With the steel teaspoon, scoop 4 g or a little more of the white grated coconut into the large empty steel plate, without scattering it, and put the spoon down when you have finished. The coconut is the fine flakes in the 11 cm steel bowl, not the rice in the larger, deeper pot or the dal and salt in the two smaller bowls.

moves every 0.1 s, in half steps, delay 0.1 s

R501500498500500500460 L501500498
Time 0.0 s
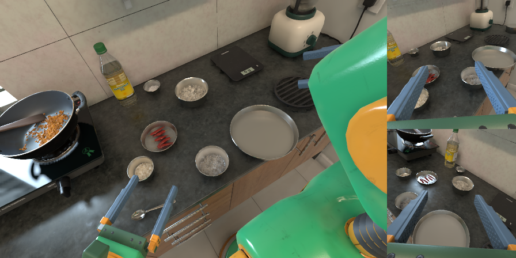C554 R552581344416539538538491592080e616606314 L466599289529523593595500470080e475626215

R493506508500498500460
R482518523499492497460
R465528538498488495474
R448534548499486493500
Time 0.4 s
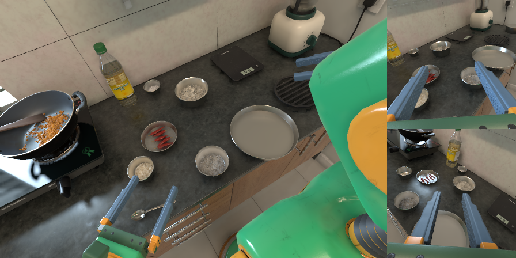C554 R549584348415541534534492594029e616606314 L466599288529523593595500470080e475626215

R433536548499484493500
R421534546500486496500e489466532
R412534540499490497500e461484547
R405532531499490497500e437504554
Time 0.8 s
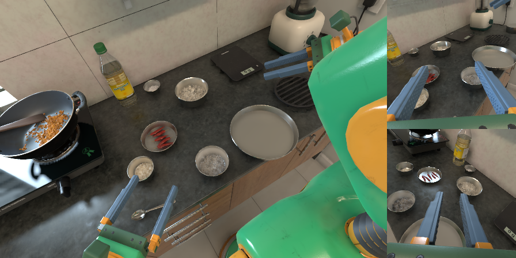C554 R536591357414545525524492597028e616599319 L466599289529523593595500470080e475626215

R401528520500490496500e420514554
R397526508500490496500
R396524496499490497500
R398524486499490497500
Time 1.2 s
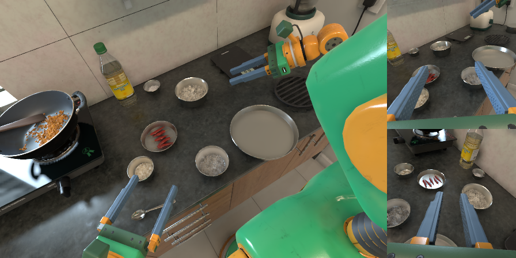C554 R514598362414549517515492599028e599601330 L466599289529523593595500470080e475626215

R399526478500492496500
R400526470500492496500
R403526463499490497500
R406528455499490497500
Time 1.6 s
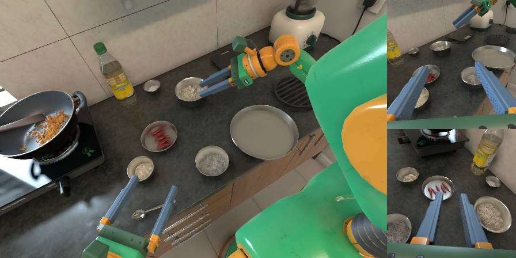C554 R489605357415552509507493600028e581602335 L466599289529523593595500470080e475626215

R410528446499490497500
R415530439499490497500
R421532433499490497500
R429534426499488497500
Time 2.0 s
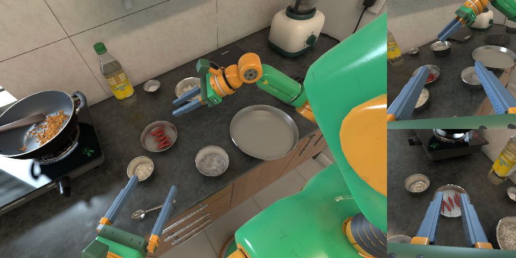C554 R472610347416554503500493600028e566603333 L466599289529523593595500470080e475626215

R436536420497486497500
R444538415498486495500
R455542408498486495500
R465546406498486495500e461520464
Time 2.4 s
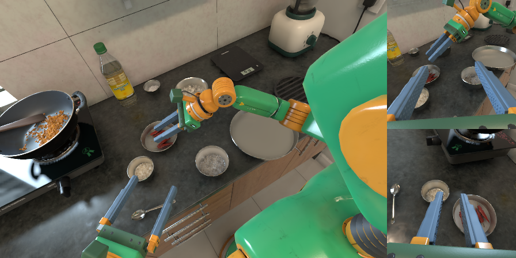C554 R456619328419558494489494599028e553604328 L466599288529523593595500470080e475626215

R477548404498484495500e468524463
R488552402497482492500
R500552405497482492500
R508552411497482492500
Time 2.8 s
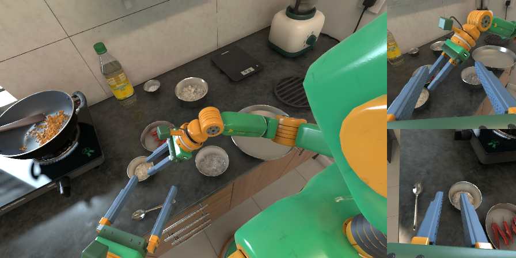C554 R451629310422561485479496598028e547608321 L466599288529523593595500470080e475626215

R514546424496484494500
R516538440498486495500
R513524462
R507510483498496499500
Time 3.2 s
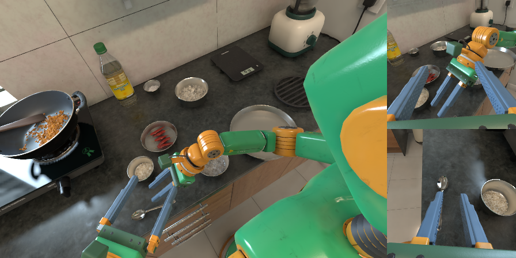C554 R453640293427564475467499594028e546613316 L466599288529523593595500470080e475626215

hold
hold
hold
hold
hold
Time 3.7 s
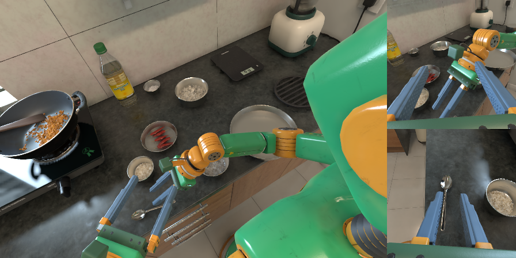C554 R454640292428564474466500594028e546614316 L466599288529523593595500470080e475626215

R504498500
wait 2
R503502497500500500492
R500512494
R497526490
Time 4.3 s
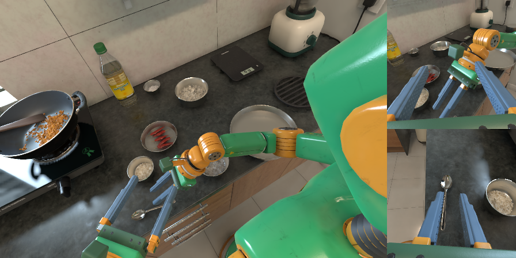C554 R454640292428564474466500594020e546614316 L466599288529523593595500470080e475626215

R495540485500498500500
R494550483
R497546486
R499536491
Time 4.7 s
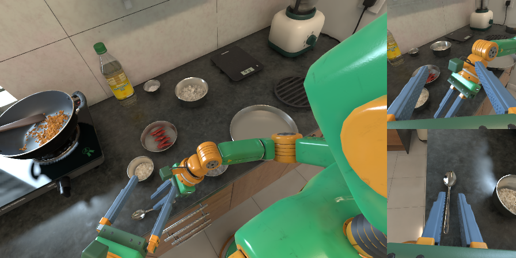C554 R453647289428564473465500594020e546617313 L466599288529523593595500470080e475626215

R502524496
R503514499
hold
hold
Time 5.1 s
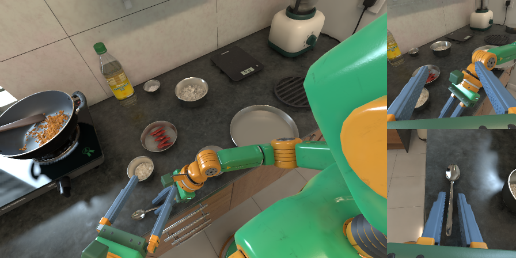C554 R452654288428564473465500594020e546618311 L466599288529523593595500470080e475626215

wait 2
R503500499500500500497
hold
R503500497500500500497
hold
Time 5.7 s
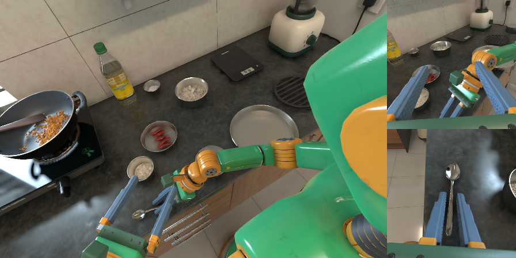C554 R452655288428564473465500594017e546618310 L466599288529523593595500470080e475626215

R503498499500500500497
hold
R502498501502500501497
hold
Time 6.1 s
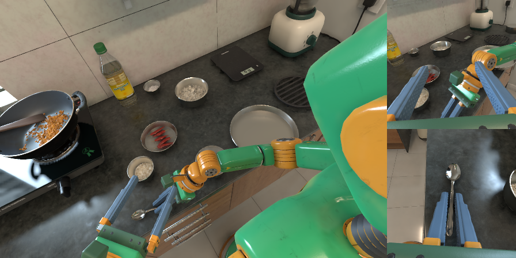C554 R452654288428564473465500594011e546618310 L466599288529523593595500470080e475626215

R503500499500500500497
hold
R504498500
R506488502
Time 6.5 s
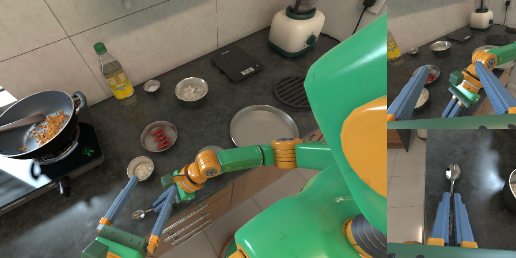C554 R452654288428564473465500594006e546618310 L466599288529523593595500470080e475626215

R507474505
R509462510500498500508
R512454513503498499500
R523450518505496493500
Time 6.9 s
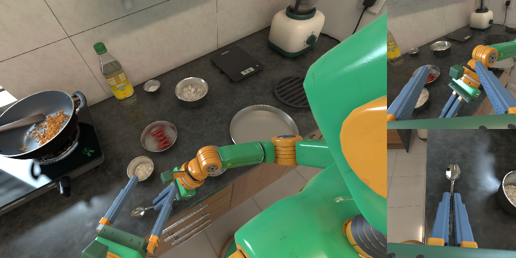C554 R453651289429565473465500594006e546617313 L466599288529523593595500470080e475626215

R534450523509492489500
R546452530512488481500
R557454534516486476500
R565458537517484474500
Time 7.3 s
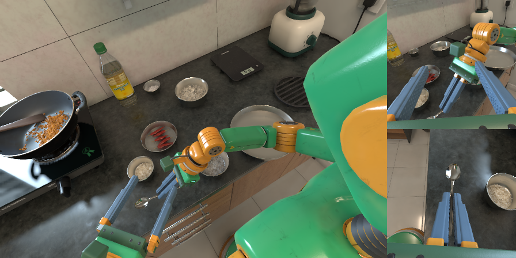C554 R459639295436572474460497592006e546610319 L466599288529523593595500470080e475626215

R567462538519482473500
R568466541520482472500
R568470541518482471500e494452515
R568476541518484471500
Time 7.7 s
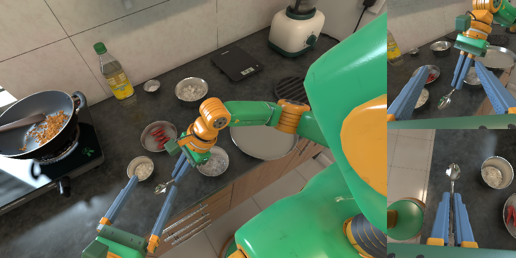C554 R471632302452585479450494587006e547599326 L466599288529523593595500470080e475626215

R568480541520484472500
R569484543520482472500e504454512
R569490543520482472500e509446515
R567494542520484472500e515444515
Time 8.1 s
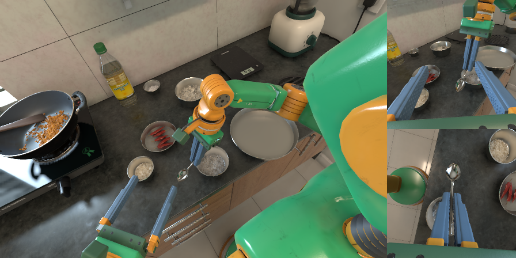C554 R487626313475596488438493578006e548590329 L466599288529523593595500470080e475626215

R567496542518484471500e513446510
R565498542518486473500e515452506 Le500500500
R560502539517486474500e516458504
R549502533515488480500e508466501
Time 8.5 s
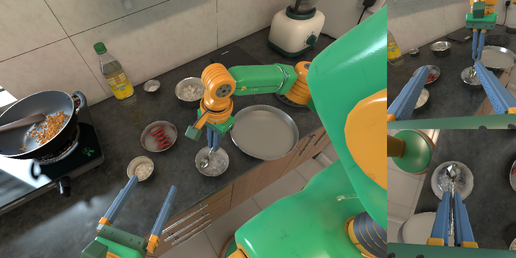C554 R499625322494600499429496571006e551579332 L466599288529522593595500470080e476626215

R536500523511492485500e509470499
R521500511506496491500e503484499
hold
hold
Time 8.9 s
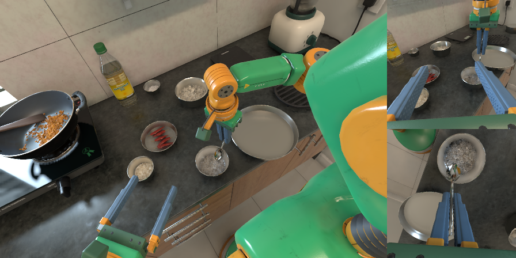C554 R508626328508599509424500565006e554573332 L466599288529523593595500470080e475626215

R503500499
R503502499500500500506
R504516500503494497500e494500498
R504532500508490497500e494500498
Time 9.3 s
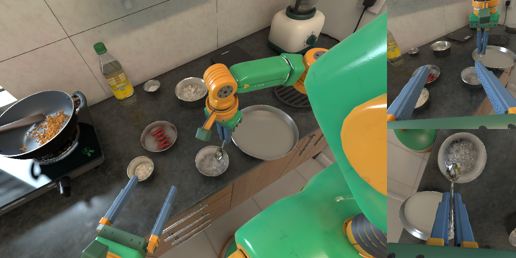C554 R508626328508599509423500564006e554573332 L466599288529523593595500470080e475626215

R505544498509488495500e493506497
R505548498507488494500
R504538500505492498500
R503526497502496501500
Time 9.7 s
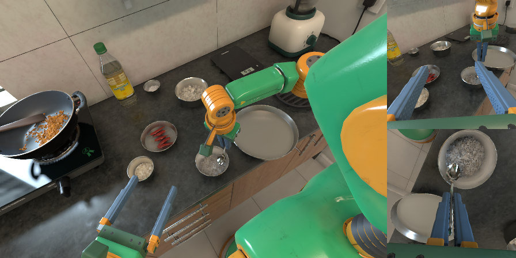C554 R509636328512598516418500557006e552575332 L466599288529523593595500470080e475626215

R501514487497498503500
R498504480494496504500
R490502477491498507500
R485504479488500508500
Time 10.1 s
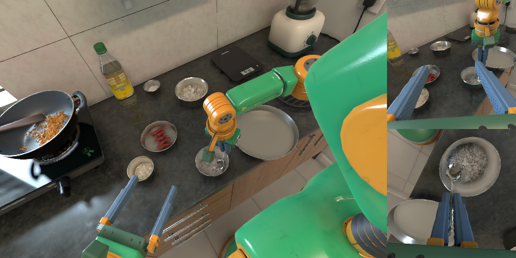C554 R508638326509598514417500555006e552577332 L466599288529523593595500470080e475626215

R479504487488500508500
R476504495488500508500
R478506500488502508500
R482506501490504509500
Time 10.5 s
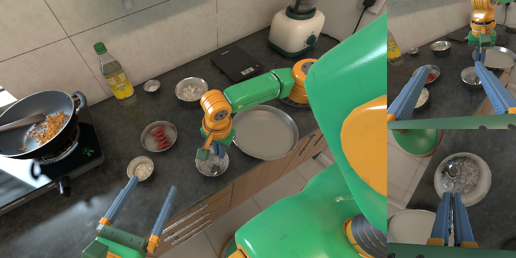C554 R503640323504600504417501556006e551578332 L466599288529523593595500470080e475626215

R490504504490502509500
R494502504491500507500
R500504504490500509500
R504506506489500511500
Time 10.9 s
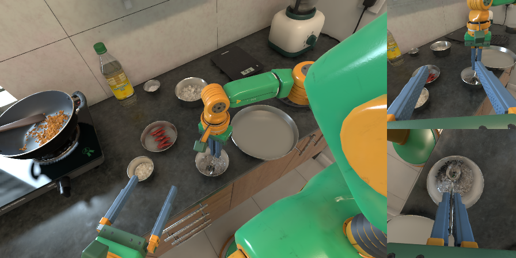C554 R500641324498600497417501556006e552581332 L466599288529523593595500470080e475626215

R504506506484502513500
R504504506479502513500
R506502507479502515500
R507502505478504517500
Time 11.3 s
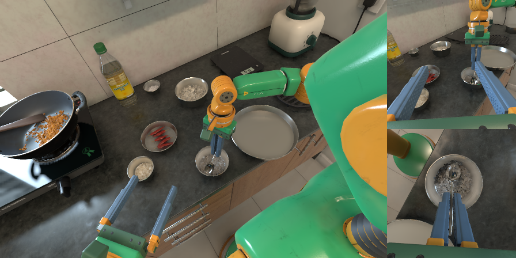C554 R501642325489598483418500557006e558584335 L466599288529523593595500470080e475626215

R507500503475506518500
R507496503475508520500
R508494501474508522500
R510492502471508523500
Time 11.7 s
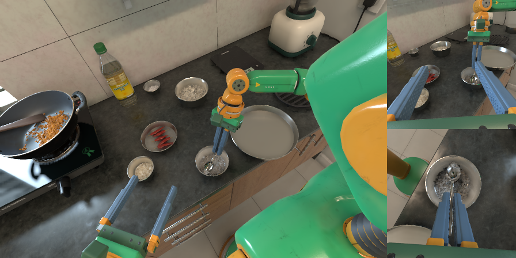C554 R502642326474591466421500561006e567589337 L466599288529523593595500470080e475626215

R510490506471510523500
R511486511473510524500
R511482511473510524500
R509482510472508525500
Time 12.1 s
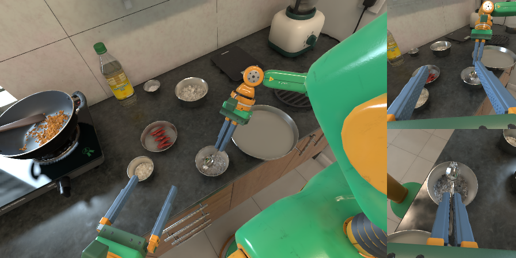C554 R504639327456575451425500567006e576595337 L466599288529523593595500470080e475626215

R509486510474508526500
R508490507478508523500
R506496502486506514500
hold
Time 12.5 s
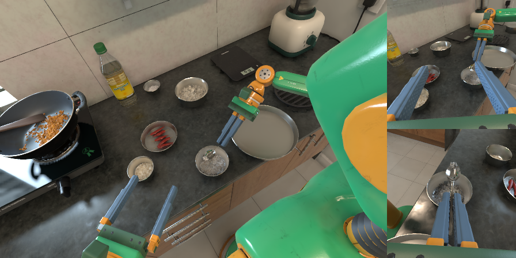C554 R505637329441556442430500571006e582600335 L466599289529523593595500470080e475626215

R501500498499500502500
hold
hold
hold
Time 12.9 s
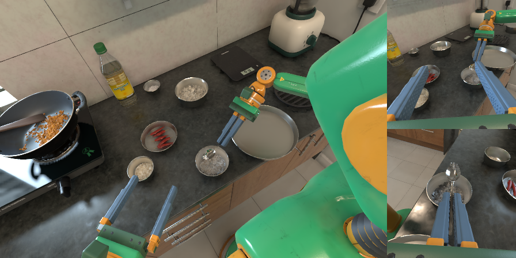C554 R505637329440555441430500571006e582601335 L466599288529523593595500470080e475626215

hold
hold
R516500502500502500500
R533500509500506500500
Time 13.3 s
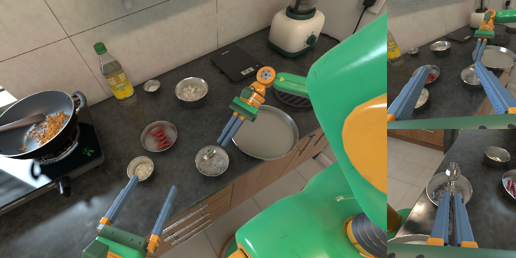C554 R505637329440555441430500571006e582601335 L466599288529523593595500470080e475626215

R552500515501508498500
R567502521501510498500
R576502525501512498500
R583502525501512498500
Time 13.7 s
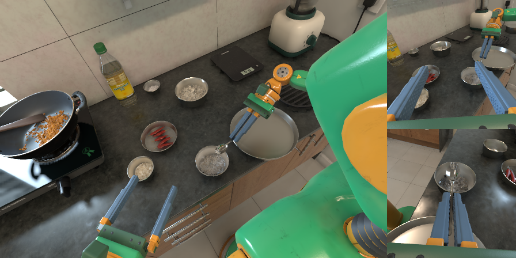C554 R515637333437556446435500576006e592600333 L466599288529523593595500470080e475626215

R585502526501512498500
R585502526501512498500
R585502526502512496500
R585504526502514496500
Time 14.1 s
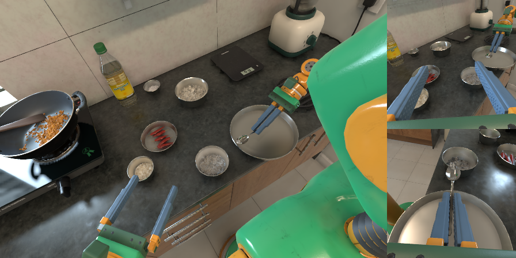C554 R535638340432557453444501583006e606597328 L466599289529523593595500470080e475626215

R585504526503514499500
R585502526503514499500
R582502527502514496500
R578502525502512494500
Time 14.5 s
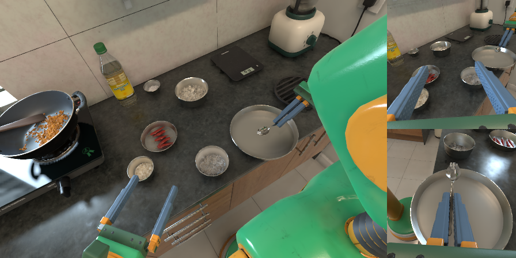C554 R554638346428558462453500588006e614593323 L466599289529523593595500470080e475626215

R565504520504510491500
R549504513506508485500
R526504504510504476500
R507504499513502469500
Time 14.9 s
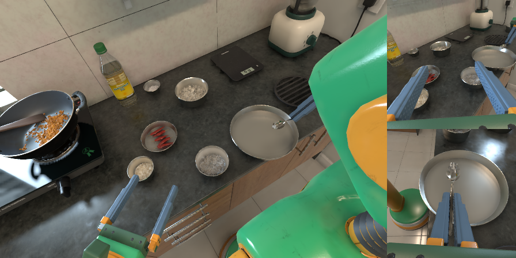C554 R566639350431565469460501592006e618590320 L466599289529523593595500470080e475626215

R498502495514500467500
R494502493515500469500
R494502493515500469500
R492502493514500467500
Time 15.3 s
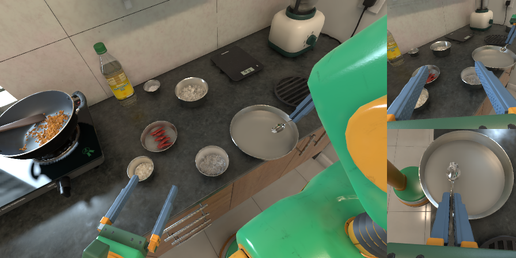C554 R566639349447581476460501592006e620586318 L466599289529523593595500470080e475626215

R491500494514500467500
R490496494514500467500
R490494492513500469500
R490494492513500469500
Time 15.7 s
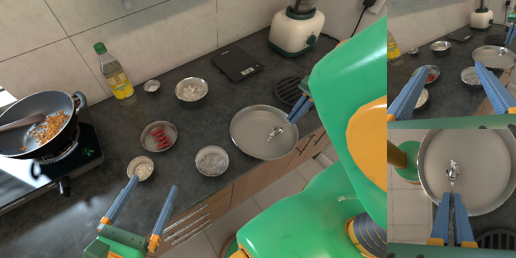C554 R564639349472595487460500592006e618587320 L466599289529523593595500470080e475626215

R489496491514500467500
R487496490514500467500
R485494489514500467500
R485492489514502467500e439498538
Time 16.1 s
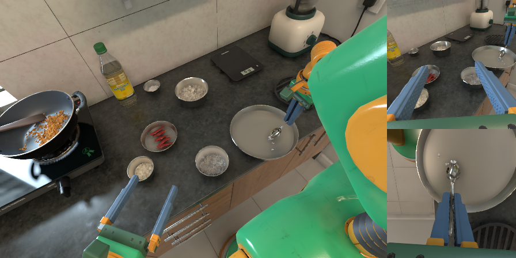C554 R561638347494600497460500592006e610589327 L466599289529523593595500470080e475626215

R484490491514500467500e434490536
R484490491513500469500e433482531
R483490489513500469500e433468527
R483488489513500469500e428458523
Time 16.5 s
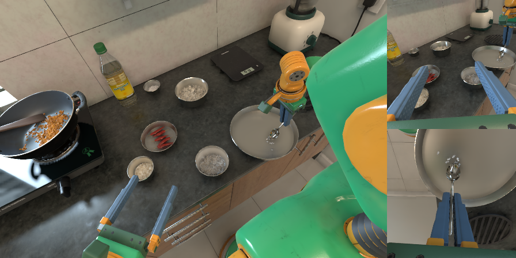C554 R557636346522597509460500592006e595588335 L466599289529523593595500470080e475626215

R487488490512500470500e428458512
R489490491512500475500e435462506
R490492492508500480500e445470501
R494494493506500485500e461482499
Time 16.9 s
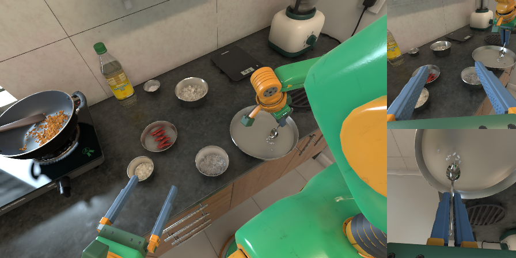C554 R554633344543588519460500592006e580579338 L466599289529523593595500470080e475626215

Re479490498
hold
R503500499500500500500
hold
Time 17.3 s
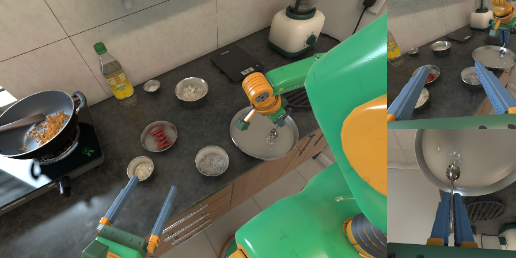C554 R553633344547586521460500592006e575577338 L466599288529523593595500470080e475626215

hold
hold
hold
R506488500497500507500e516482498
R509474504494500515500e536468495
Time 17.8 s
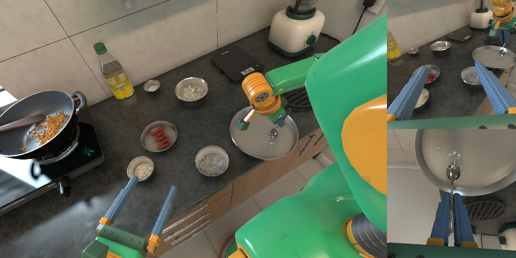C554 R553633344547586521460500592006e575577338 L466599288529523593595500470080e475626215

R506462502492498520500e542462491
R491458496488496523500e535460488
R458464487489492521500e498458488
R425472478491488516500e457456489
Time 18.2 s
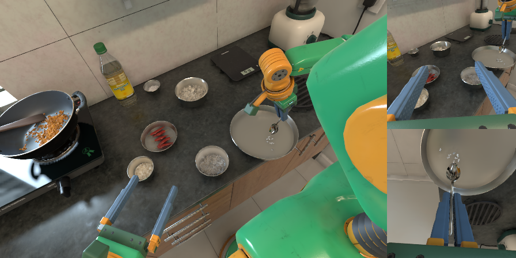C554 R553625344534593515459500591006e583569336 L466599288529523593595500470080e475626215

R404480472492486514500e435468491
R395488470492486514500e428486492
R395500470491486516500e426500491
R397510471491486516500
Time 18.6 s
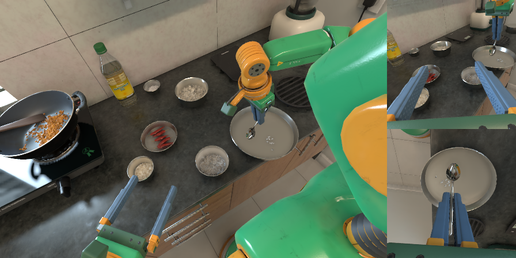C554 R531621339522597512450501586006e571562334 L465599288529523593595500470080e475626215

R400518470491486516500
R405526472492488514500
R426540481497496507500
R448550490502504501500
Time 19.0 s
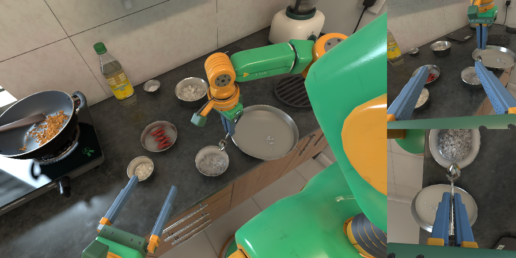C554 R510625333513599508442502582006e555565331 L466599288529523593595500470080e475626215

R472554495506510496500
R489550500506512496500
R499540502503508497500
R500526500
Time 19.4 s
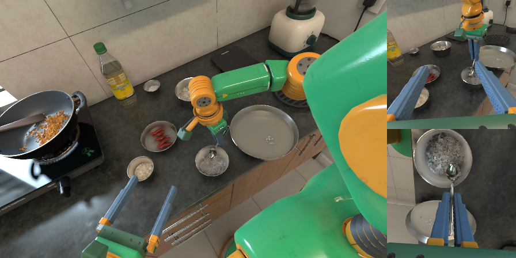C554 R504636333517598510448500585006e546571327 L466599288529523593595500470080e475626215

R493514497498502504500
R481506492497504507500
R479504487495502511500
R482504482493500512500
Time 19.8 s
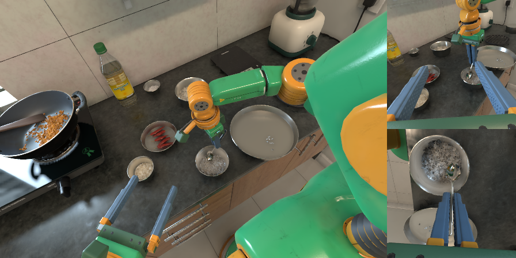C554 R501639332514599508450500586006e544574327 L466599288529523593595500470080e475626215

R489504478493500512500
R497504475493500512500
R502504475493498512500
R505504478493498512500
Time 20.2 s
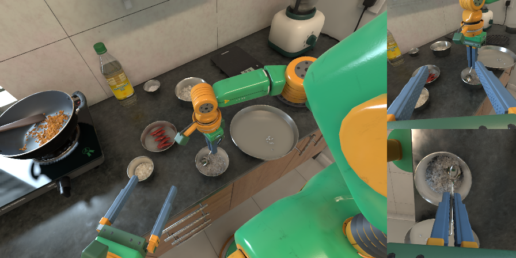C554 R499640328506600504449500586006e546574328 L466599288529523593595500470080e475626215

R506504485494498510500
R507504492494500509500
R507506499492500510500
R508506501490500513500
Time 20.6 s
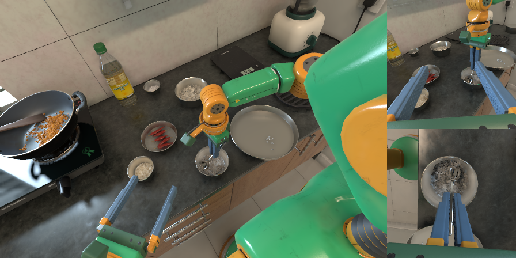C554 R499641325498600499448500586006e551575331 L466599288529523593595500470080e475626215

R510504502490500520500
R510504502489500521500
R509502504486498523500
R507502503484496524500
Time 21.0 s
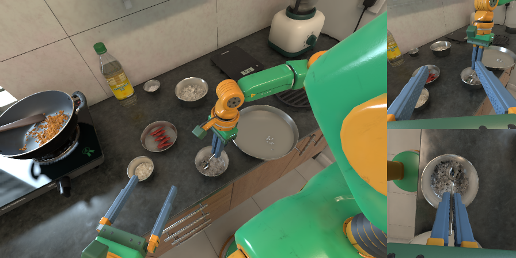C554 R501642325483598490448500585006e561578336 L466599288529523593595500470080e475626215

R505500504483494526500
R504498506482492527500
R505494509482490529500
R505492509482492529500
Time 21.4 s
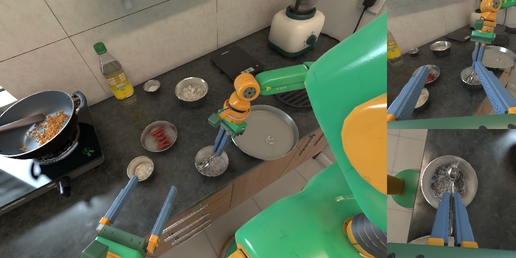C554 R502642326465590475443501582006e572583338 L466599288529523593595500470080e475626215

R510488508479492530500
R512486507479490530500
R514482508477490530500
R514482508477490530500
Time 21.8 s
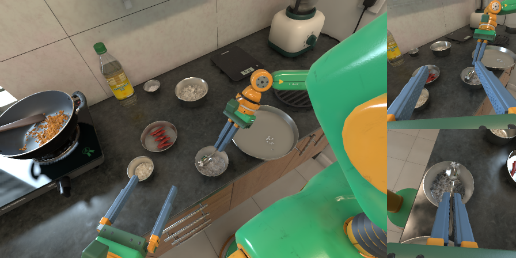C554 R503640327450578461438500579006e582590338 L466599288529523593595500470080e475626215

R512486507477490530500
R509490504479492526500
R506496502487496516500
hold
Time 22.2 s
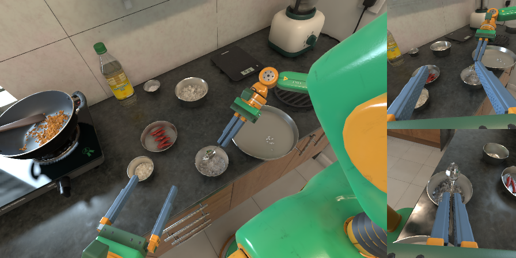C554 R506637329439556444433501574006e586597336 L466599289529523593595500470080e475626215

hold
hold
hold
hold
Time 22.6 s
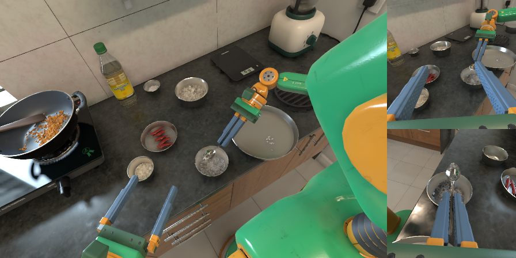C554 R505637329438555444433500574006e585598336 L466599288529523593595500470080e475626215

hold
hold
hold
R516500504500502500500
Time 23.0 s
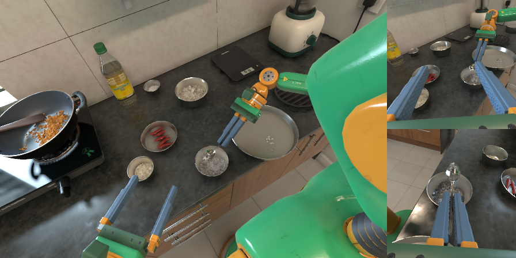C554 R505637329438555444433500574006e585598336 L466599289529523593595500470080e475626215

R531500513500504500500
R550502520501508498500
R564504528501510498500
R573502534501512498500
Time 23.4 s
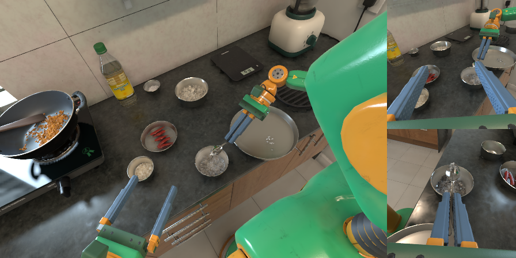C554 R513637333436556447436501577006e591597335 L466599288529523593595500470080e475626215

R578502536501514498500
R581504535502514496500
R581504535502514496500
R580504537503514497500
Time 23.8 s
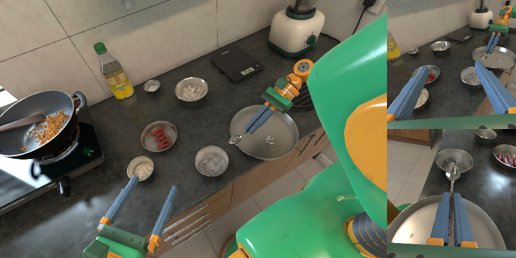C554 R530638341432557454445501583006e603595330 L466599289529523593595500470080e475626215

R580504537503514499500
R580504537501516498500
R576504535502516494500
R561502529505512489500
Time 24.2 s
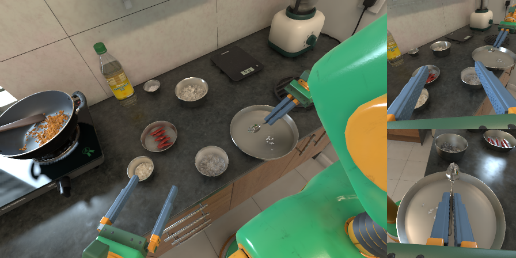C554 R547639349428558463455501589006e611593326 L466599289529523593595500470080e475626215

R546504521507508483500
R526504511510504476500
R508504501512502470500
R498504495515502467500
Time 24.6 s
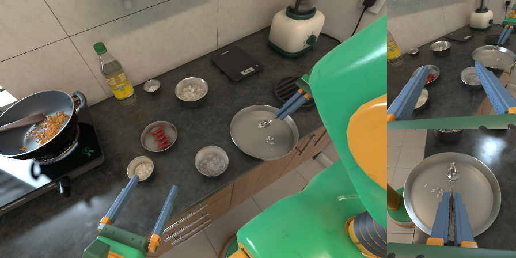C554 R556639353435570471460501591006e614590324 L466599289529523593595500470080e475626215

R494502493515500467500
R494502493513500469500
R491502494513500469500
R491500494514500467500
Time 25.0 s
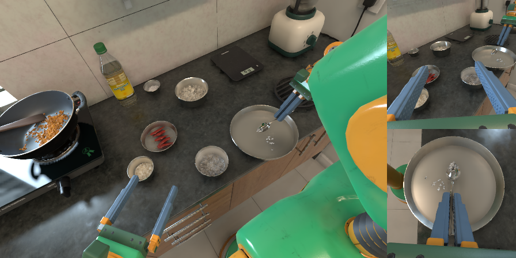C554 R554640352455587480460501592006e614587324 L466599289529523593595500470080e475626215

R492496493514500467500
R490494492514500467500e468488526
R489494491514500467500
R489494491514500467500
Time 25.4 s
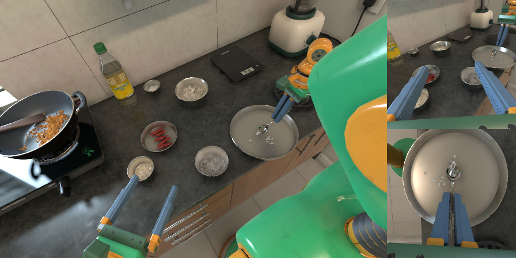C554 R552639351479597490460501592006e608586329 L466599289529523593595500470080e475626215

R487496490513500469500
R487494490513500469500
R484492491515500467500
R484490491515500467500
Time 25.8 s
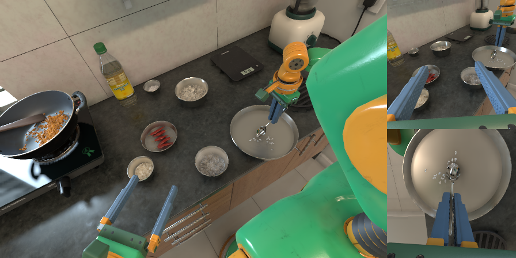C554 R549638350503600501460501592006e598584335 L466599289529523593595500470080e475626215

R485490489514500467500e424476517 Le499500502
R485490489514500467500e420470511
R485490489513500469500e419470504
R485488489512500470500e424472497
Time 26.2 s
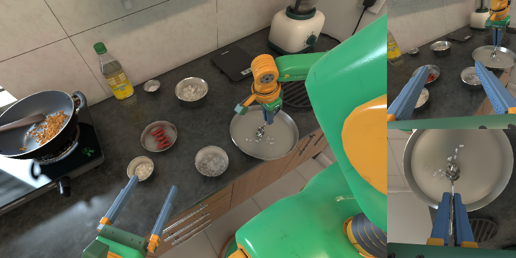C554 R545635349529595512460500592006e581580338 L466599289529523593595500470080e475626215

R487488490512500475500e428478492
R490492492510500480500e445484491
R496494494506500485500e463488491
R499496497
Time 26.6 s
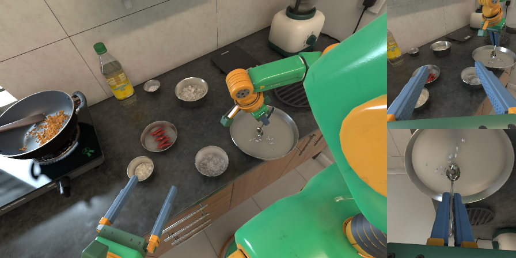C554 R542633347546587520461500592006e567575337 L466599288529523593595500470080e475626215

hold
R503500499500498500500
hold
R504498500
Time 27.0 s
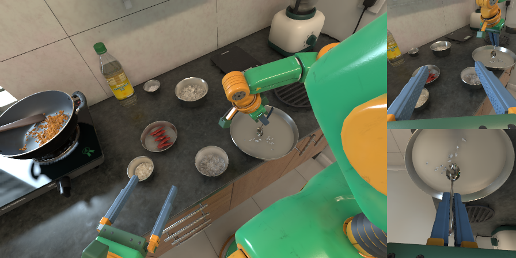C554 R542633347548585521460500592006e564574336 L466599288529523593595500470080e475626215

R508488501497500507500e514486502
R510476502494500515500e534470501
R504464500491498522500e544462498
R491458494488494525500e537460494
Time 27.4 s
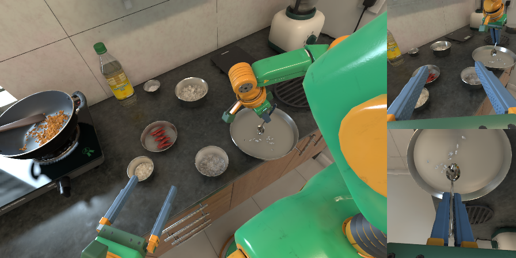C554 R543629347541589518460500592006e568571336 L466599288529523593595500470080e475626215

R462462478486486523500e507458488
R428470464488480519500e469470485
R408484456489476517500
R403496452489474517500
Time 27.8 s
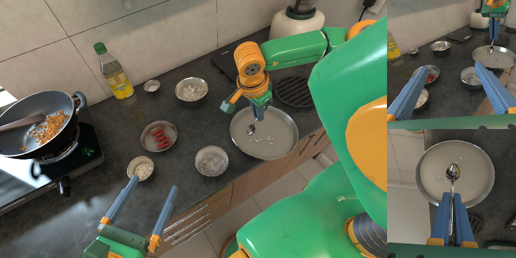C554 R532622342525596513450501586006e570563334 L466599289529523593595500470080e475626215

R405512453489474517500
R410526457489476515500
R429540467494482509500
R453550477501488503500
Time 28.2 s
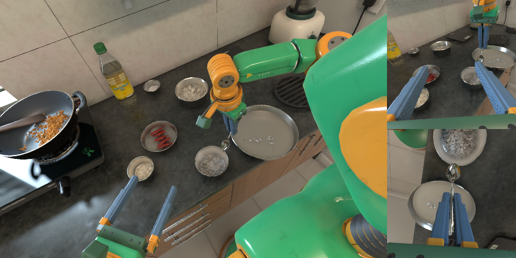C554 R514624334514598510436502577006e557565331 L466599288529523593595500470080e475626215

R477554488505494498500
R493552495508498497500
R503540499506498496500
R502526496
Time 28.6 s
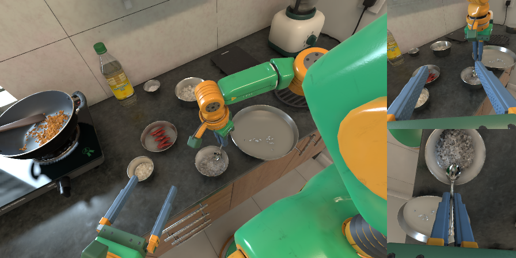C554 R507636331515598514432500573006e549570329 L466599288529523593595500470080e475626215

R495514491496500505500
R487508484492502510500
R484504481491500511500
R483504482491500511500
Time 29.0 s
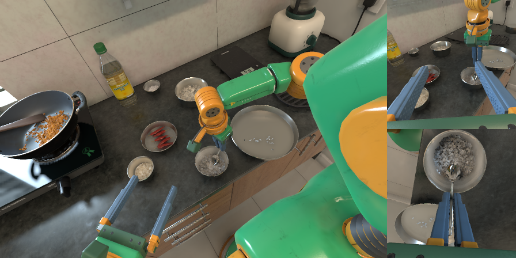C554 R505639330513599511432500573006e548573329 L466599288529523593595500470080e475626215

R483504482489500511500
R485504483489500511500
R487506484491500511500
R490506487492500510500
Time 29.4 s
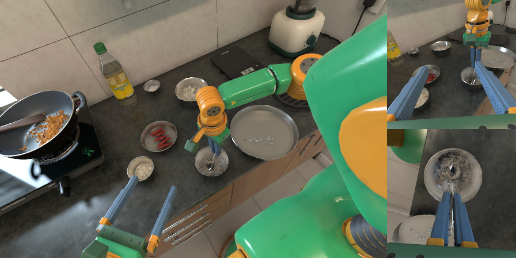C554 R501640326505600504431500573006e549574330 L466599288529523593595500470080e475626215

R495504491492500510500
R500504496493500508500
R502504501492500510500
R505504504488500513500
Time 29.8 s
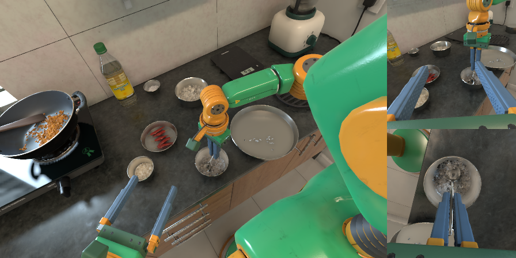C554 R500641324498600498431500573006e551576331 L466599288529523593595500470080e475626215

R507506503485500515500
R509504504484500519500
R507502505481500520500
R507502505481500520500
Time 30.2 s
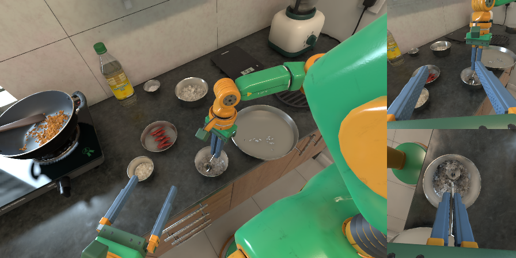C554 R501642325485598486431500572006e559579335 L466599288529523593595500470080e475626215

R505500504480500522500
R506498502478500523500
R507496503477500525500
R509492506477500525500
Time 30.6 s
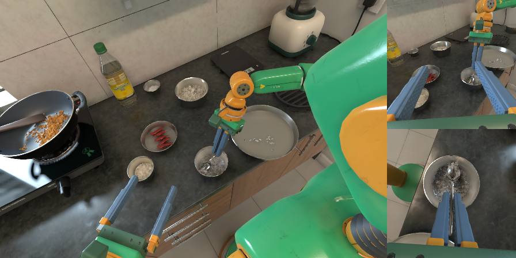C554 R501643325471592472431501572006e569585338 L466599288529523593595500470080e475626215

R510488508476500527500
R511486509474500526500
R513482510474500526500
R513482510476500527500
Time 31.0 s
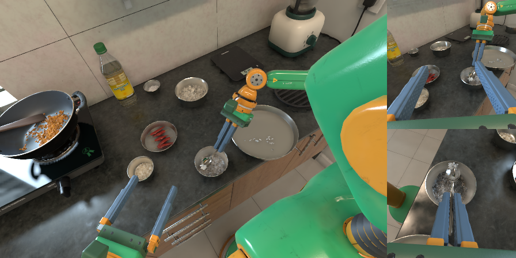C554 R503640327453575454431501572006e579591338 L466599288529523593595500470080e475626215

R511486509476500527500
R508490507477500525500
R505496504485500515500
hold
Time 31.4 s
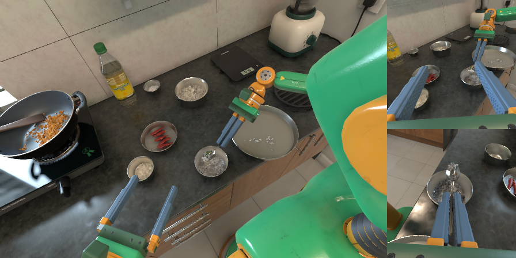C554 R505637329441558443431501572006e583598336 L466599288529523593595500470080e475626215

hold
hold
hold
hold
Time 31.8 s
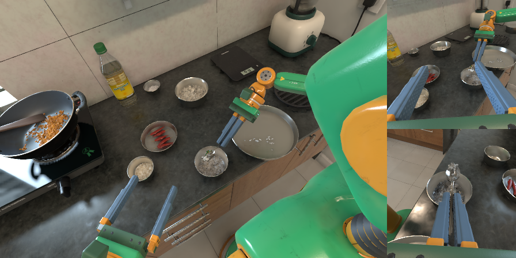C554 R505637329440555442431501572006e583598336 L466599288529523593595500470080e475626215

R516500504500502500500
R531500513500506500500
R549500522500508500500
R563502530501510498500
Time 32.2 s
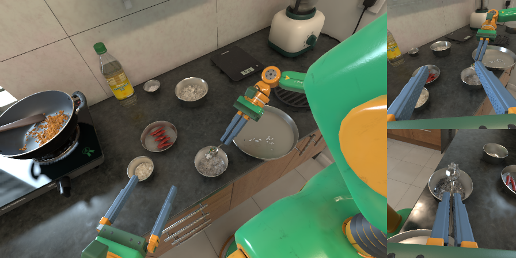C554 R509637331438555444433501574006e586598335 L466599288529523593595500470080e475626215

R574502537501512498500
R577502538503512499500
R579504539503512499500
R579504539501512498500
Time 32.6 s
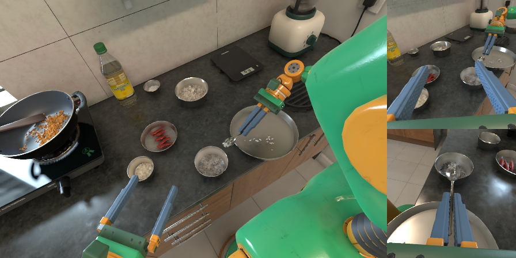C554 R523638338434556450439501580006e598597333 L466599289529523593595500470080e475626215

R581504540502512496500
R579502539502512496500
R579502539501512498500
R579504539501514498500
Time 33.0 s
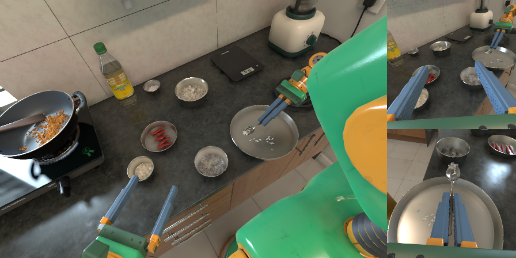C554 R542638348430557457448501586006e605595329 L466599289529523593595500470080e475626215

R579504539502514496500
R576504537504512495500
R563502530506510491500
R547502523506508485500
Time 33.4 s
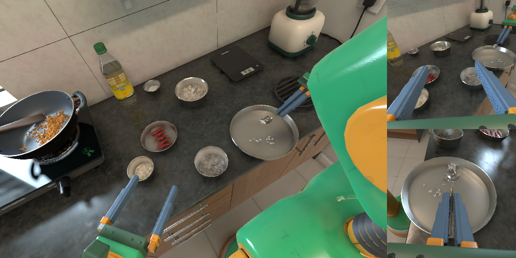C554 R559639357428560465457500590006e608594328 L466599289529523593595500470080e475626215

R525504512510504476500
R508504501512502470500
R500502496514502467500
R496502494514500467500
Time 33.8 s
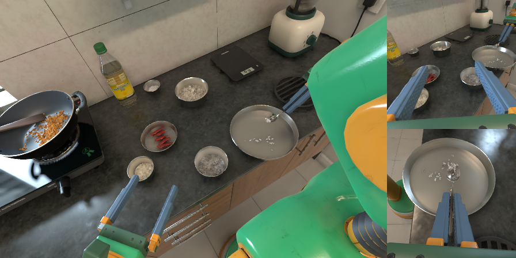C554 R563640359439575472460501592006e611590327 L466599289529523593595500470080e475626215

R491502494515500467500
R491502494515500467500e502484501
R492500493514500467500e496484505
R490496492513500469500
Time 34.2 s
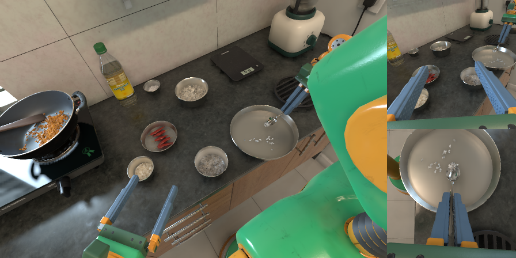C554 R562640359460590482460500592006e612587325 L466599289529523593595500470080e475626215

R489494491513500469500
R489494491514500467500
R489496491514500467500
R487496490514500467500
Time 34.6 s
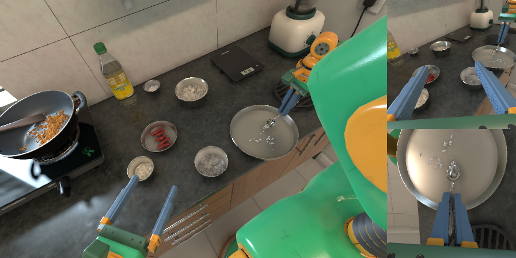C554 R559639358484598493460500592006e609585329 L466599289529523593595500470080e475626215

R487494490514500467500
R486490492514500467500
R485490489513500469500
R483490489513500469500e437484522 Le499500502
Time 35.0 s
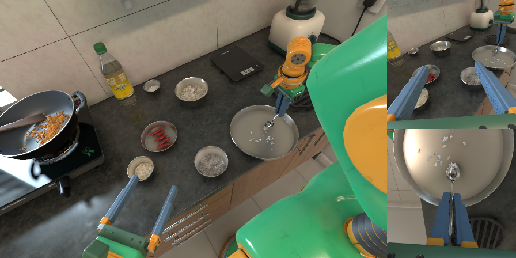C554 R557638356507600502460500592006e599584334 L466599289529523593595500470080e475626215

R485490489514500467500e432478518
R484490491514500467500e427478514
R485488489514500471500e430478508
R487488490513500473500e436478502
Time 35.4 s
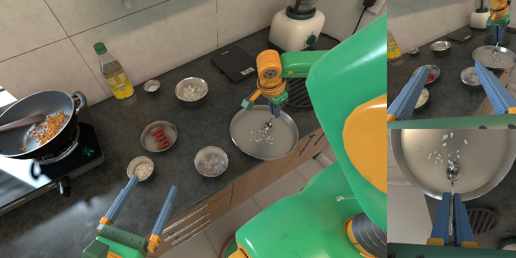C554 R553635355531594513460500592006e584580338 L466599289529523593595500470080e475626215

R490492492508500480500e449482499
R493494495506500485500e460488497
Re479494498
R501498498501500498500
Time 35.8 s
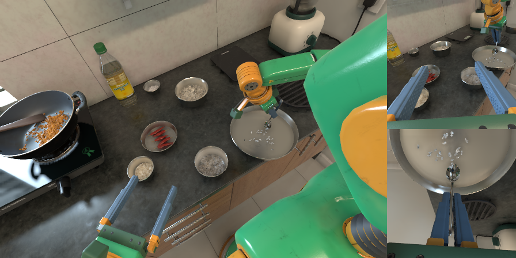C554 R550633354547586521460500592006e573576338 L466599288529523593595500470080e475626215

R503500497
hold
hold
hold
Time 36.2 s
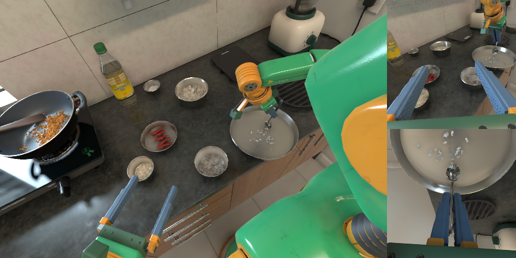C554 R550633353547586521460500592006e572576338 L466599288529523593595500470080e475626215

R506488502497500507500e513484499
R510474502494500515500e534468497
R507464499492496520500e542462493
R493460491488492523500e533466492
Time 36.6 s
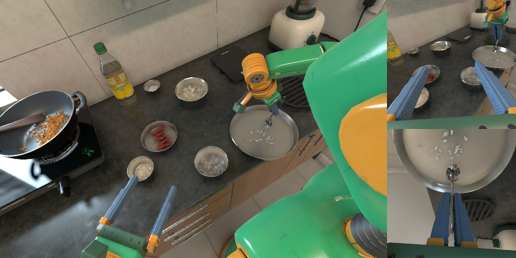C554 R551630354543589519460500592006e576572338 L466599289529523593595500470080e475626215

R463464474487486521500e505460489
R433472458489480515500e471456486
R415480448490476513500e449468488
R409488443488474513500
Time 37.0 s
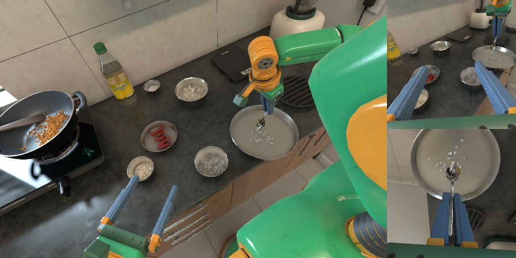C554 R543623349528595515451501587006e577563335 L466599289529523593595500470080e475626215

R407500443488472513500
R409510443489472515500
R410518446489474515500
R415526448490474513500
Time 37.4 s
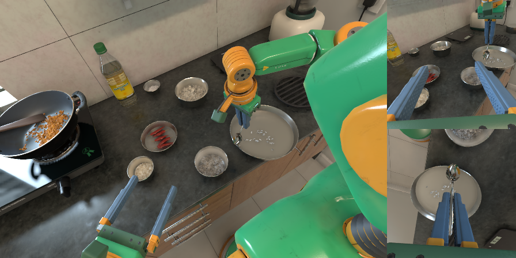C554 R521623336515598511433502574006e564562333 L466599288529523593595500470080e475626215

R435538458497474507500
R461548469504476502500
R484554481507482499500
R499552491505486498500
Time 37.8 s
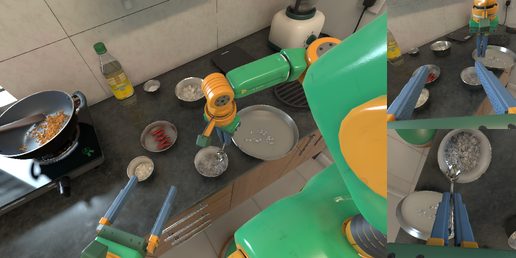C554 R509630329511599512422501562006e553566330 L465599288529523593595500470080e475626215

R504538495503492499500
R504524495
R499514487499498502500
R496506479494496504500
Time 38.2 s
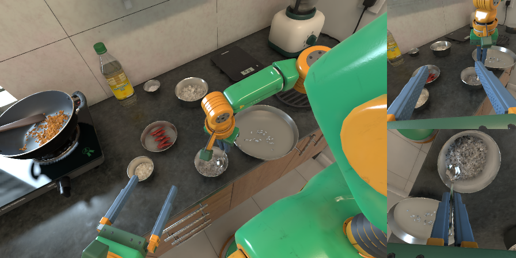C554 R508638328511598516418500557006e551570330 L466599289529523593595500470080e475626215

R490502477491498507500
R485504479488500508500
R479506487488500508500
R476506495488500508500
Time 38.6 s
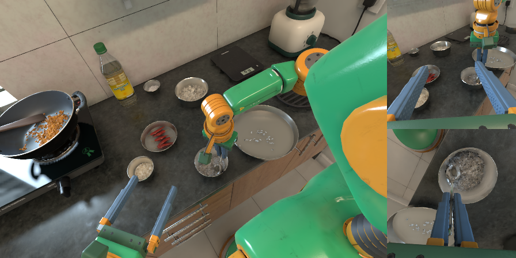C554 R505640323506599509417500556006e551572330 L466599288529523593595500470080e475626215

R478504500488502508500
R484504502490502509500
R490504504490502509500
R496504505491502507500
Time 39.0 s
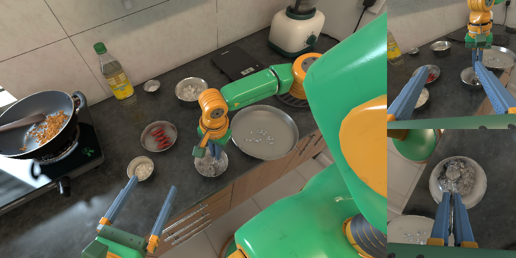C554 R500641323501600500417501556006e550574331 L466599288529523593595500470080e475626215

R500504504490500509500
R502504505489500511500
R504506506484500513500
R504504506479500513500
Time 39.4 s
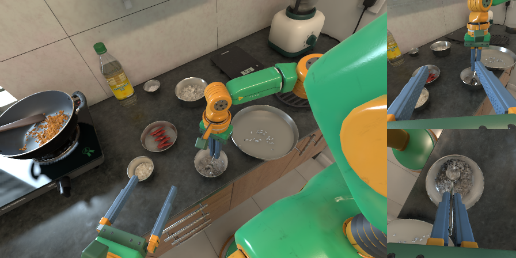C554 R500642324495600493418500557006e554577333 L466599288529523593595500470080e475626215

R504504506479502515500
R505502504478504517500
R507498503475508518500
R509496504475508520500
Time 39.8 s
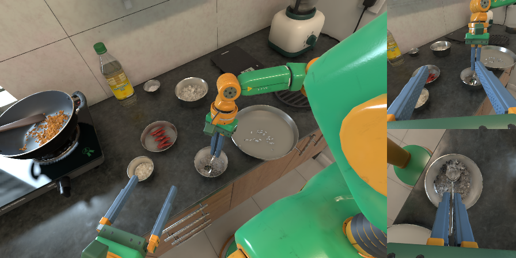C554 R501643325482595475419500558006e561582336 L466599288529523593595500470080e475626215

R510496502474508522500
R509494504471510523500
R509488506471510523500
R509484510473508524500
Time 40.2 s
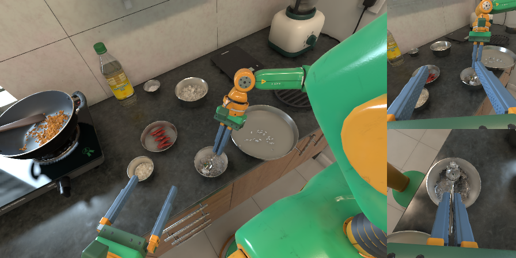C554 R502642326465583457423501564006e571588338 L466599288529523593595500470080e475626215

R511482511473508524500
R511482511473510524500
R509486510474510526500
R510492508477508525500
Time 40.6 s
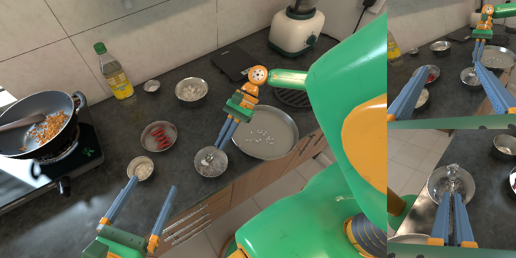C554 R504638328448565445428501569006e579594337 L466599288529523593595500470080e475626215

R507496505485504515500
hold
hold
hold
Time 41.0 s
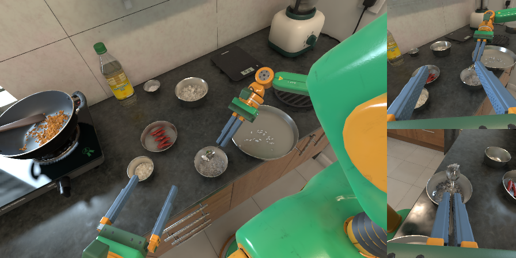C554 R505638329441555441430500571006e582598336 L466599289529523593595500470080e475626215

hold
hold
R502500496
hold
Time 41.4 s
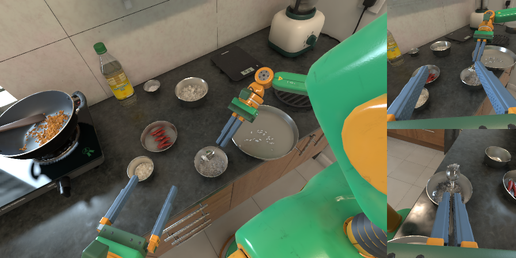C554 R504638329441555441430501571006e582598336 L466599288529523593595500470080e475626215

hold
hold
R516500502500504500500
R533500509500506500500
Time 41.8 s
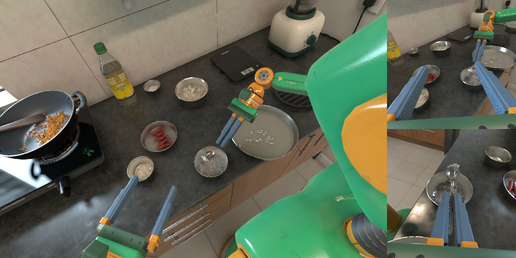C554 R505638329441555441430501571006e582598336 L466599288529523593595500470080e475626215

R552502517500506500500
R566502523501508498500
R576502527501510498500
R582502527501510498500
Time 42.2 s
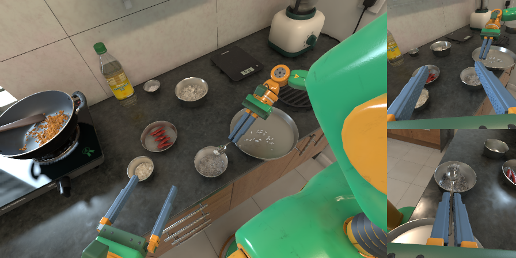C554 R516638333437556445435501576006e592597334 L466599289529523593595500470080e475626215

R584502528501512498500
R584502528503512499500
R584502528501510498500
R584502528502512496500
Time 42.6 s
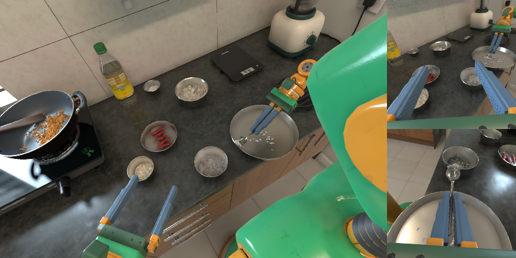C554 R534638340433556452442500581006e604595330 L466599289529523593595500470080e475626215

R582502527502512496500
R584502528501512498500
R583502530501512498500
R583504530503512497500
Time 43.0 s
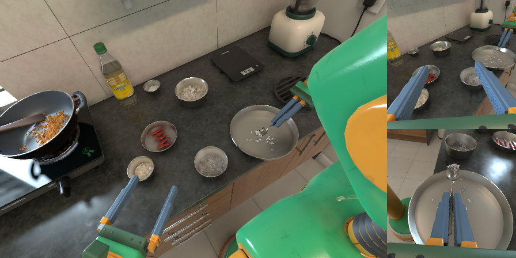C554 R552639346429557459450501587006e612592325 L466599289529523593595500470080e475626215

R582502527503512497500
R576502525502512496500
R561504520504508491500
R544504514507506483500
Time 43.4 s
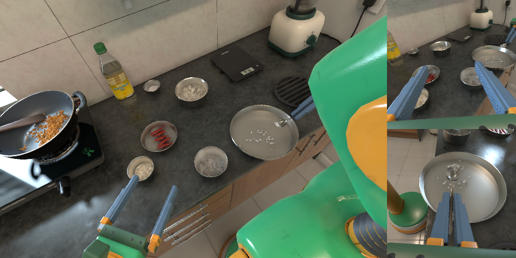C554 R569639352427559466458501591006e615591323 L466599289529523593595500470080e475626215

R524504505511504474500
R507502499513502469500
R498502495514500467500
R493502495515500467500
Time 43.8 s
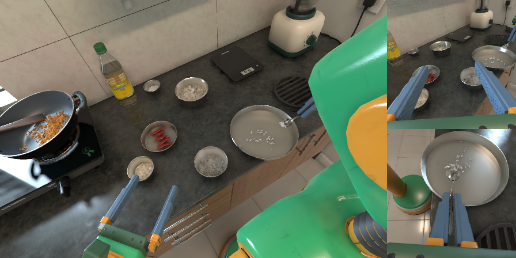C554 R574640353438573472460501592006e618587320 L466599289529523593595500470080e475626215

R493502495515500469500
R492500493513500469500
R490498492514500467500
R490496492514500467500
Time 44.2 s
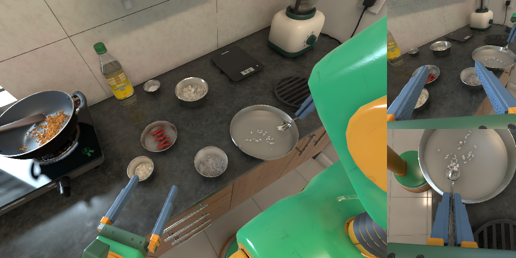C554 R572640353461590482460501592006e620585318 L466599289529523593595500470080e475626215

R490496492513500469500
R490496492514500467500
R489496491514500467500e475498529
R487494490514500467500
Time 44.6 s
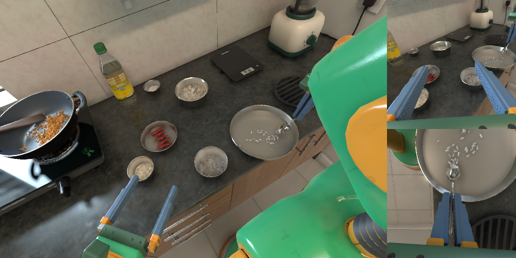C554 R570639352485599493460500592006e617585321 L466599289529523593595500470080e475626215

R487492490513500469500
R485492489513502469500
R485492489514502467500
R484490491514500467500
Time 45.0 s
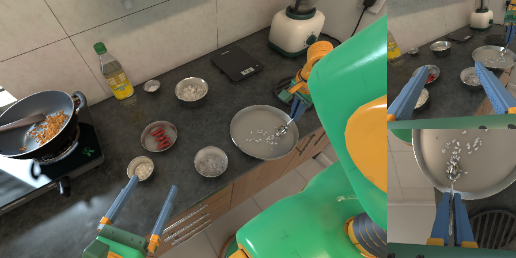C554 R566637350510599504461500592006e609585328 L466599289529523593595500470080e475626215

R484490491513500469500e437488533
R483490489513500469500e432482529
R485488489512500470500e433476522 Le501500498
R487488490511500472500e437470516
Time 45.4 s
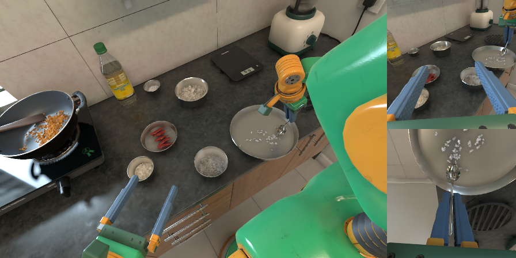C554 R562635349534593515460500592006e595584336 L466599289529523593595500470080e475626215

R490492494508500480500e447470509
R493494495505500487500e462480504
R497496497503500493500e482488501
hold
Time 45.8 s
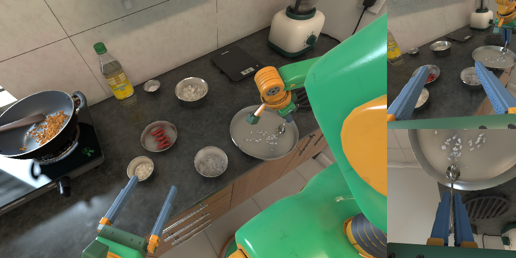C554 R560633348547586520461500592006e583578338 L466599288529523593595500470080e475626215

hold
hold
R506488500497500507500
R510476502494500515500e538474492
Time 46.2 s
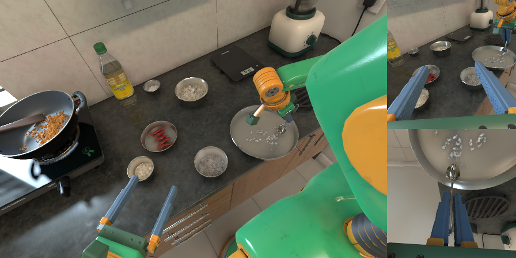C554 R560633348548586520461500592006e582577338 L466599288529523593595500470080e475626215

R506464500492498520500e542462487
R493460497491496522500e534462486
R460466486490494520500e499460491
R427474477491492516500e459452494
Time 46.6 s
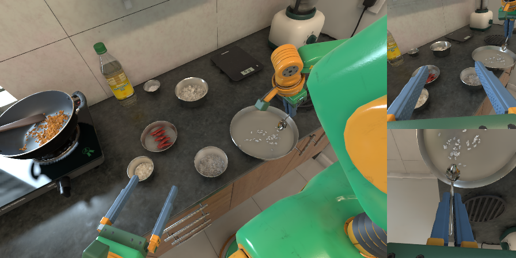C554 R559625348533593515459500591006e590571336 L466599288529523593595500470080e475626215

R409480469493488512500e438452494
R401486466493488512500e429468495
R400492466493488512500e426486496
R401500466492488514500e427498494
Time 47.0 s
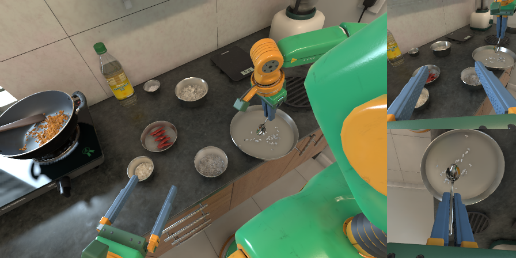C554 R540621342524596512452501588006e578561334 L466599289529523593595500470080e475626215

R401508466492488514500
R401514468492488514500
R403520469493488512500
R411526470495490511500
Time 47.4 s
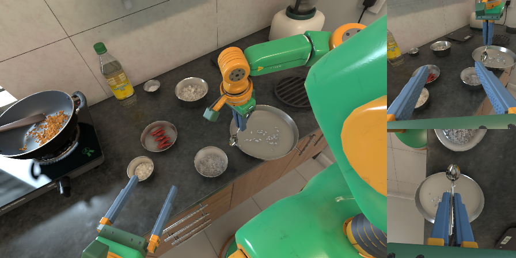C554 R521622336516598509445502584006e562562332 L466599288529523593595500470080e475626215

R429536478500498506500
R453548487503506499500
R478552495504510495500
R493550501506512496500
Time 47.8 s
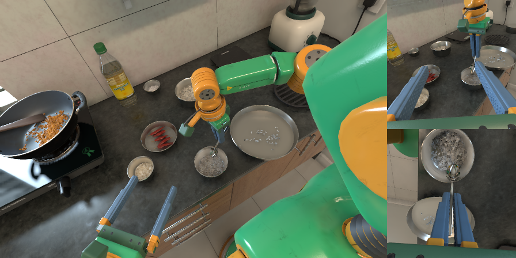C554 R504631332515599509444501583006e548567327 L466599288529523593595500470080e475626215

R499538502
R498526499
R491514496498502504500
R483506493495504507500
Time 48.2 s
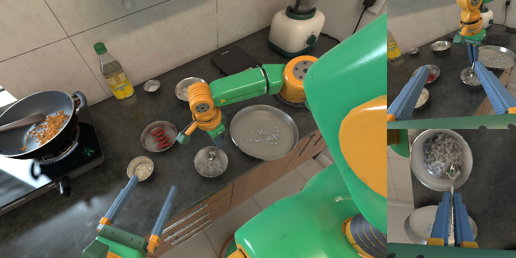C554 R503639332516598510448500585006e544572326 L466599288529523593595500470080e475626215

R479502487494502509500
R482504482494502510500
R488504478493500512500
R497504475492500514500
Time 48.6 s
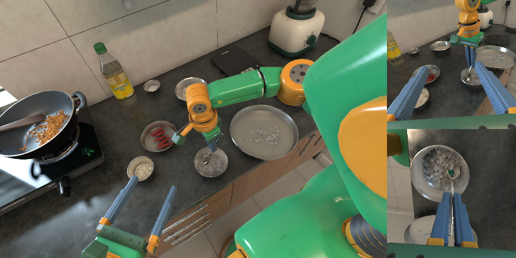C554 R499639330511599506450500586006e543573326 L466599288529523593595500470080e475626215

R502506475492498514500
R505504478493496512500
R506504485494498510500
R506504491494500509500
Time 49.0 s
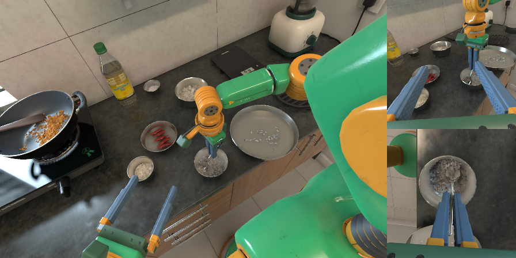C554 R498641324500600500448500585006e548574329 L466599288529523593595500470080e475626215

R508504497494500510500
R508504501492500514500
R510504502489500517500
R510504502487500521500
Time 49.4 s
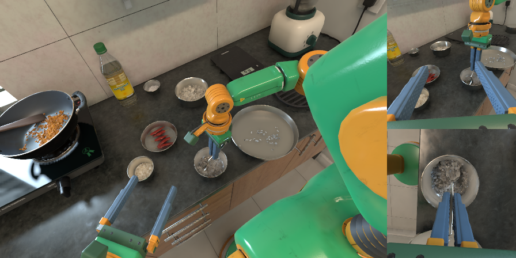C554 R499642324491599494448500585006e554575333 L466599288529523593595500470080e475626215

R509504504486498524500
R509502506484496524500
R507500505483494526500
R506498507482492527500
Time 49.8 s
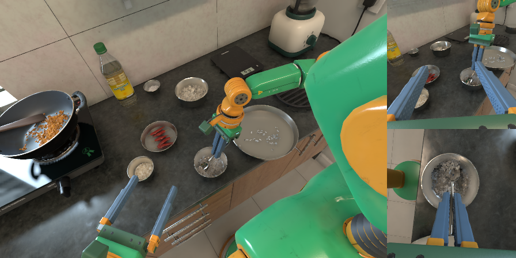C554 R501643325474595482446501584006e566579337 L466599288529523593595500470080e475626215

R505494509482492529500
R505492509482492529500
R508490507480490528500
R512486507479490530500
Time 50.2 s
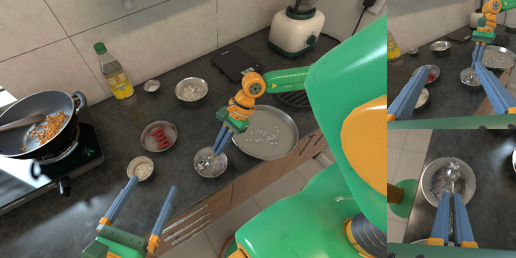C554 R501642326456584467440501580006e577586338 L466599288529523593595500470080e475626215

R515482506477492530500
R515480506477492530500
R512486507477490530500
R509492506479490526500
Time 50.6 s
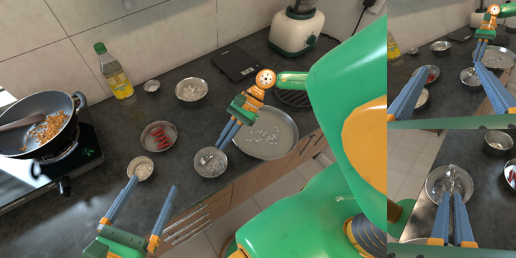C554 R504638328443565451435501576006e585593337 L466599288529523593595500470080e475626215

R506496502487494516500
hold
hold
hold
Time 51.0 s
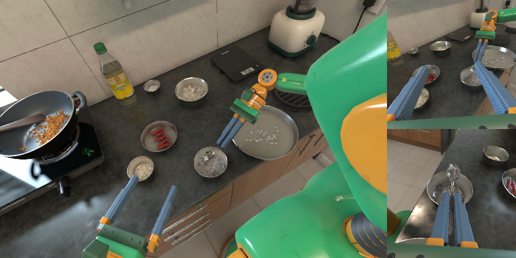C554 R505637328439555443432501574006e585598336 L466599289529523593595500470080e475626215

R501500498
hold
hold
R509500504500502500500
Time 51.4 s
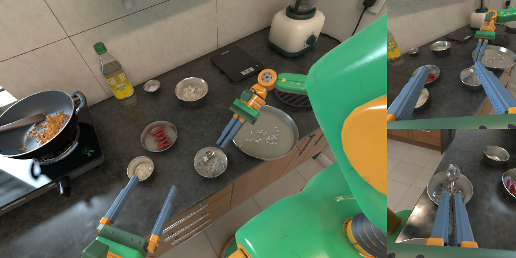C554 R505638328439555443432501574006e585598336 L466599289529523593595500470080e475626215

R523500514500504500500
R538500524500506500500
R552502536501510498500
R562502543501512498500
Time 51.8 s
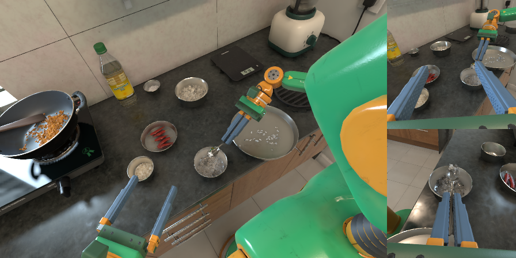C554 R510638332437555446435501576006e588597335 L466599288529523593595500470080e475626215

R569502548501514498500
R573502549503514497500
R572504551503514497500
R572504551501516498500
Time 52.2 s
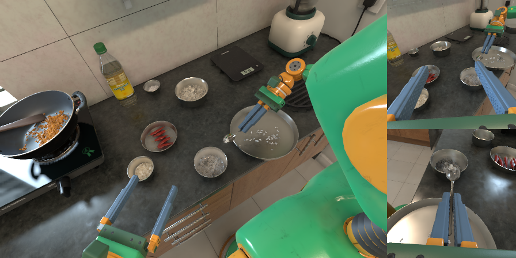C554 R525638343432557454444501583006e598596333 L466599289529523593595500470080e475626215

R572502551501516498500
R570502550502516496500
R568504549502514496500
R561504542505512493500
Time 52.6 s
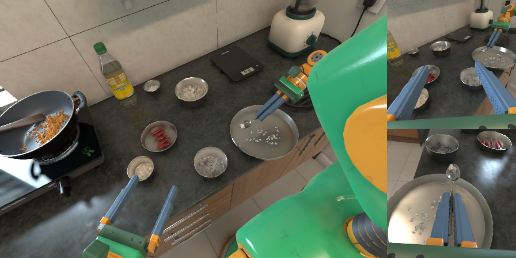C554 R539639353428558461453501588006e603594331 L466599289529523593595500470080e475626215

R545502532508510486500
R527502518509506478500
R510504506512504470500
R498504499515502467500
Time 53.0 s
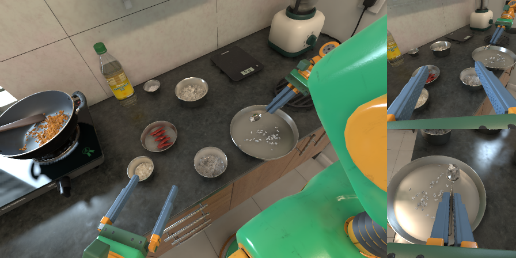C554 R549639361434569470460501591006e604592330 L466599289529523593595500470080e475626215

R495502496515500467500
R494502493513500469500e495478507
R492502493513500469500e490478509
R490500492514500467500
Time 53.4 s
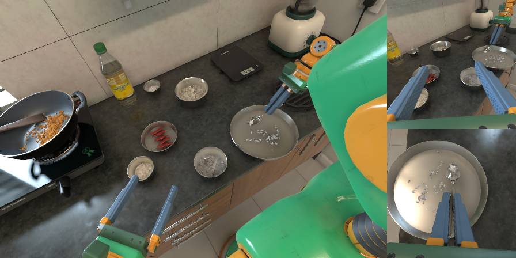C554 R548640360453586479460501592006e605588330 L466599289529523593595500470080e475626215

R490496492514500467500
R490496492514500467500
R490496492514500467500
R488494493514500467500
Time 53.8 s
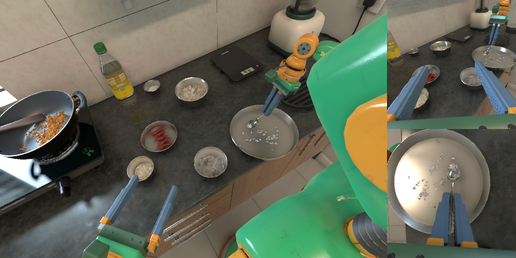C554 R546639359476597489460501592006e601584333 L466599289529523593595500470080e475626215

R489494491514500467500
R487494490515500467500
R487492490515500469500
R487492490513500469500
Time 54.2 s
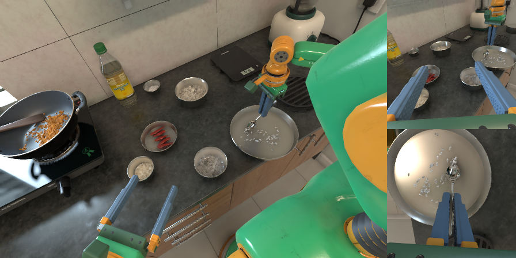C554 R543638358501600501460500592006e591581337 L466599289529523593595500470080e475626215

R485492489514500467500
R483490489514500467500
R483490489513500469500e422474494
R485490489513500469500e425472487
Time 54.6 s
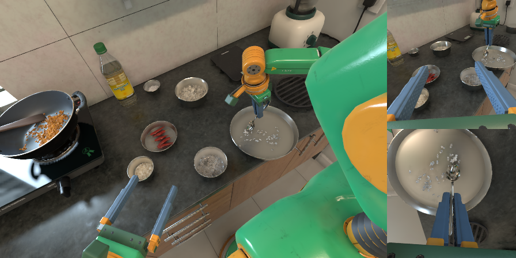C554 R539636356526596511461500592006e575578338 L466599289529523593595500470080e475626215

R489488491512498470500e427480483
R490490492510498476500e440488482
R493494495509500484500e452492485
R497496497506500491500
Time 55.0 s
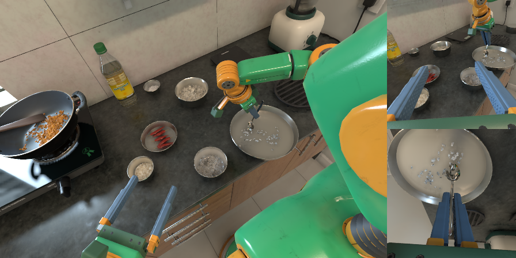C554 R536633355544588519460500592006e560573335 L466599288529523593595500470080e475626215

hold
R503500499500500500500
hold
hold
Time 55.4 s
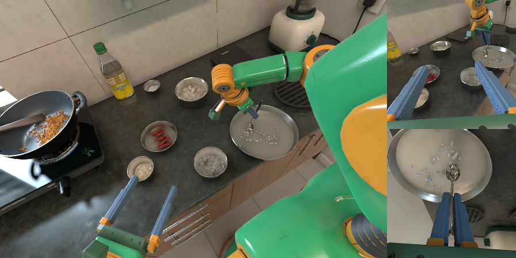C554 R536633355547586521460500592006e557573334 L466599288529523593595500470080e475626215

R504492500498500506500
R510480502495500511500e526476504
R509466499492498519500e538460502
R503458493488496523500e543458500
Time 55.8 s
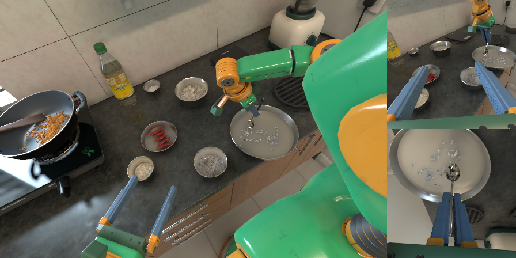C554 R536631355544588519460500592006e560570334 L465599288529523593595500470080e475626215

R482458475486490523500e526464495
R452466454488482519500
R430478439489476517500
R420490431489474517500
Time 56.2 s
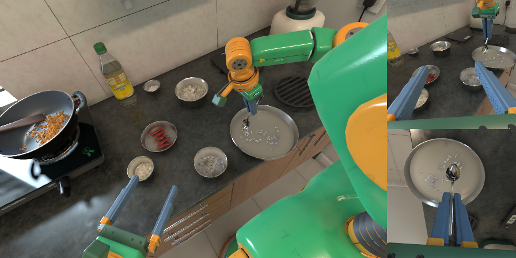C554 R529622349526595514451501587006e565563333 L466599289529523593595500470080e475626215

R418506430487474516500
R419520433487476516500
R432534444493480512500
R452546459498486506500
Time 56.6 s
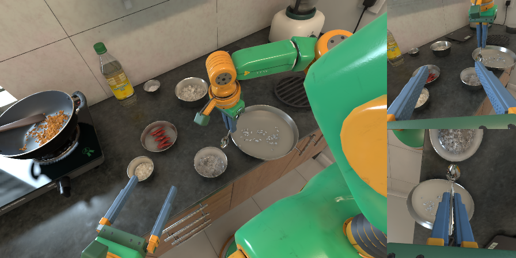C554 R512624334514599510436501577006e556563331 L466599288529523593595500470080e475626215

R473554476503492499500
R491554490507496494500
R501544498506498496500
R503532499
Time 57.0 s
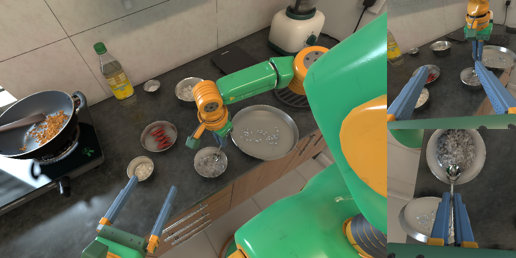C554 R506635330515598514432501573006e548569328 L466599288529523593595500470080e475626215

R498520495498500504500
R490508487495500507500
R485504483492500510500
R484504481489500511500
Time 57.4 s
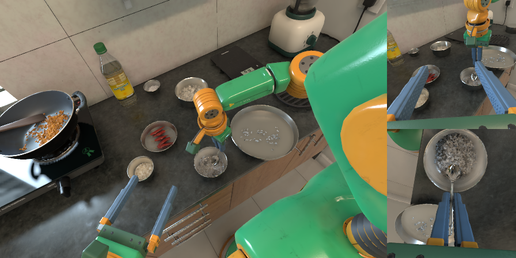C554 R504639329512599512431500573006e547571328 L466599288529523593595500470080e475626215

R483504482489500511500
R483504482491500511500
R485504483491502511500
R489504485491500511500
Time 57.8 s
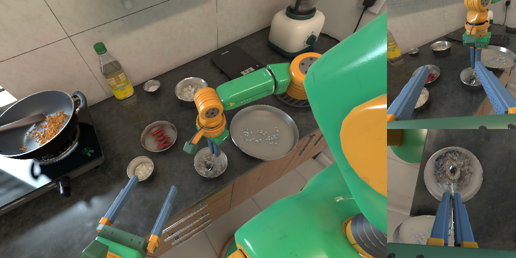C554 R501640325506600505431500573006e548573329 L466599288529523593595500470080e475626215

R492504488492500510500
R496504494493500508500
R501504498492500510500
R506506502489500511500
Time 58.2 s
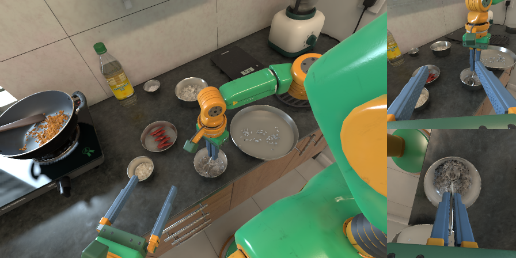C554 R498641323498600498431500573006e550574330 L466599288529523593595500470080e475626215

R507506505486500514500
R507504505484500517500
R507504505484500519500
R509502506481500520500
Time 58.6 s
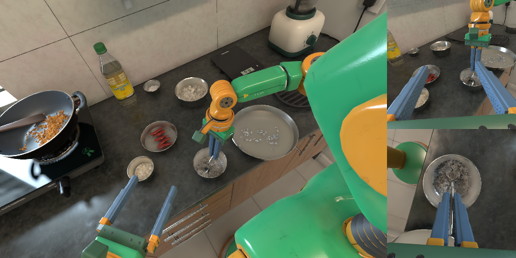C554 R499642324486598487431500573006e557577334 L466599288529523593595500470080e475626215

R509500506480500522500
R507498505478500521500
R507496503478500523500
R507494505476500527500
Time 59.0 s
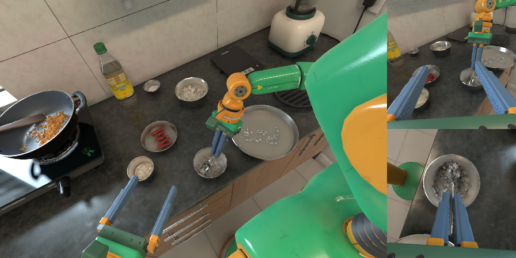C554 R500643325471592472431501573006e567583338 L466599288529523593595500470080e475626215

R509490506476500527500
R510486508474500526500
R511484509474500526500
R513482510476500527500
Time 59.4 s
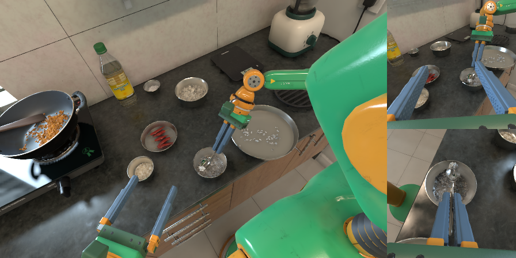C554 R502640326454577455431501572006e577590338 L466599288529523593595500470080e475626215

R511484509476500527500
R510488508476500527500
R507494505481500520500
R504498502
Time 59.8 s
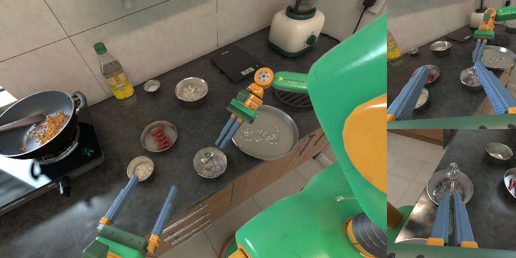C554 R504637328441557443431501572006e583596336 L466599288529523593595500470080e475626215

R503500499499500502500
hold
hold
hold
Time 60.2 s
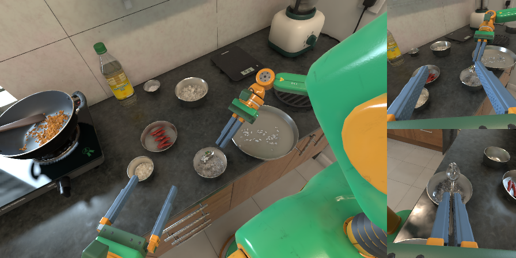C554 R504637328440555442431501572006e583598336 L466599288529523593595500470080e475626215

hold
R516500502500502500500
R532500507500506500500
R553500513501510498500
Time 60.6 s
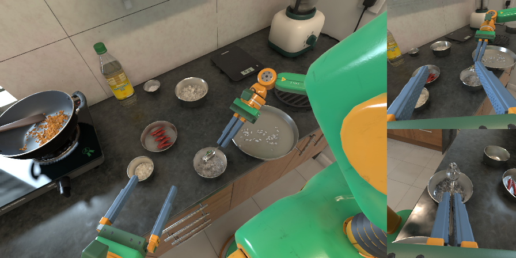C554 R505638329439555443432501573006e584598336 L466599289529523593595500470080e475626215

R568502519501510498500
R579504524501512498500
R583504525501514498500
R585504524501514498500
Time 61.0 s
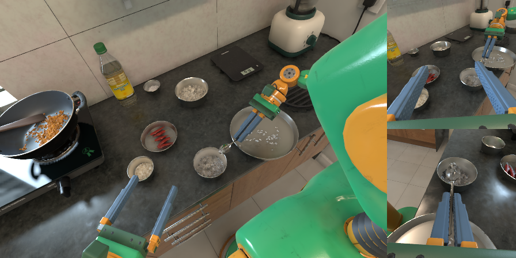C554 R518638333435556448438501579006e597596333 L466599288529523593595500470080e475626215

R585502524502514496500
R585502524502514496500
R586504527503514497500
R585504526503516497500
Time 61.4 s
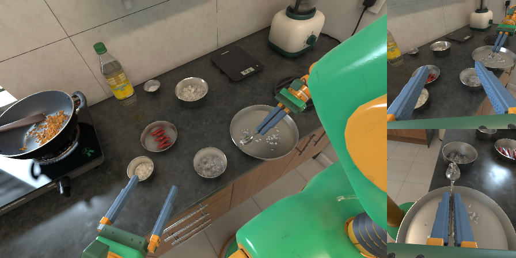C554 R539638339430557458449501586006e610593326 L466599289529523593595500470080e475626215

R582504522502514496500
R570504518504512491500
R552504515506510485500
R530504506509506478500
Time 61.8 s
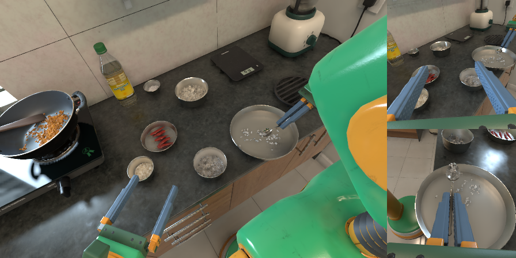C554 R555639344429562467459501591006e618588320 L466599289529523593595500470080e475626215

R511502500512502470500
R500502496514500467500
R493504495514500467500
R493504495515500467500
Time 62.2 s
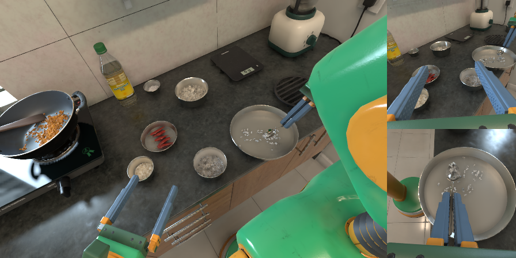C554 R557640345444579475460501592006e620586318 L466599289529523593595500470080e475626215

R494502493515500467500
R492498493514500467500
R490496492514500467500
R490496492514500467500e464498535
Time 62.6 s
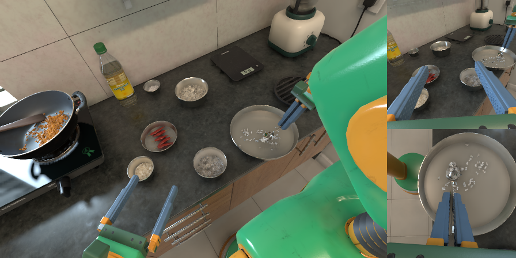C554 R556640344466593484460501592006e617586321 L466599289529523593595500470080e475626215

R488496493514500467500
R489494491514500467500
R489494491513500469500
R487494490513500469500
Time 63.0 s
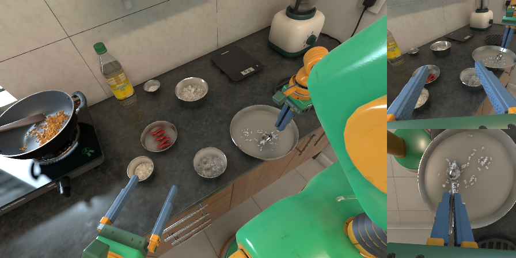C554 R553639343490599495460500592006e608586329 L466599289529523593595500470080e475626215

R485492489514500467500
R485490489514500467500
R485490489514500467500e417480524
R483490489514500467500e417472518
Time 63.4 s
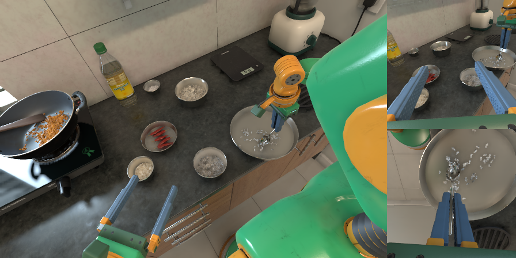C554 R550637341512599505460501592006e593585336 L466599289529523593595500470080e475626215

R483488489515500469500e417470507
R485488489514500471500e422470501
R488488493511500472500e429472495
R491492494509500478500e445480493
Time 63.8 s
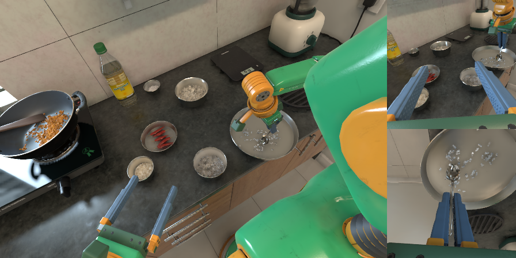C554 R546634340539591517460500592006e575579338 L466599288529523593595500470080e475626215

R494496493505500487500e460490492
R497496497502500494500
hold
hold
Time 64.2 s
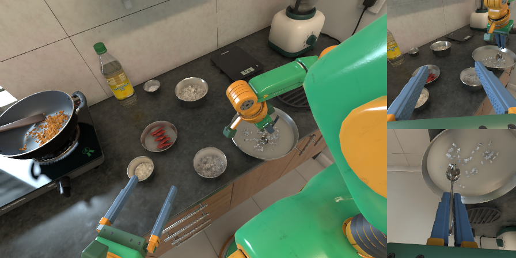C554 R544633339547586520461500592006e566576337 L466599288529523593595500470080e475626215

R503502499502500501500
hold
R503500497
hold
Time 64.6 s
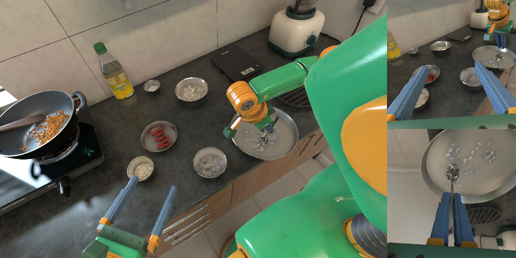C554 R544633339547586521461499592006e566576337 L466599288529523593595500470080e475626215

hold
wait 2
R502500501
R504502502
R504502502
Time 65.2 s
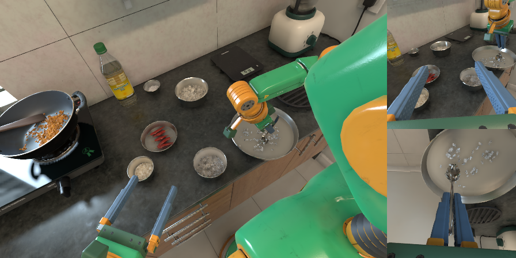C554 R544633339547586521461499592006e566576337 L466599288529523593595500470080e475626215

hold
hold
R506486500497500507500e519482501
R510472502494498515500e539464501
R504462502489496521500e542460498
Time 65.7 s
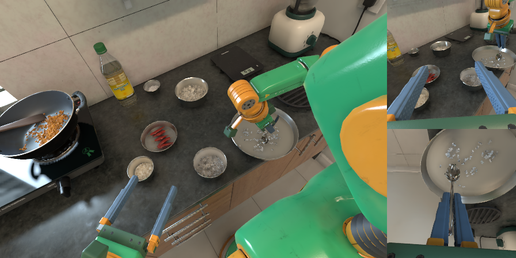C554 R545632339545587520460499592006e567575337 L466599288529523593595500470080e475626215

R489458495486492523500e537458494
R455462484487482521500e501454487
R423470473488474519500e466456482
R404482470489470517500e447474483
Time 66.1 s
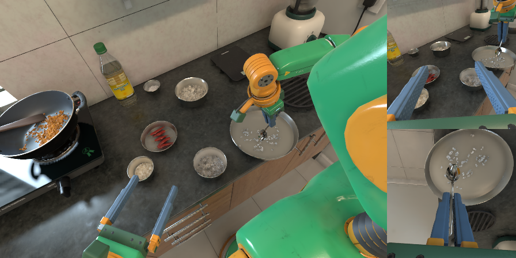C554 R543625339531594515456501590006e573565336 L466599289529523593595500470080e475626215

R399496467487466516500e441496487
R397512467486466518500
R403524467489468517500
R425538472495470511500
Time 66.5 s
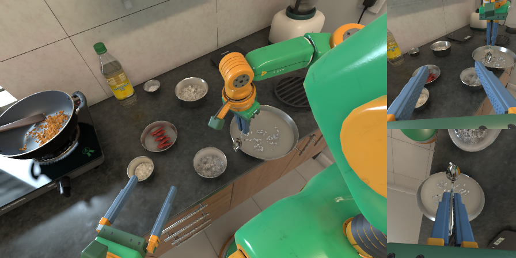C554 R522622333518598512436503577006e560563332 L465599288529523593595500470080e475626215

R449550477501472507500
R476556486506478502500
R495554491508484497500
R504542495
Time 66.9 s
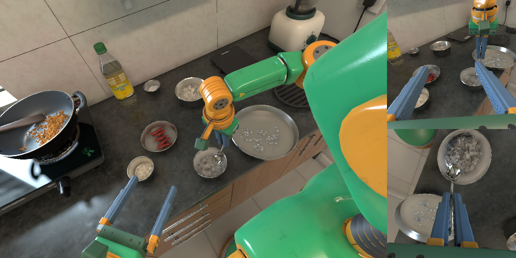C554 R507632327510599513420500561006e551568330 L466599288529523593595500470080e475626215

R503528497500496500500
R500514489497496503500
R496506477494496504500
R491502475491498505500
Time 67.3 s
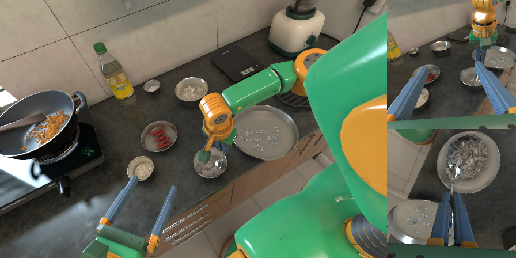C554 R507639326510598515417500556006e550572330 L466599288529523593595500470080e475626215

R485502479488500508500
R479504487488500508500
R476506495488500508500
R478506500488502508500
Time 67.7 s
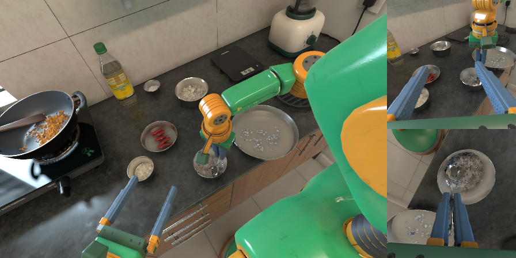C554 R503640322505600507417500556006e549573330 L466599288529523593595500470080e475626215

R482506501489504511500
R488504502490502509500
R494502504491500507500
R500504506490500509500
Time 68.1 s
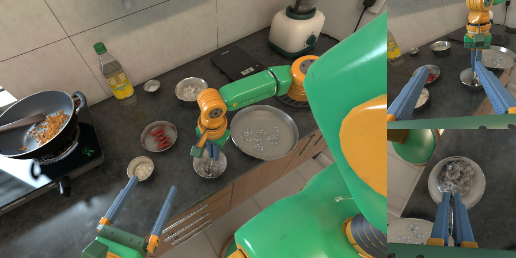C554 R499641322500600500418500557006e550576331 L466599288529523593595500470080e475626215

R504506506489502511500
R506506507484500513500
R504504506479500513500
R504502506479502515500
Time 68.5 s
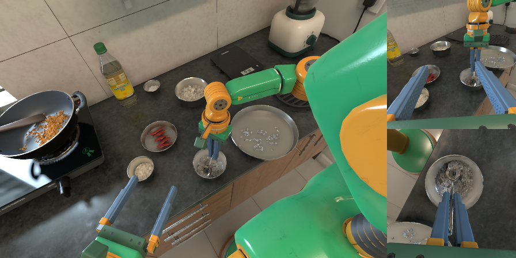C554 R499642323492599489418500557006e555579334 L466599288529523593595500470080e475626215

R506502507478504517500
R509500504475506518500
R510496502475508520500
R509494504474510522500
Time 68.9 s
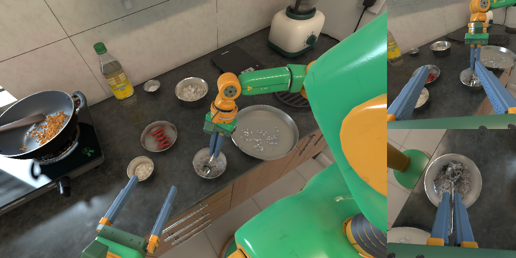C554 R499643325482595474419500559006e563584337 L466599288529523593595500470080e475626215

R509492504472510521500
R510490506471510523500
R510486508473508524500
R509482510473508524500
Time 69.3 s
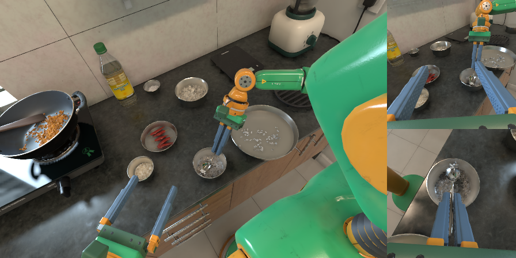C554 R501641325463581455424501565006e573590338 L466599288529523593595500470080e475626215

R511482511472508525500
R509486510474510526500
R508490507475510524500
R505496504485506515500
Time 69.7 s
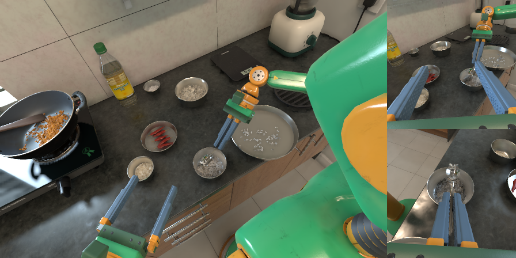C554 R503638327448565445428501569006e580596337 L466599288529523593595500470080e475626215

hold
R501500498
hold
hold
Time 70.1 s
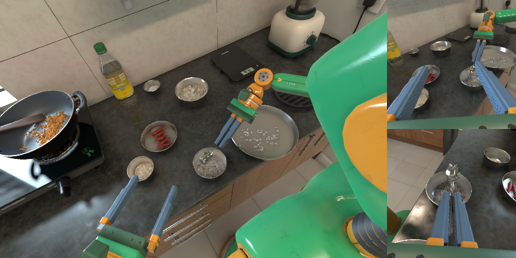C554 R503637328440555441430500572006e582599336 L466599289529523593595500470080e475626215

hold
R503498497
R502498496
hold
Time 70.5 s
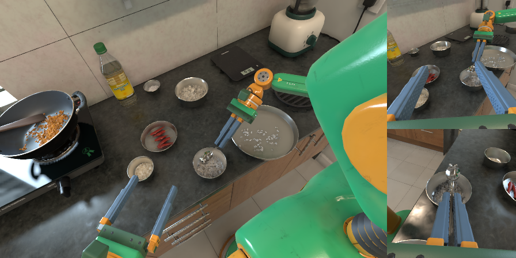C554 R503637328440555441430501572006e582599336 L466599289529523593595500470080e475626215

hold
hold
R516500502500502500500
R534500507500504500500
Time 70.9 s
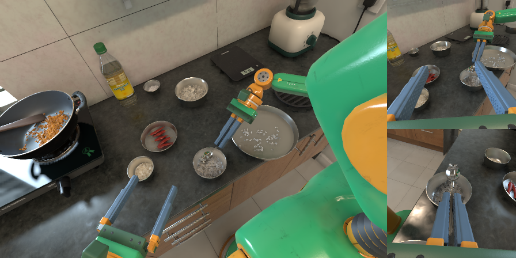C554 R503637328440555441430501572006e582599336 L466599288529523593595500470080e475626215

R555502514500508500500
R569502517501510498500
R579502519501510498500
R584502521501512498500
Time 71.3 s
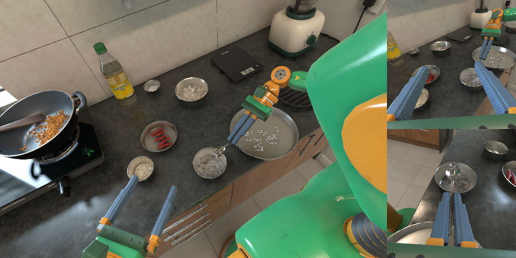C554 R515638331436555446435501576006e592598334 L466599288529523593595500470080e475626215

R586502522501512498500
R587504520502512496500
R586504522502514496500
R586502522501514498500
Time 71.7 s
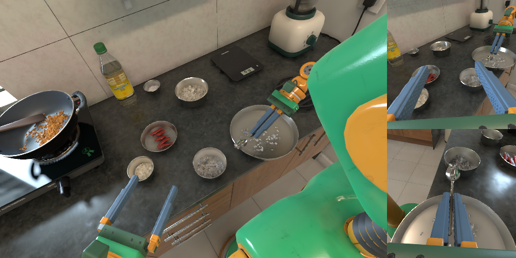C554 R534638336432556453444501583006e607595328 L466599289529523593595500470080e475626215

R586502522501512498500
R586504522502512496500
R586504522502514496500
R582504521503514497500
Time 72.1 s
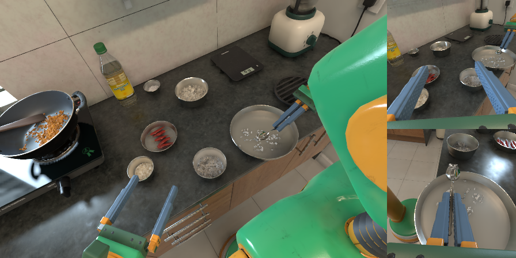C554 R550638341429557460451501587006e616591322 L466599289529523593595500470080e475626215

R569504515506510491500
R554504511506508485500
R530502506509506478500
R511502500512502470500
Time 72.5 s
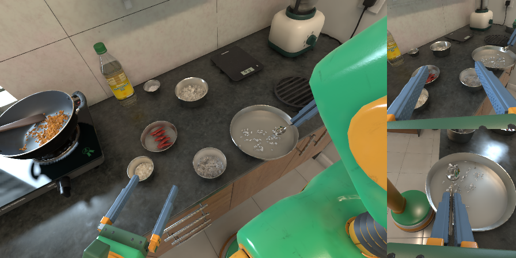C554 R566639345430564469460501592006e621586317 L466599289529523593595500470080e475626215

R500504496514500467500
R493504495514500467500
R493502495514500467500
R492500493514500467500
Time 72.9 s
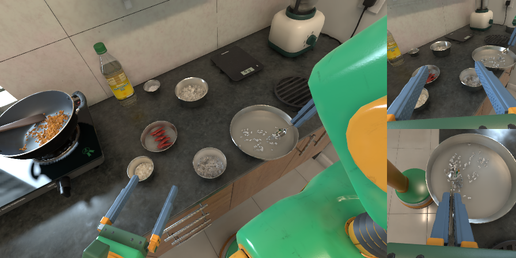C554 R566640345449583477460501592006e622583315 L466599289529523593595500470080e475626215

R492500493515500467500
R490498492515500467500
R490496492514500467500
R488494493513500469500
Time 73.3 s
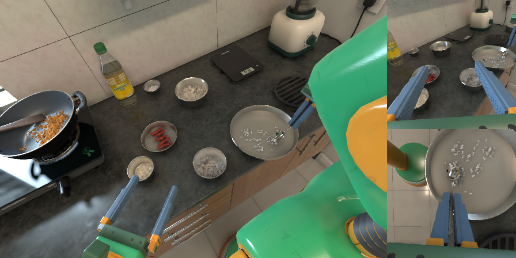C554 R564640344468594486460500592006e620584317 L466599289529523593595500470080e475626215

R488494493513502469500e460510540
R487496490514502467500e452508543
R487494490514500467500
R487492490514500467500
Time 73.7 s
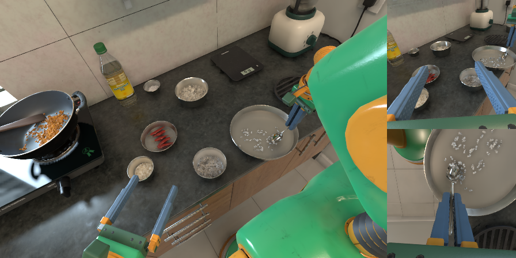C554 R561638343493600497461500592006e612587326 L466599289529523593595500470080e475626215

R485490489514500467500
R482490491514500467500e422492537
R482490491514500467500e418476531
R483490489513500469500e421464524
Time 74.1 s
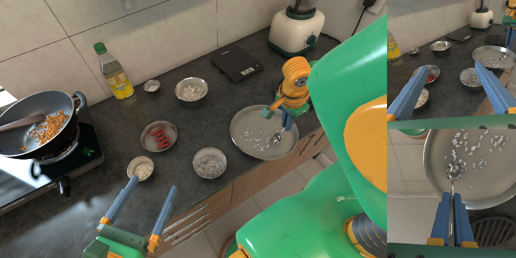C554 R558636341518598508460500592006e597587335 L466599289529523593595500470080e475626215

R485488489512500470500e425458515 Le498500499
R489488491511500474500e431458506
R490490492508500480500e445470501
R494494493506500485500e460482499
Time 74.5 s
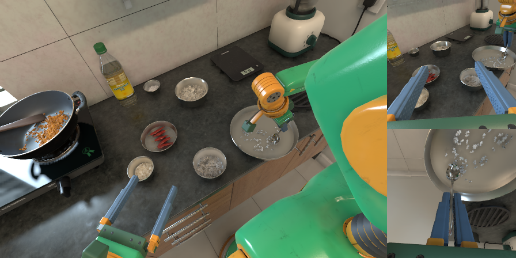C554 R554634340541590518460500592006e580579338 L466599288529523593595500470080e475626215

R499498497503500493500e481490499
hold
R503500499
hold
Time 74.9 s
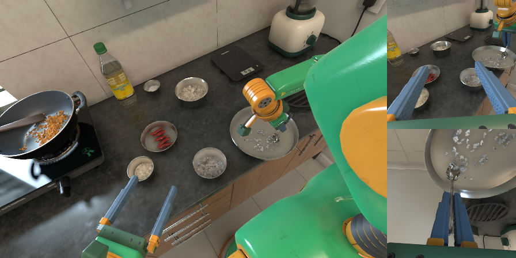C554 R553633339547586520460500592006e575576338 L466599288529523593595500470080e475626215

hold
hold
R506488500497500507500e518484499
R509474504494500515500e538470496
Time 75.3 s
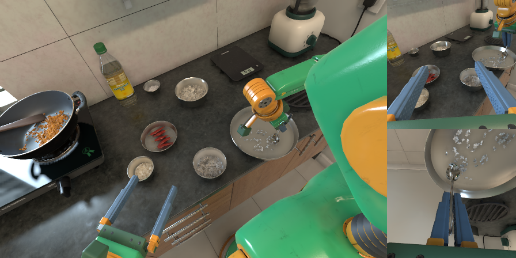C554 R553633339547586520460500592006e575576338 L466599288529523593595500470080e475626215

R504464502492498520500e544462492
R490460498490496524500e535462488
R454464490489492521500e498456488
R421470483489490515500e455454488
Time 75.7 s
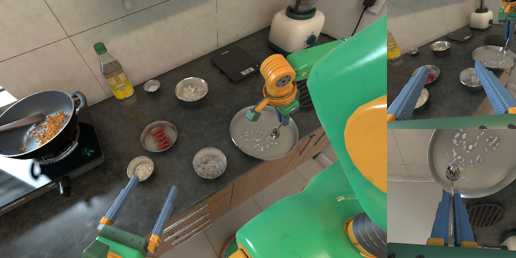C554 R553626340534593515459500591006e583569336 L466599288529523593595500470080e475626215

R401480479492486514500e433468490
R393490476492486514500e428488490
R393500476491486516500e425498489
R393508476491486516500e425510487
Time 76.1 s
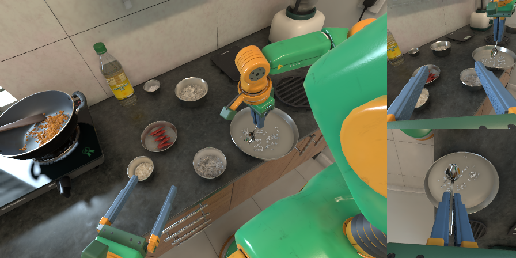C554 R530621336522597511450502587006e570562334 L465599288529523593595500470080e475626215

R397516477493486517500
R403526478494488515500
R422540483497496507500
R445550491502504501500
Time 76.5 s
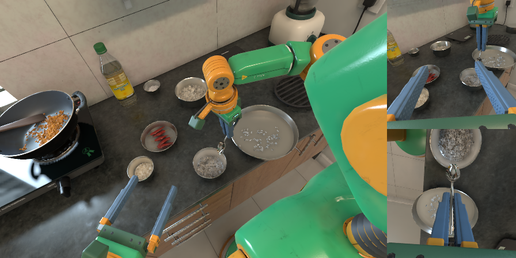C554 R509625331513599507443501582006e554565330 L466599288529523593595500470080e475626215

R469554496505508498500
R489552500506510496500
R499540502503508497500
R500526500
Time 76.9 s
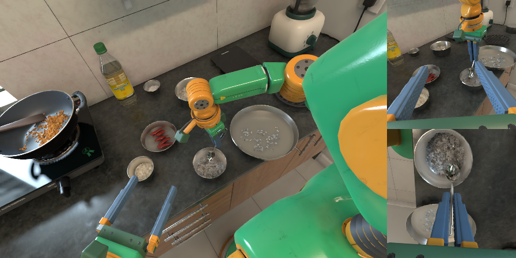C554 R502636331516598510447500585006e545572326 L466599288529523593595500470080e475626215

R491514496498504504500
R481508492497504507500
R479504489494502509500
R481504484494500510500
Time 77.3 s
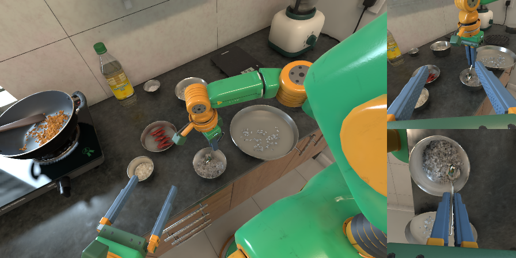C554 R500639331514599508449500586006e543574326 L466599288529523593595500470080e475626215

R490504477493500512500
R498504473493500512500
R501504477492498514500
R504504480493498512500
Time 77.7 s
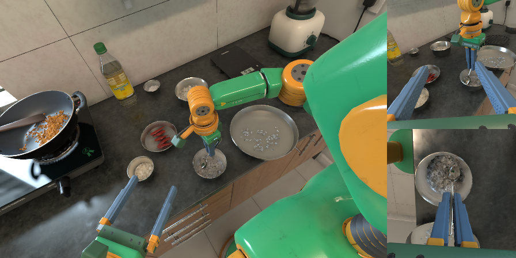C554 R497640326506600503449500586006e544575327 L466599288529523593595500470080e475626215

R506504485494498510500
R507504492494500509500
R508504497493500512500
R509506499489500515500
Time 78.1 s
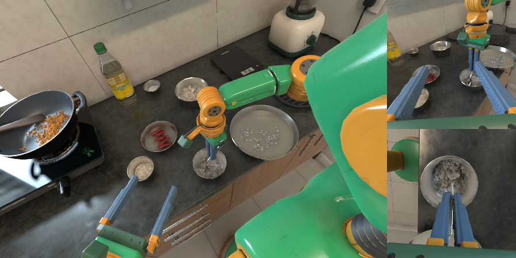C554 R497641323496600498448500586006e550575330 L466599288529523593595500470080e475626215

R510506502489500517500
R509504504488500519500
R509502504486498523500
R507502503485496526500
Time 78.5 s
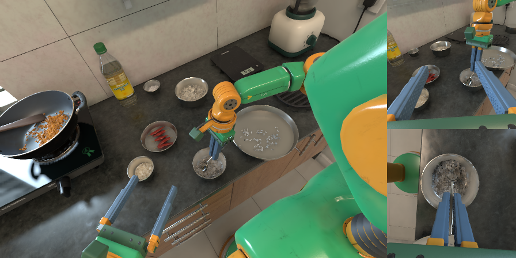C554 R499642323483598489448501585006e559578335 L466599288529523593595500470080e475626215

R507500505483494526500
R506498507483492526500
R505496509482492529500
R505492509481492531500
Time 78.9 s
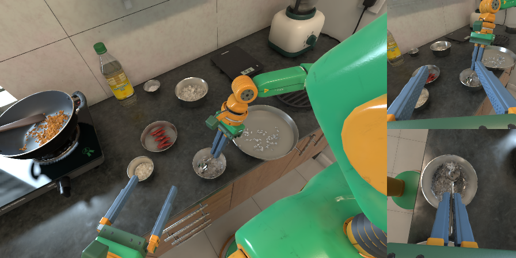C554 R500643324467592477444501583006e571584338 L466599288529523593595500470080e475626215

R510488508479492530500
R512484507479490530500
R512482507477490530500
R513482505478490528500
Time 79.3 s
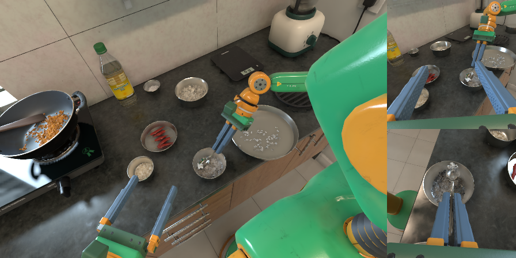C554 R502640326448575458438501578006e581591338 L466599288529523593595500470080e475626215

R511486505478490528500
R509492506478492528500
R506496502486496518500
R504498500
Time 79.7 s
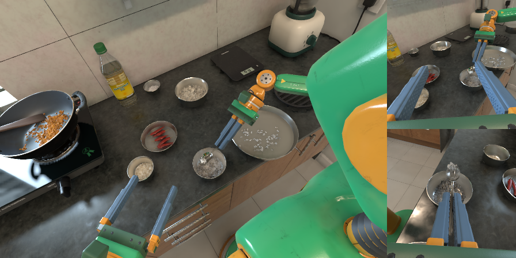C554 R503637327439557445433501574006e584598336 L466599288529523593595500470080e475626215

hold
hold
R501500498500498500500
hold
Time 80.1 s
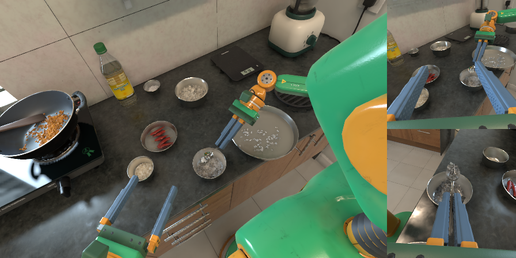C554 R504637327438554443433501574006e585599335 L466599288529523593595500470080e475626215

hold
hold
hold
hold
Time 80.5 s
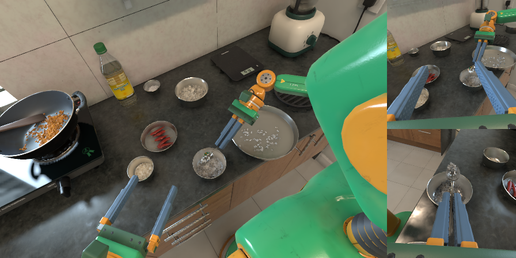C554 R503637327438554443432501574006e584599335 L466599289529523593595500470080e475626215

R515500506500504500500
R533502515501506498500
R552502526501510498500
R565502531501512498500
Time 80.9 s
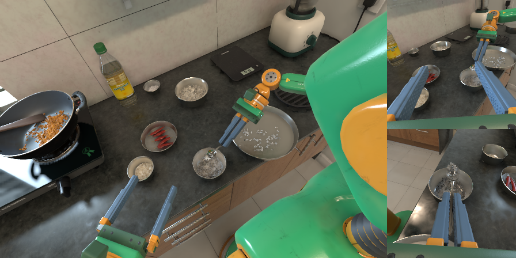C554 R508638330437555445435501576006e587599335 L466599288529523593595500470080e475626215

R576502537501514498500
R578504541503514499500
R580504541503516497500
R582504542502516496500
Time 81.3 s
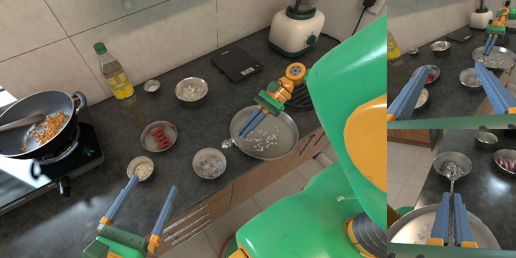C554 R524638338431556453444500583006e600597332 L466599289529523593595500470080e475626215

R583504540502516496500
R580504541502516496500
R575504539502514494500
R564502533506514491500
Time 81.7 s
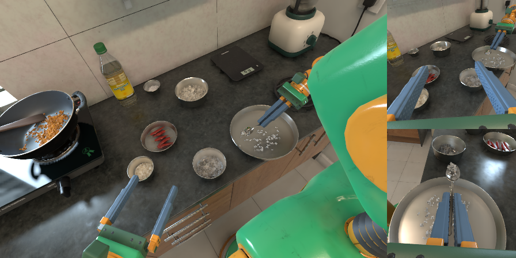C554 R541639348428558463455501589006e609594327 L466599289529523593595500470080e475626215

R543504522509510482500
R520504508511504472500
R504504500514502467500
R497504497514500465500
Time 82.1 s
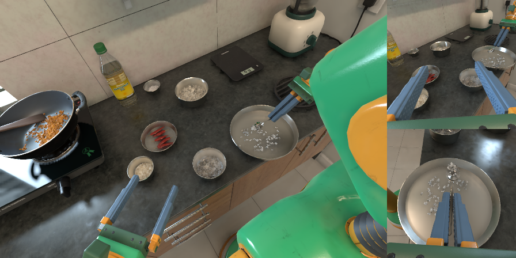C554 R549640352436571471460501592006e612591325 L466599289529523593595500470080e475626215

R494502493514500467500
R492502493514500467500
R492502493514500467500
R492498493514500465500
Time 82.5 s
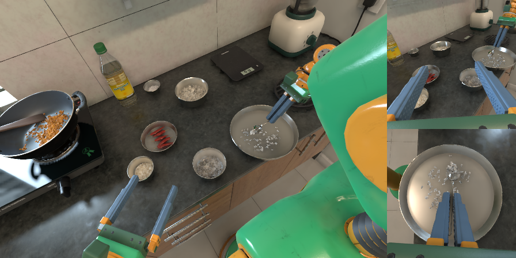C554 R548640351457588480460501592006e611588327 L466599289529523593595500470080e475626215

R490496492516500466500e463486526
R488494493515500467500
R488494493514500467500
R489494491514500465500
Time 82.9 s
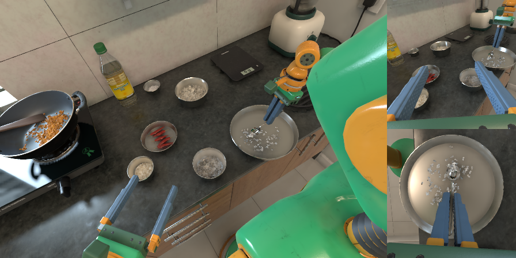C554 R545639350481598492460500592006e604586332 L466599289529523593595500470080e475626215

R487492490514500465500
R485492489514500467500
R483492489514500467500
R483490489516500466500e418472510
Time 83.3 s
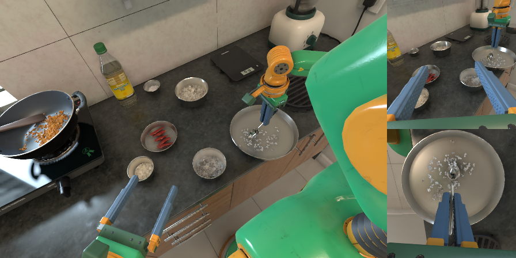C554 R542637349507600503460500592006e590584337 L466599289529523593595500470080e475626215

R483488489515500467500e417458503
R483488489514500467500e418462495
R485490489513500469500e417468488
R489490491511500472500e425472482
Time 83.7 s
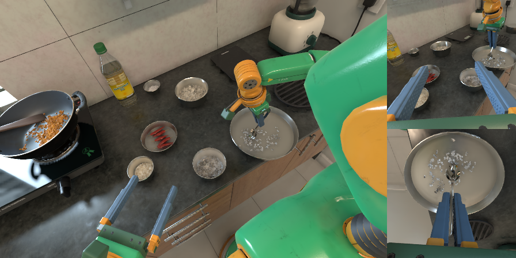C554 R538635347533593514461500592006e572577338 L466599288529523593595500470080e475626215

R492492493508500480500e442484483
R494494493506500485500e460494486
R499496497
hold
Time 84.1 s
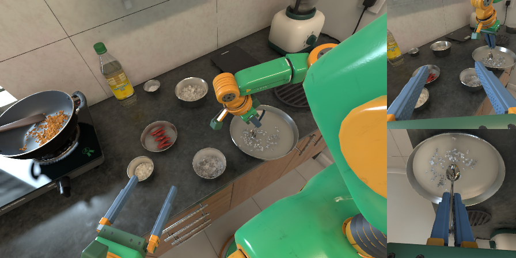C554 R536633346547586520461500592006e559573334 L466599288529523593595500470080e475626215

R504500500500500500500
hold
hold
R504490500498500506500e513484501
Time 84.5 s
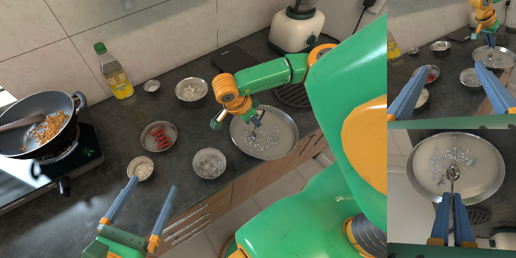C554 R536633346547586520461500592006e558573334 L466599288529523593595500470080e475626215

R508478501497500514500e529468503
R509470499492500520500e544462503
R500466494489500526500e548464500
R474472479488500530500e530478499
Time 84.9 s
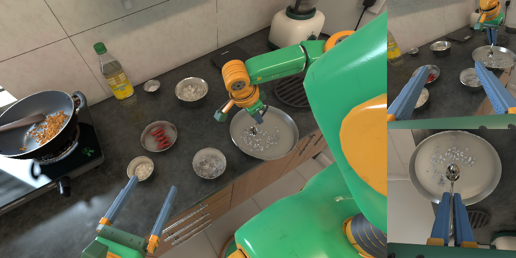C554 R537628346537592516461499592006e564567335 L466599288529523593595500470080e475626215

R447484461485500531500e509492499
R428494449485502533500
R417500444486502535500
R414504441485502537500
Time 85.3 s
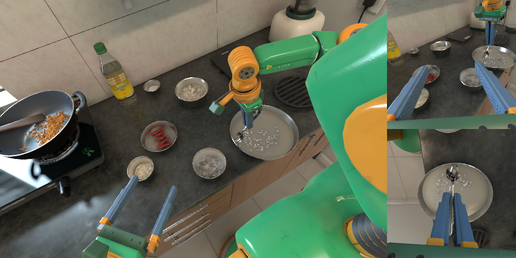C554 R527625339517598508461499592006e567564334 L466599289529523593595500470080e475626215

R414506441485502537500
R414508441485502537500
R412510440485502537500
R412514440485502537500
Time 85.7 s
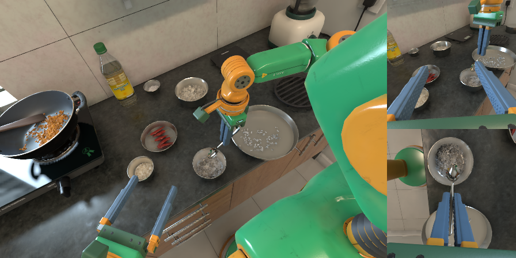C554 R505627325488599496463499593006e563567334 L466599288529523593595500470080e475626215

R414516441485502537500
R414520441485502537500
R414524441485502537500
R413528443485502537500
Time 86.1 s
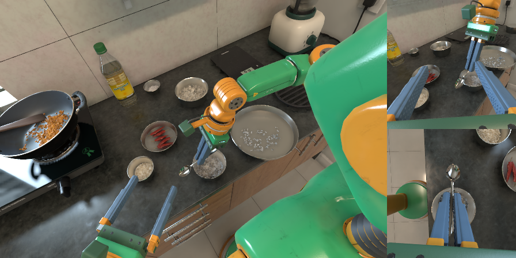C554 R488630314466593488464499593006e558573334 L466599288529523593595500470080e475626215

R413530443485502537500
R413532443485502537500
R415534444486502535500
R421536446486502533500
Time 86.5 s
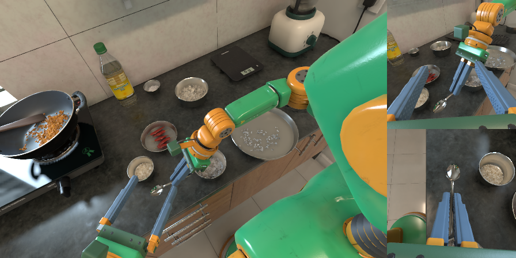C554 R467638300441578477464501593006e551583332 L466599288529523593595500470080e475626215

R430540450490504530500
R452548459494504521500
R472552467497502514500
R488546478
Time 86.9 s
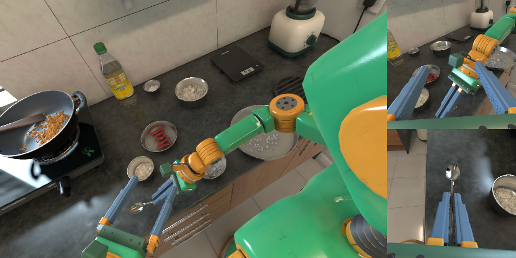C554 R453647290428564473465501594006e544596325 L466599288529523593595500470080e475626215

R497538486
R500526494
R502516496
hold
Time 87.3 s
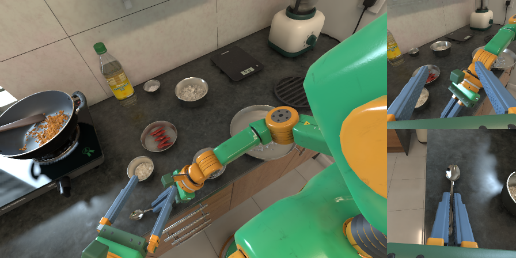C554 R452653288427562473465500594006e542602321 L466599288529523593595500470080e475626215

hold
R504500500
hold
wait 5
R503498499500500500516
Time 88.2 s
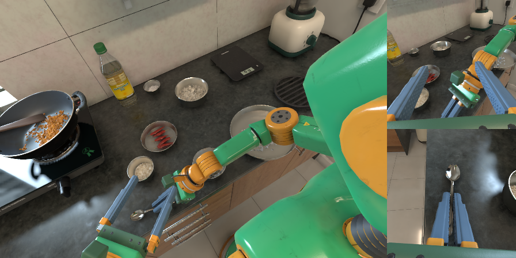C554 R452654288427563473465500594006e542603320 L466599288529523593595500470080e475626215

hold
hold
hold
R504494500
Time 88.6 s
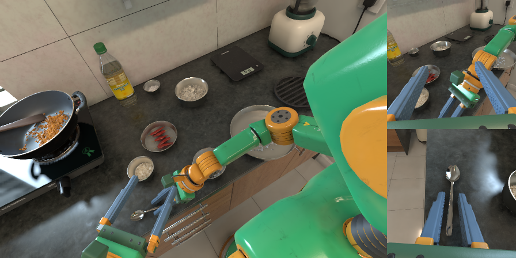C554 R452654288427563473465500594022e542603320 L466599288529523593595500470080e475626215

R506484502
R508472507
R510462508
R513454512500498500538
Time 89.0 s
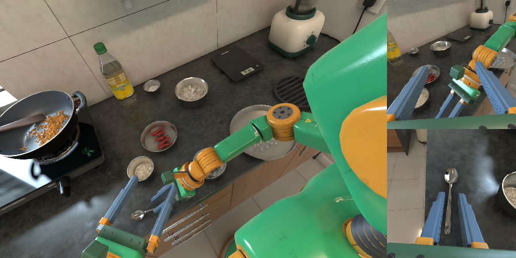C554 R452650289427563473465500594022e543601322 L466599288529523593595500470080e475626215

R518448518
R527442524
R535438530499500502500
R538438533
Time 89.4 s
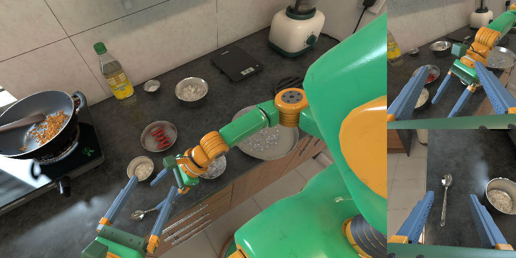C554 R457639294427563473465500594060e547595328 L466599288529523593595500470080e475626215

R538440533e534456527
R534448529
R528458522
R518472514
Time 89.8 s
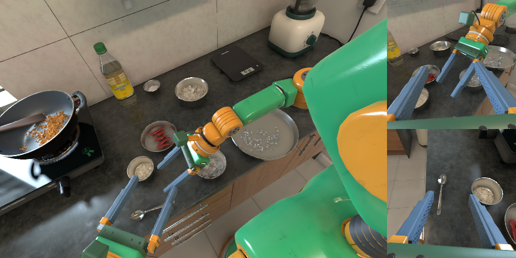C554 R464627301427563473466501594060e555586334 L466599288529523593595500470080e474626215

hold
hold
R503500499
hold
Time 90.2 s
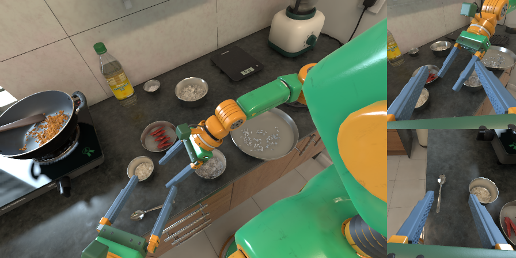C554 R465624302427563473465501594060e557584335 L466599288529523593595500470080e474626215

hold
hold
hold
hold
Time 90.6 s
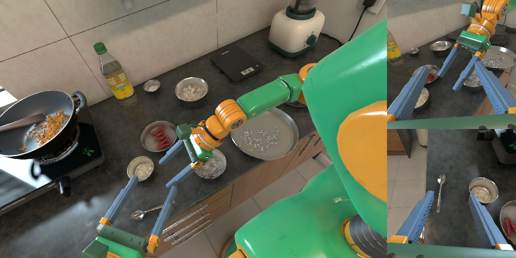C554 R465624302427563473465501594060e558584335 L466599288529523593595500470080e474626215

hold
hold
hold
hold
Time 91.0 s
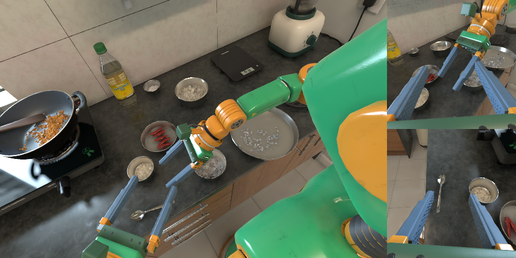C554 R465624302427563473465501594060e558584335 L466599288529523593595500470080e474626215

done
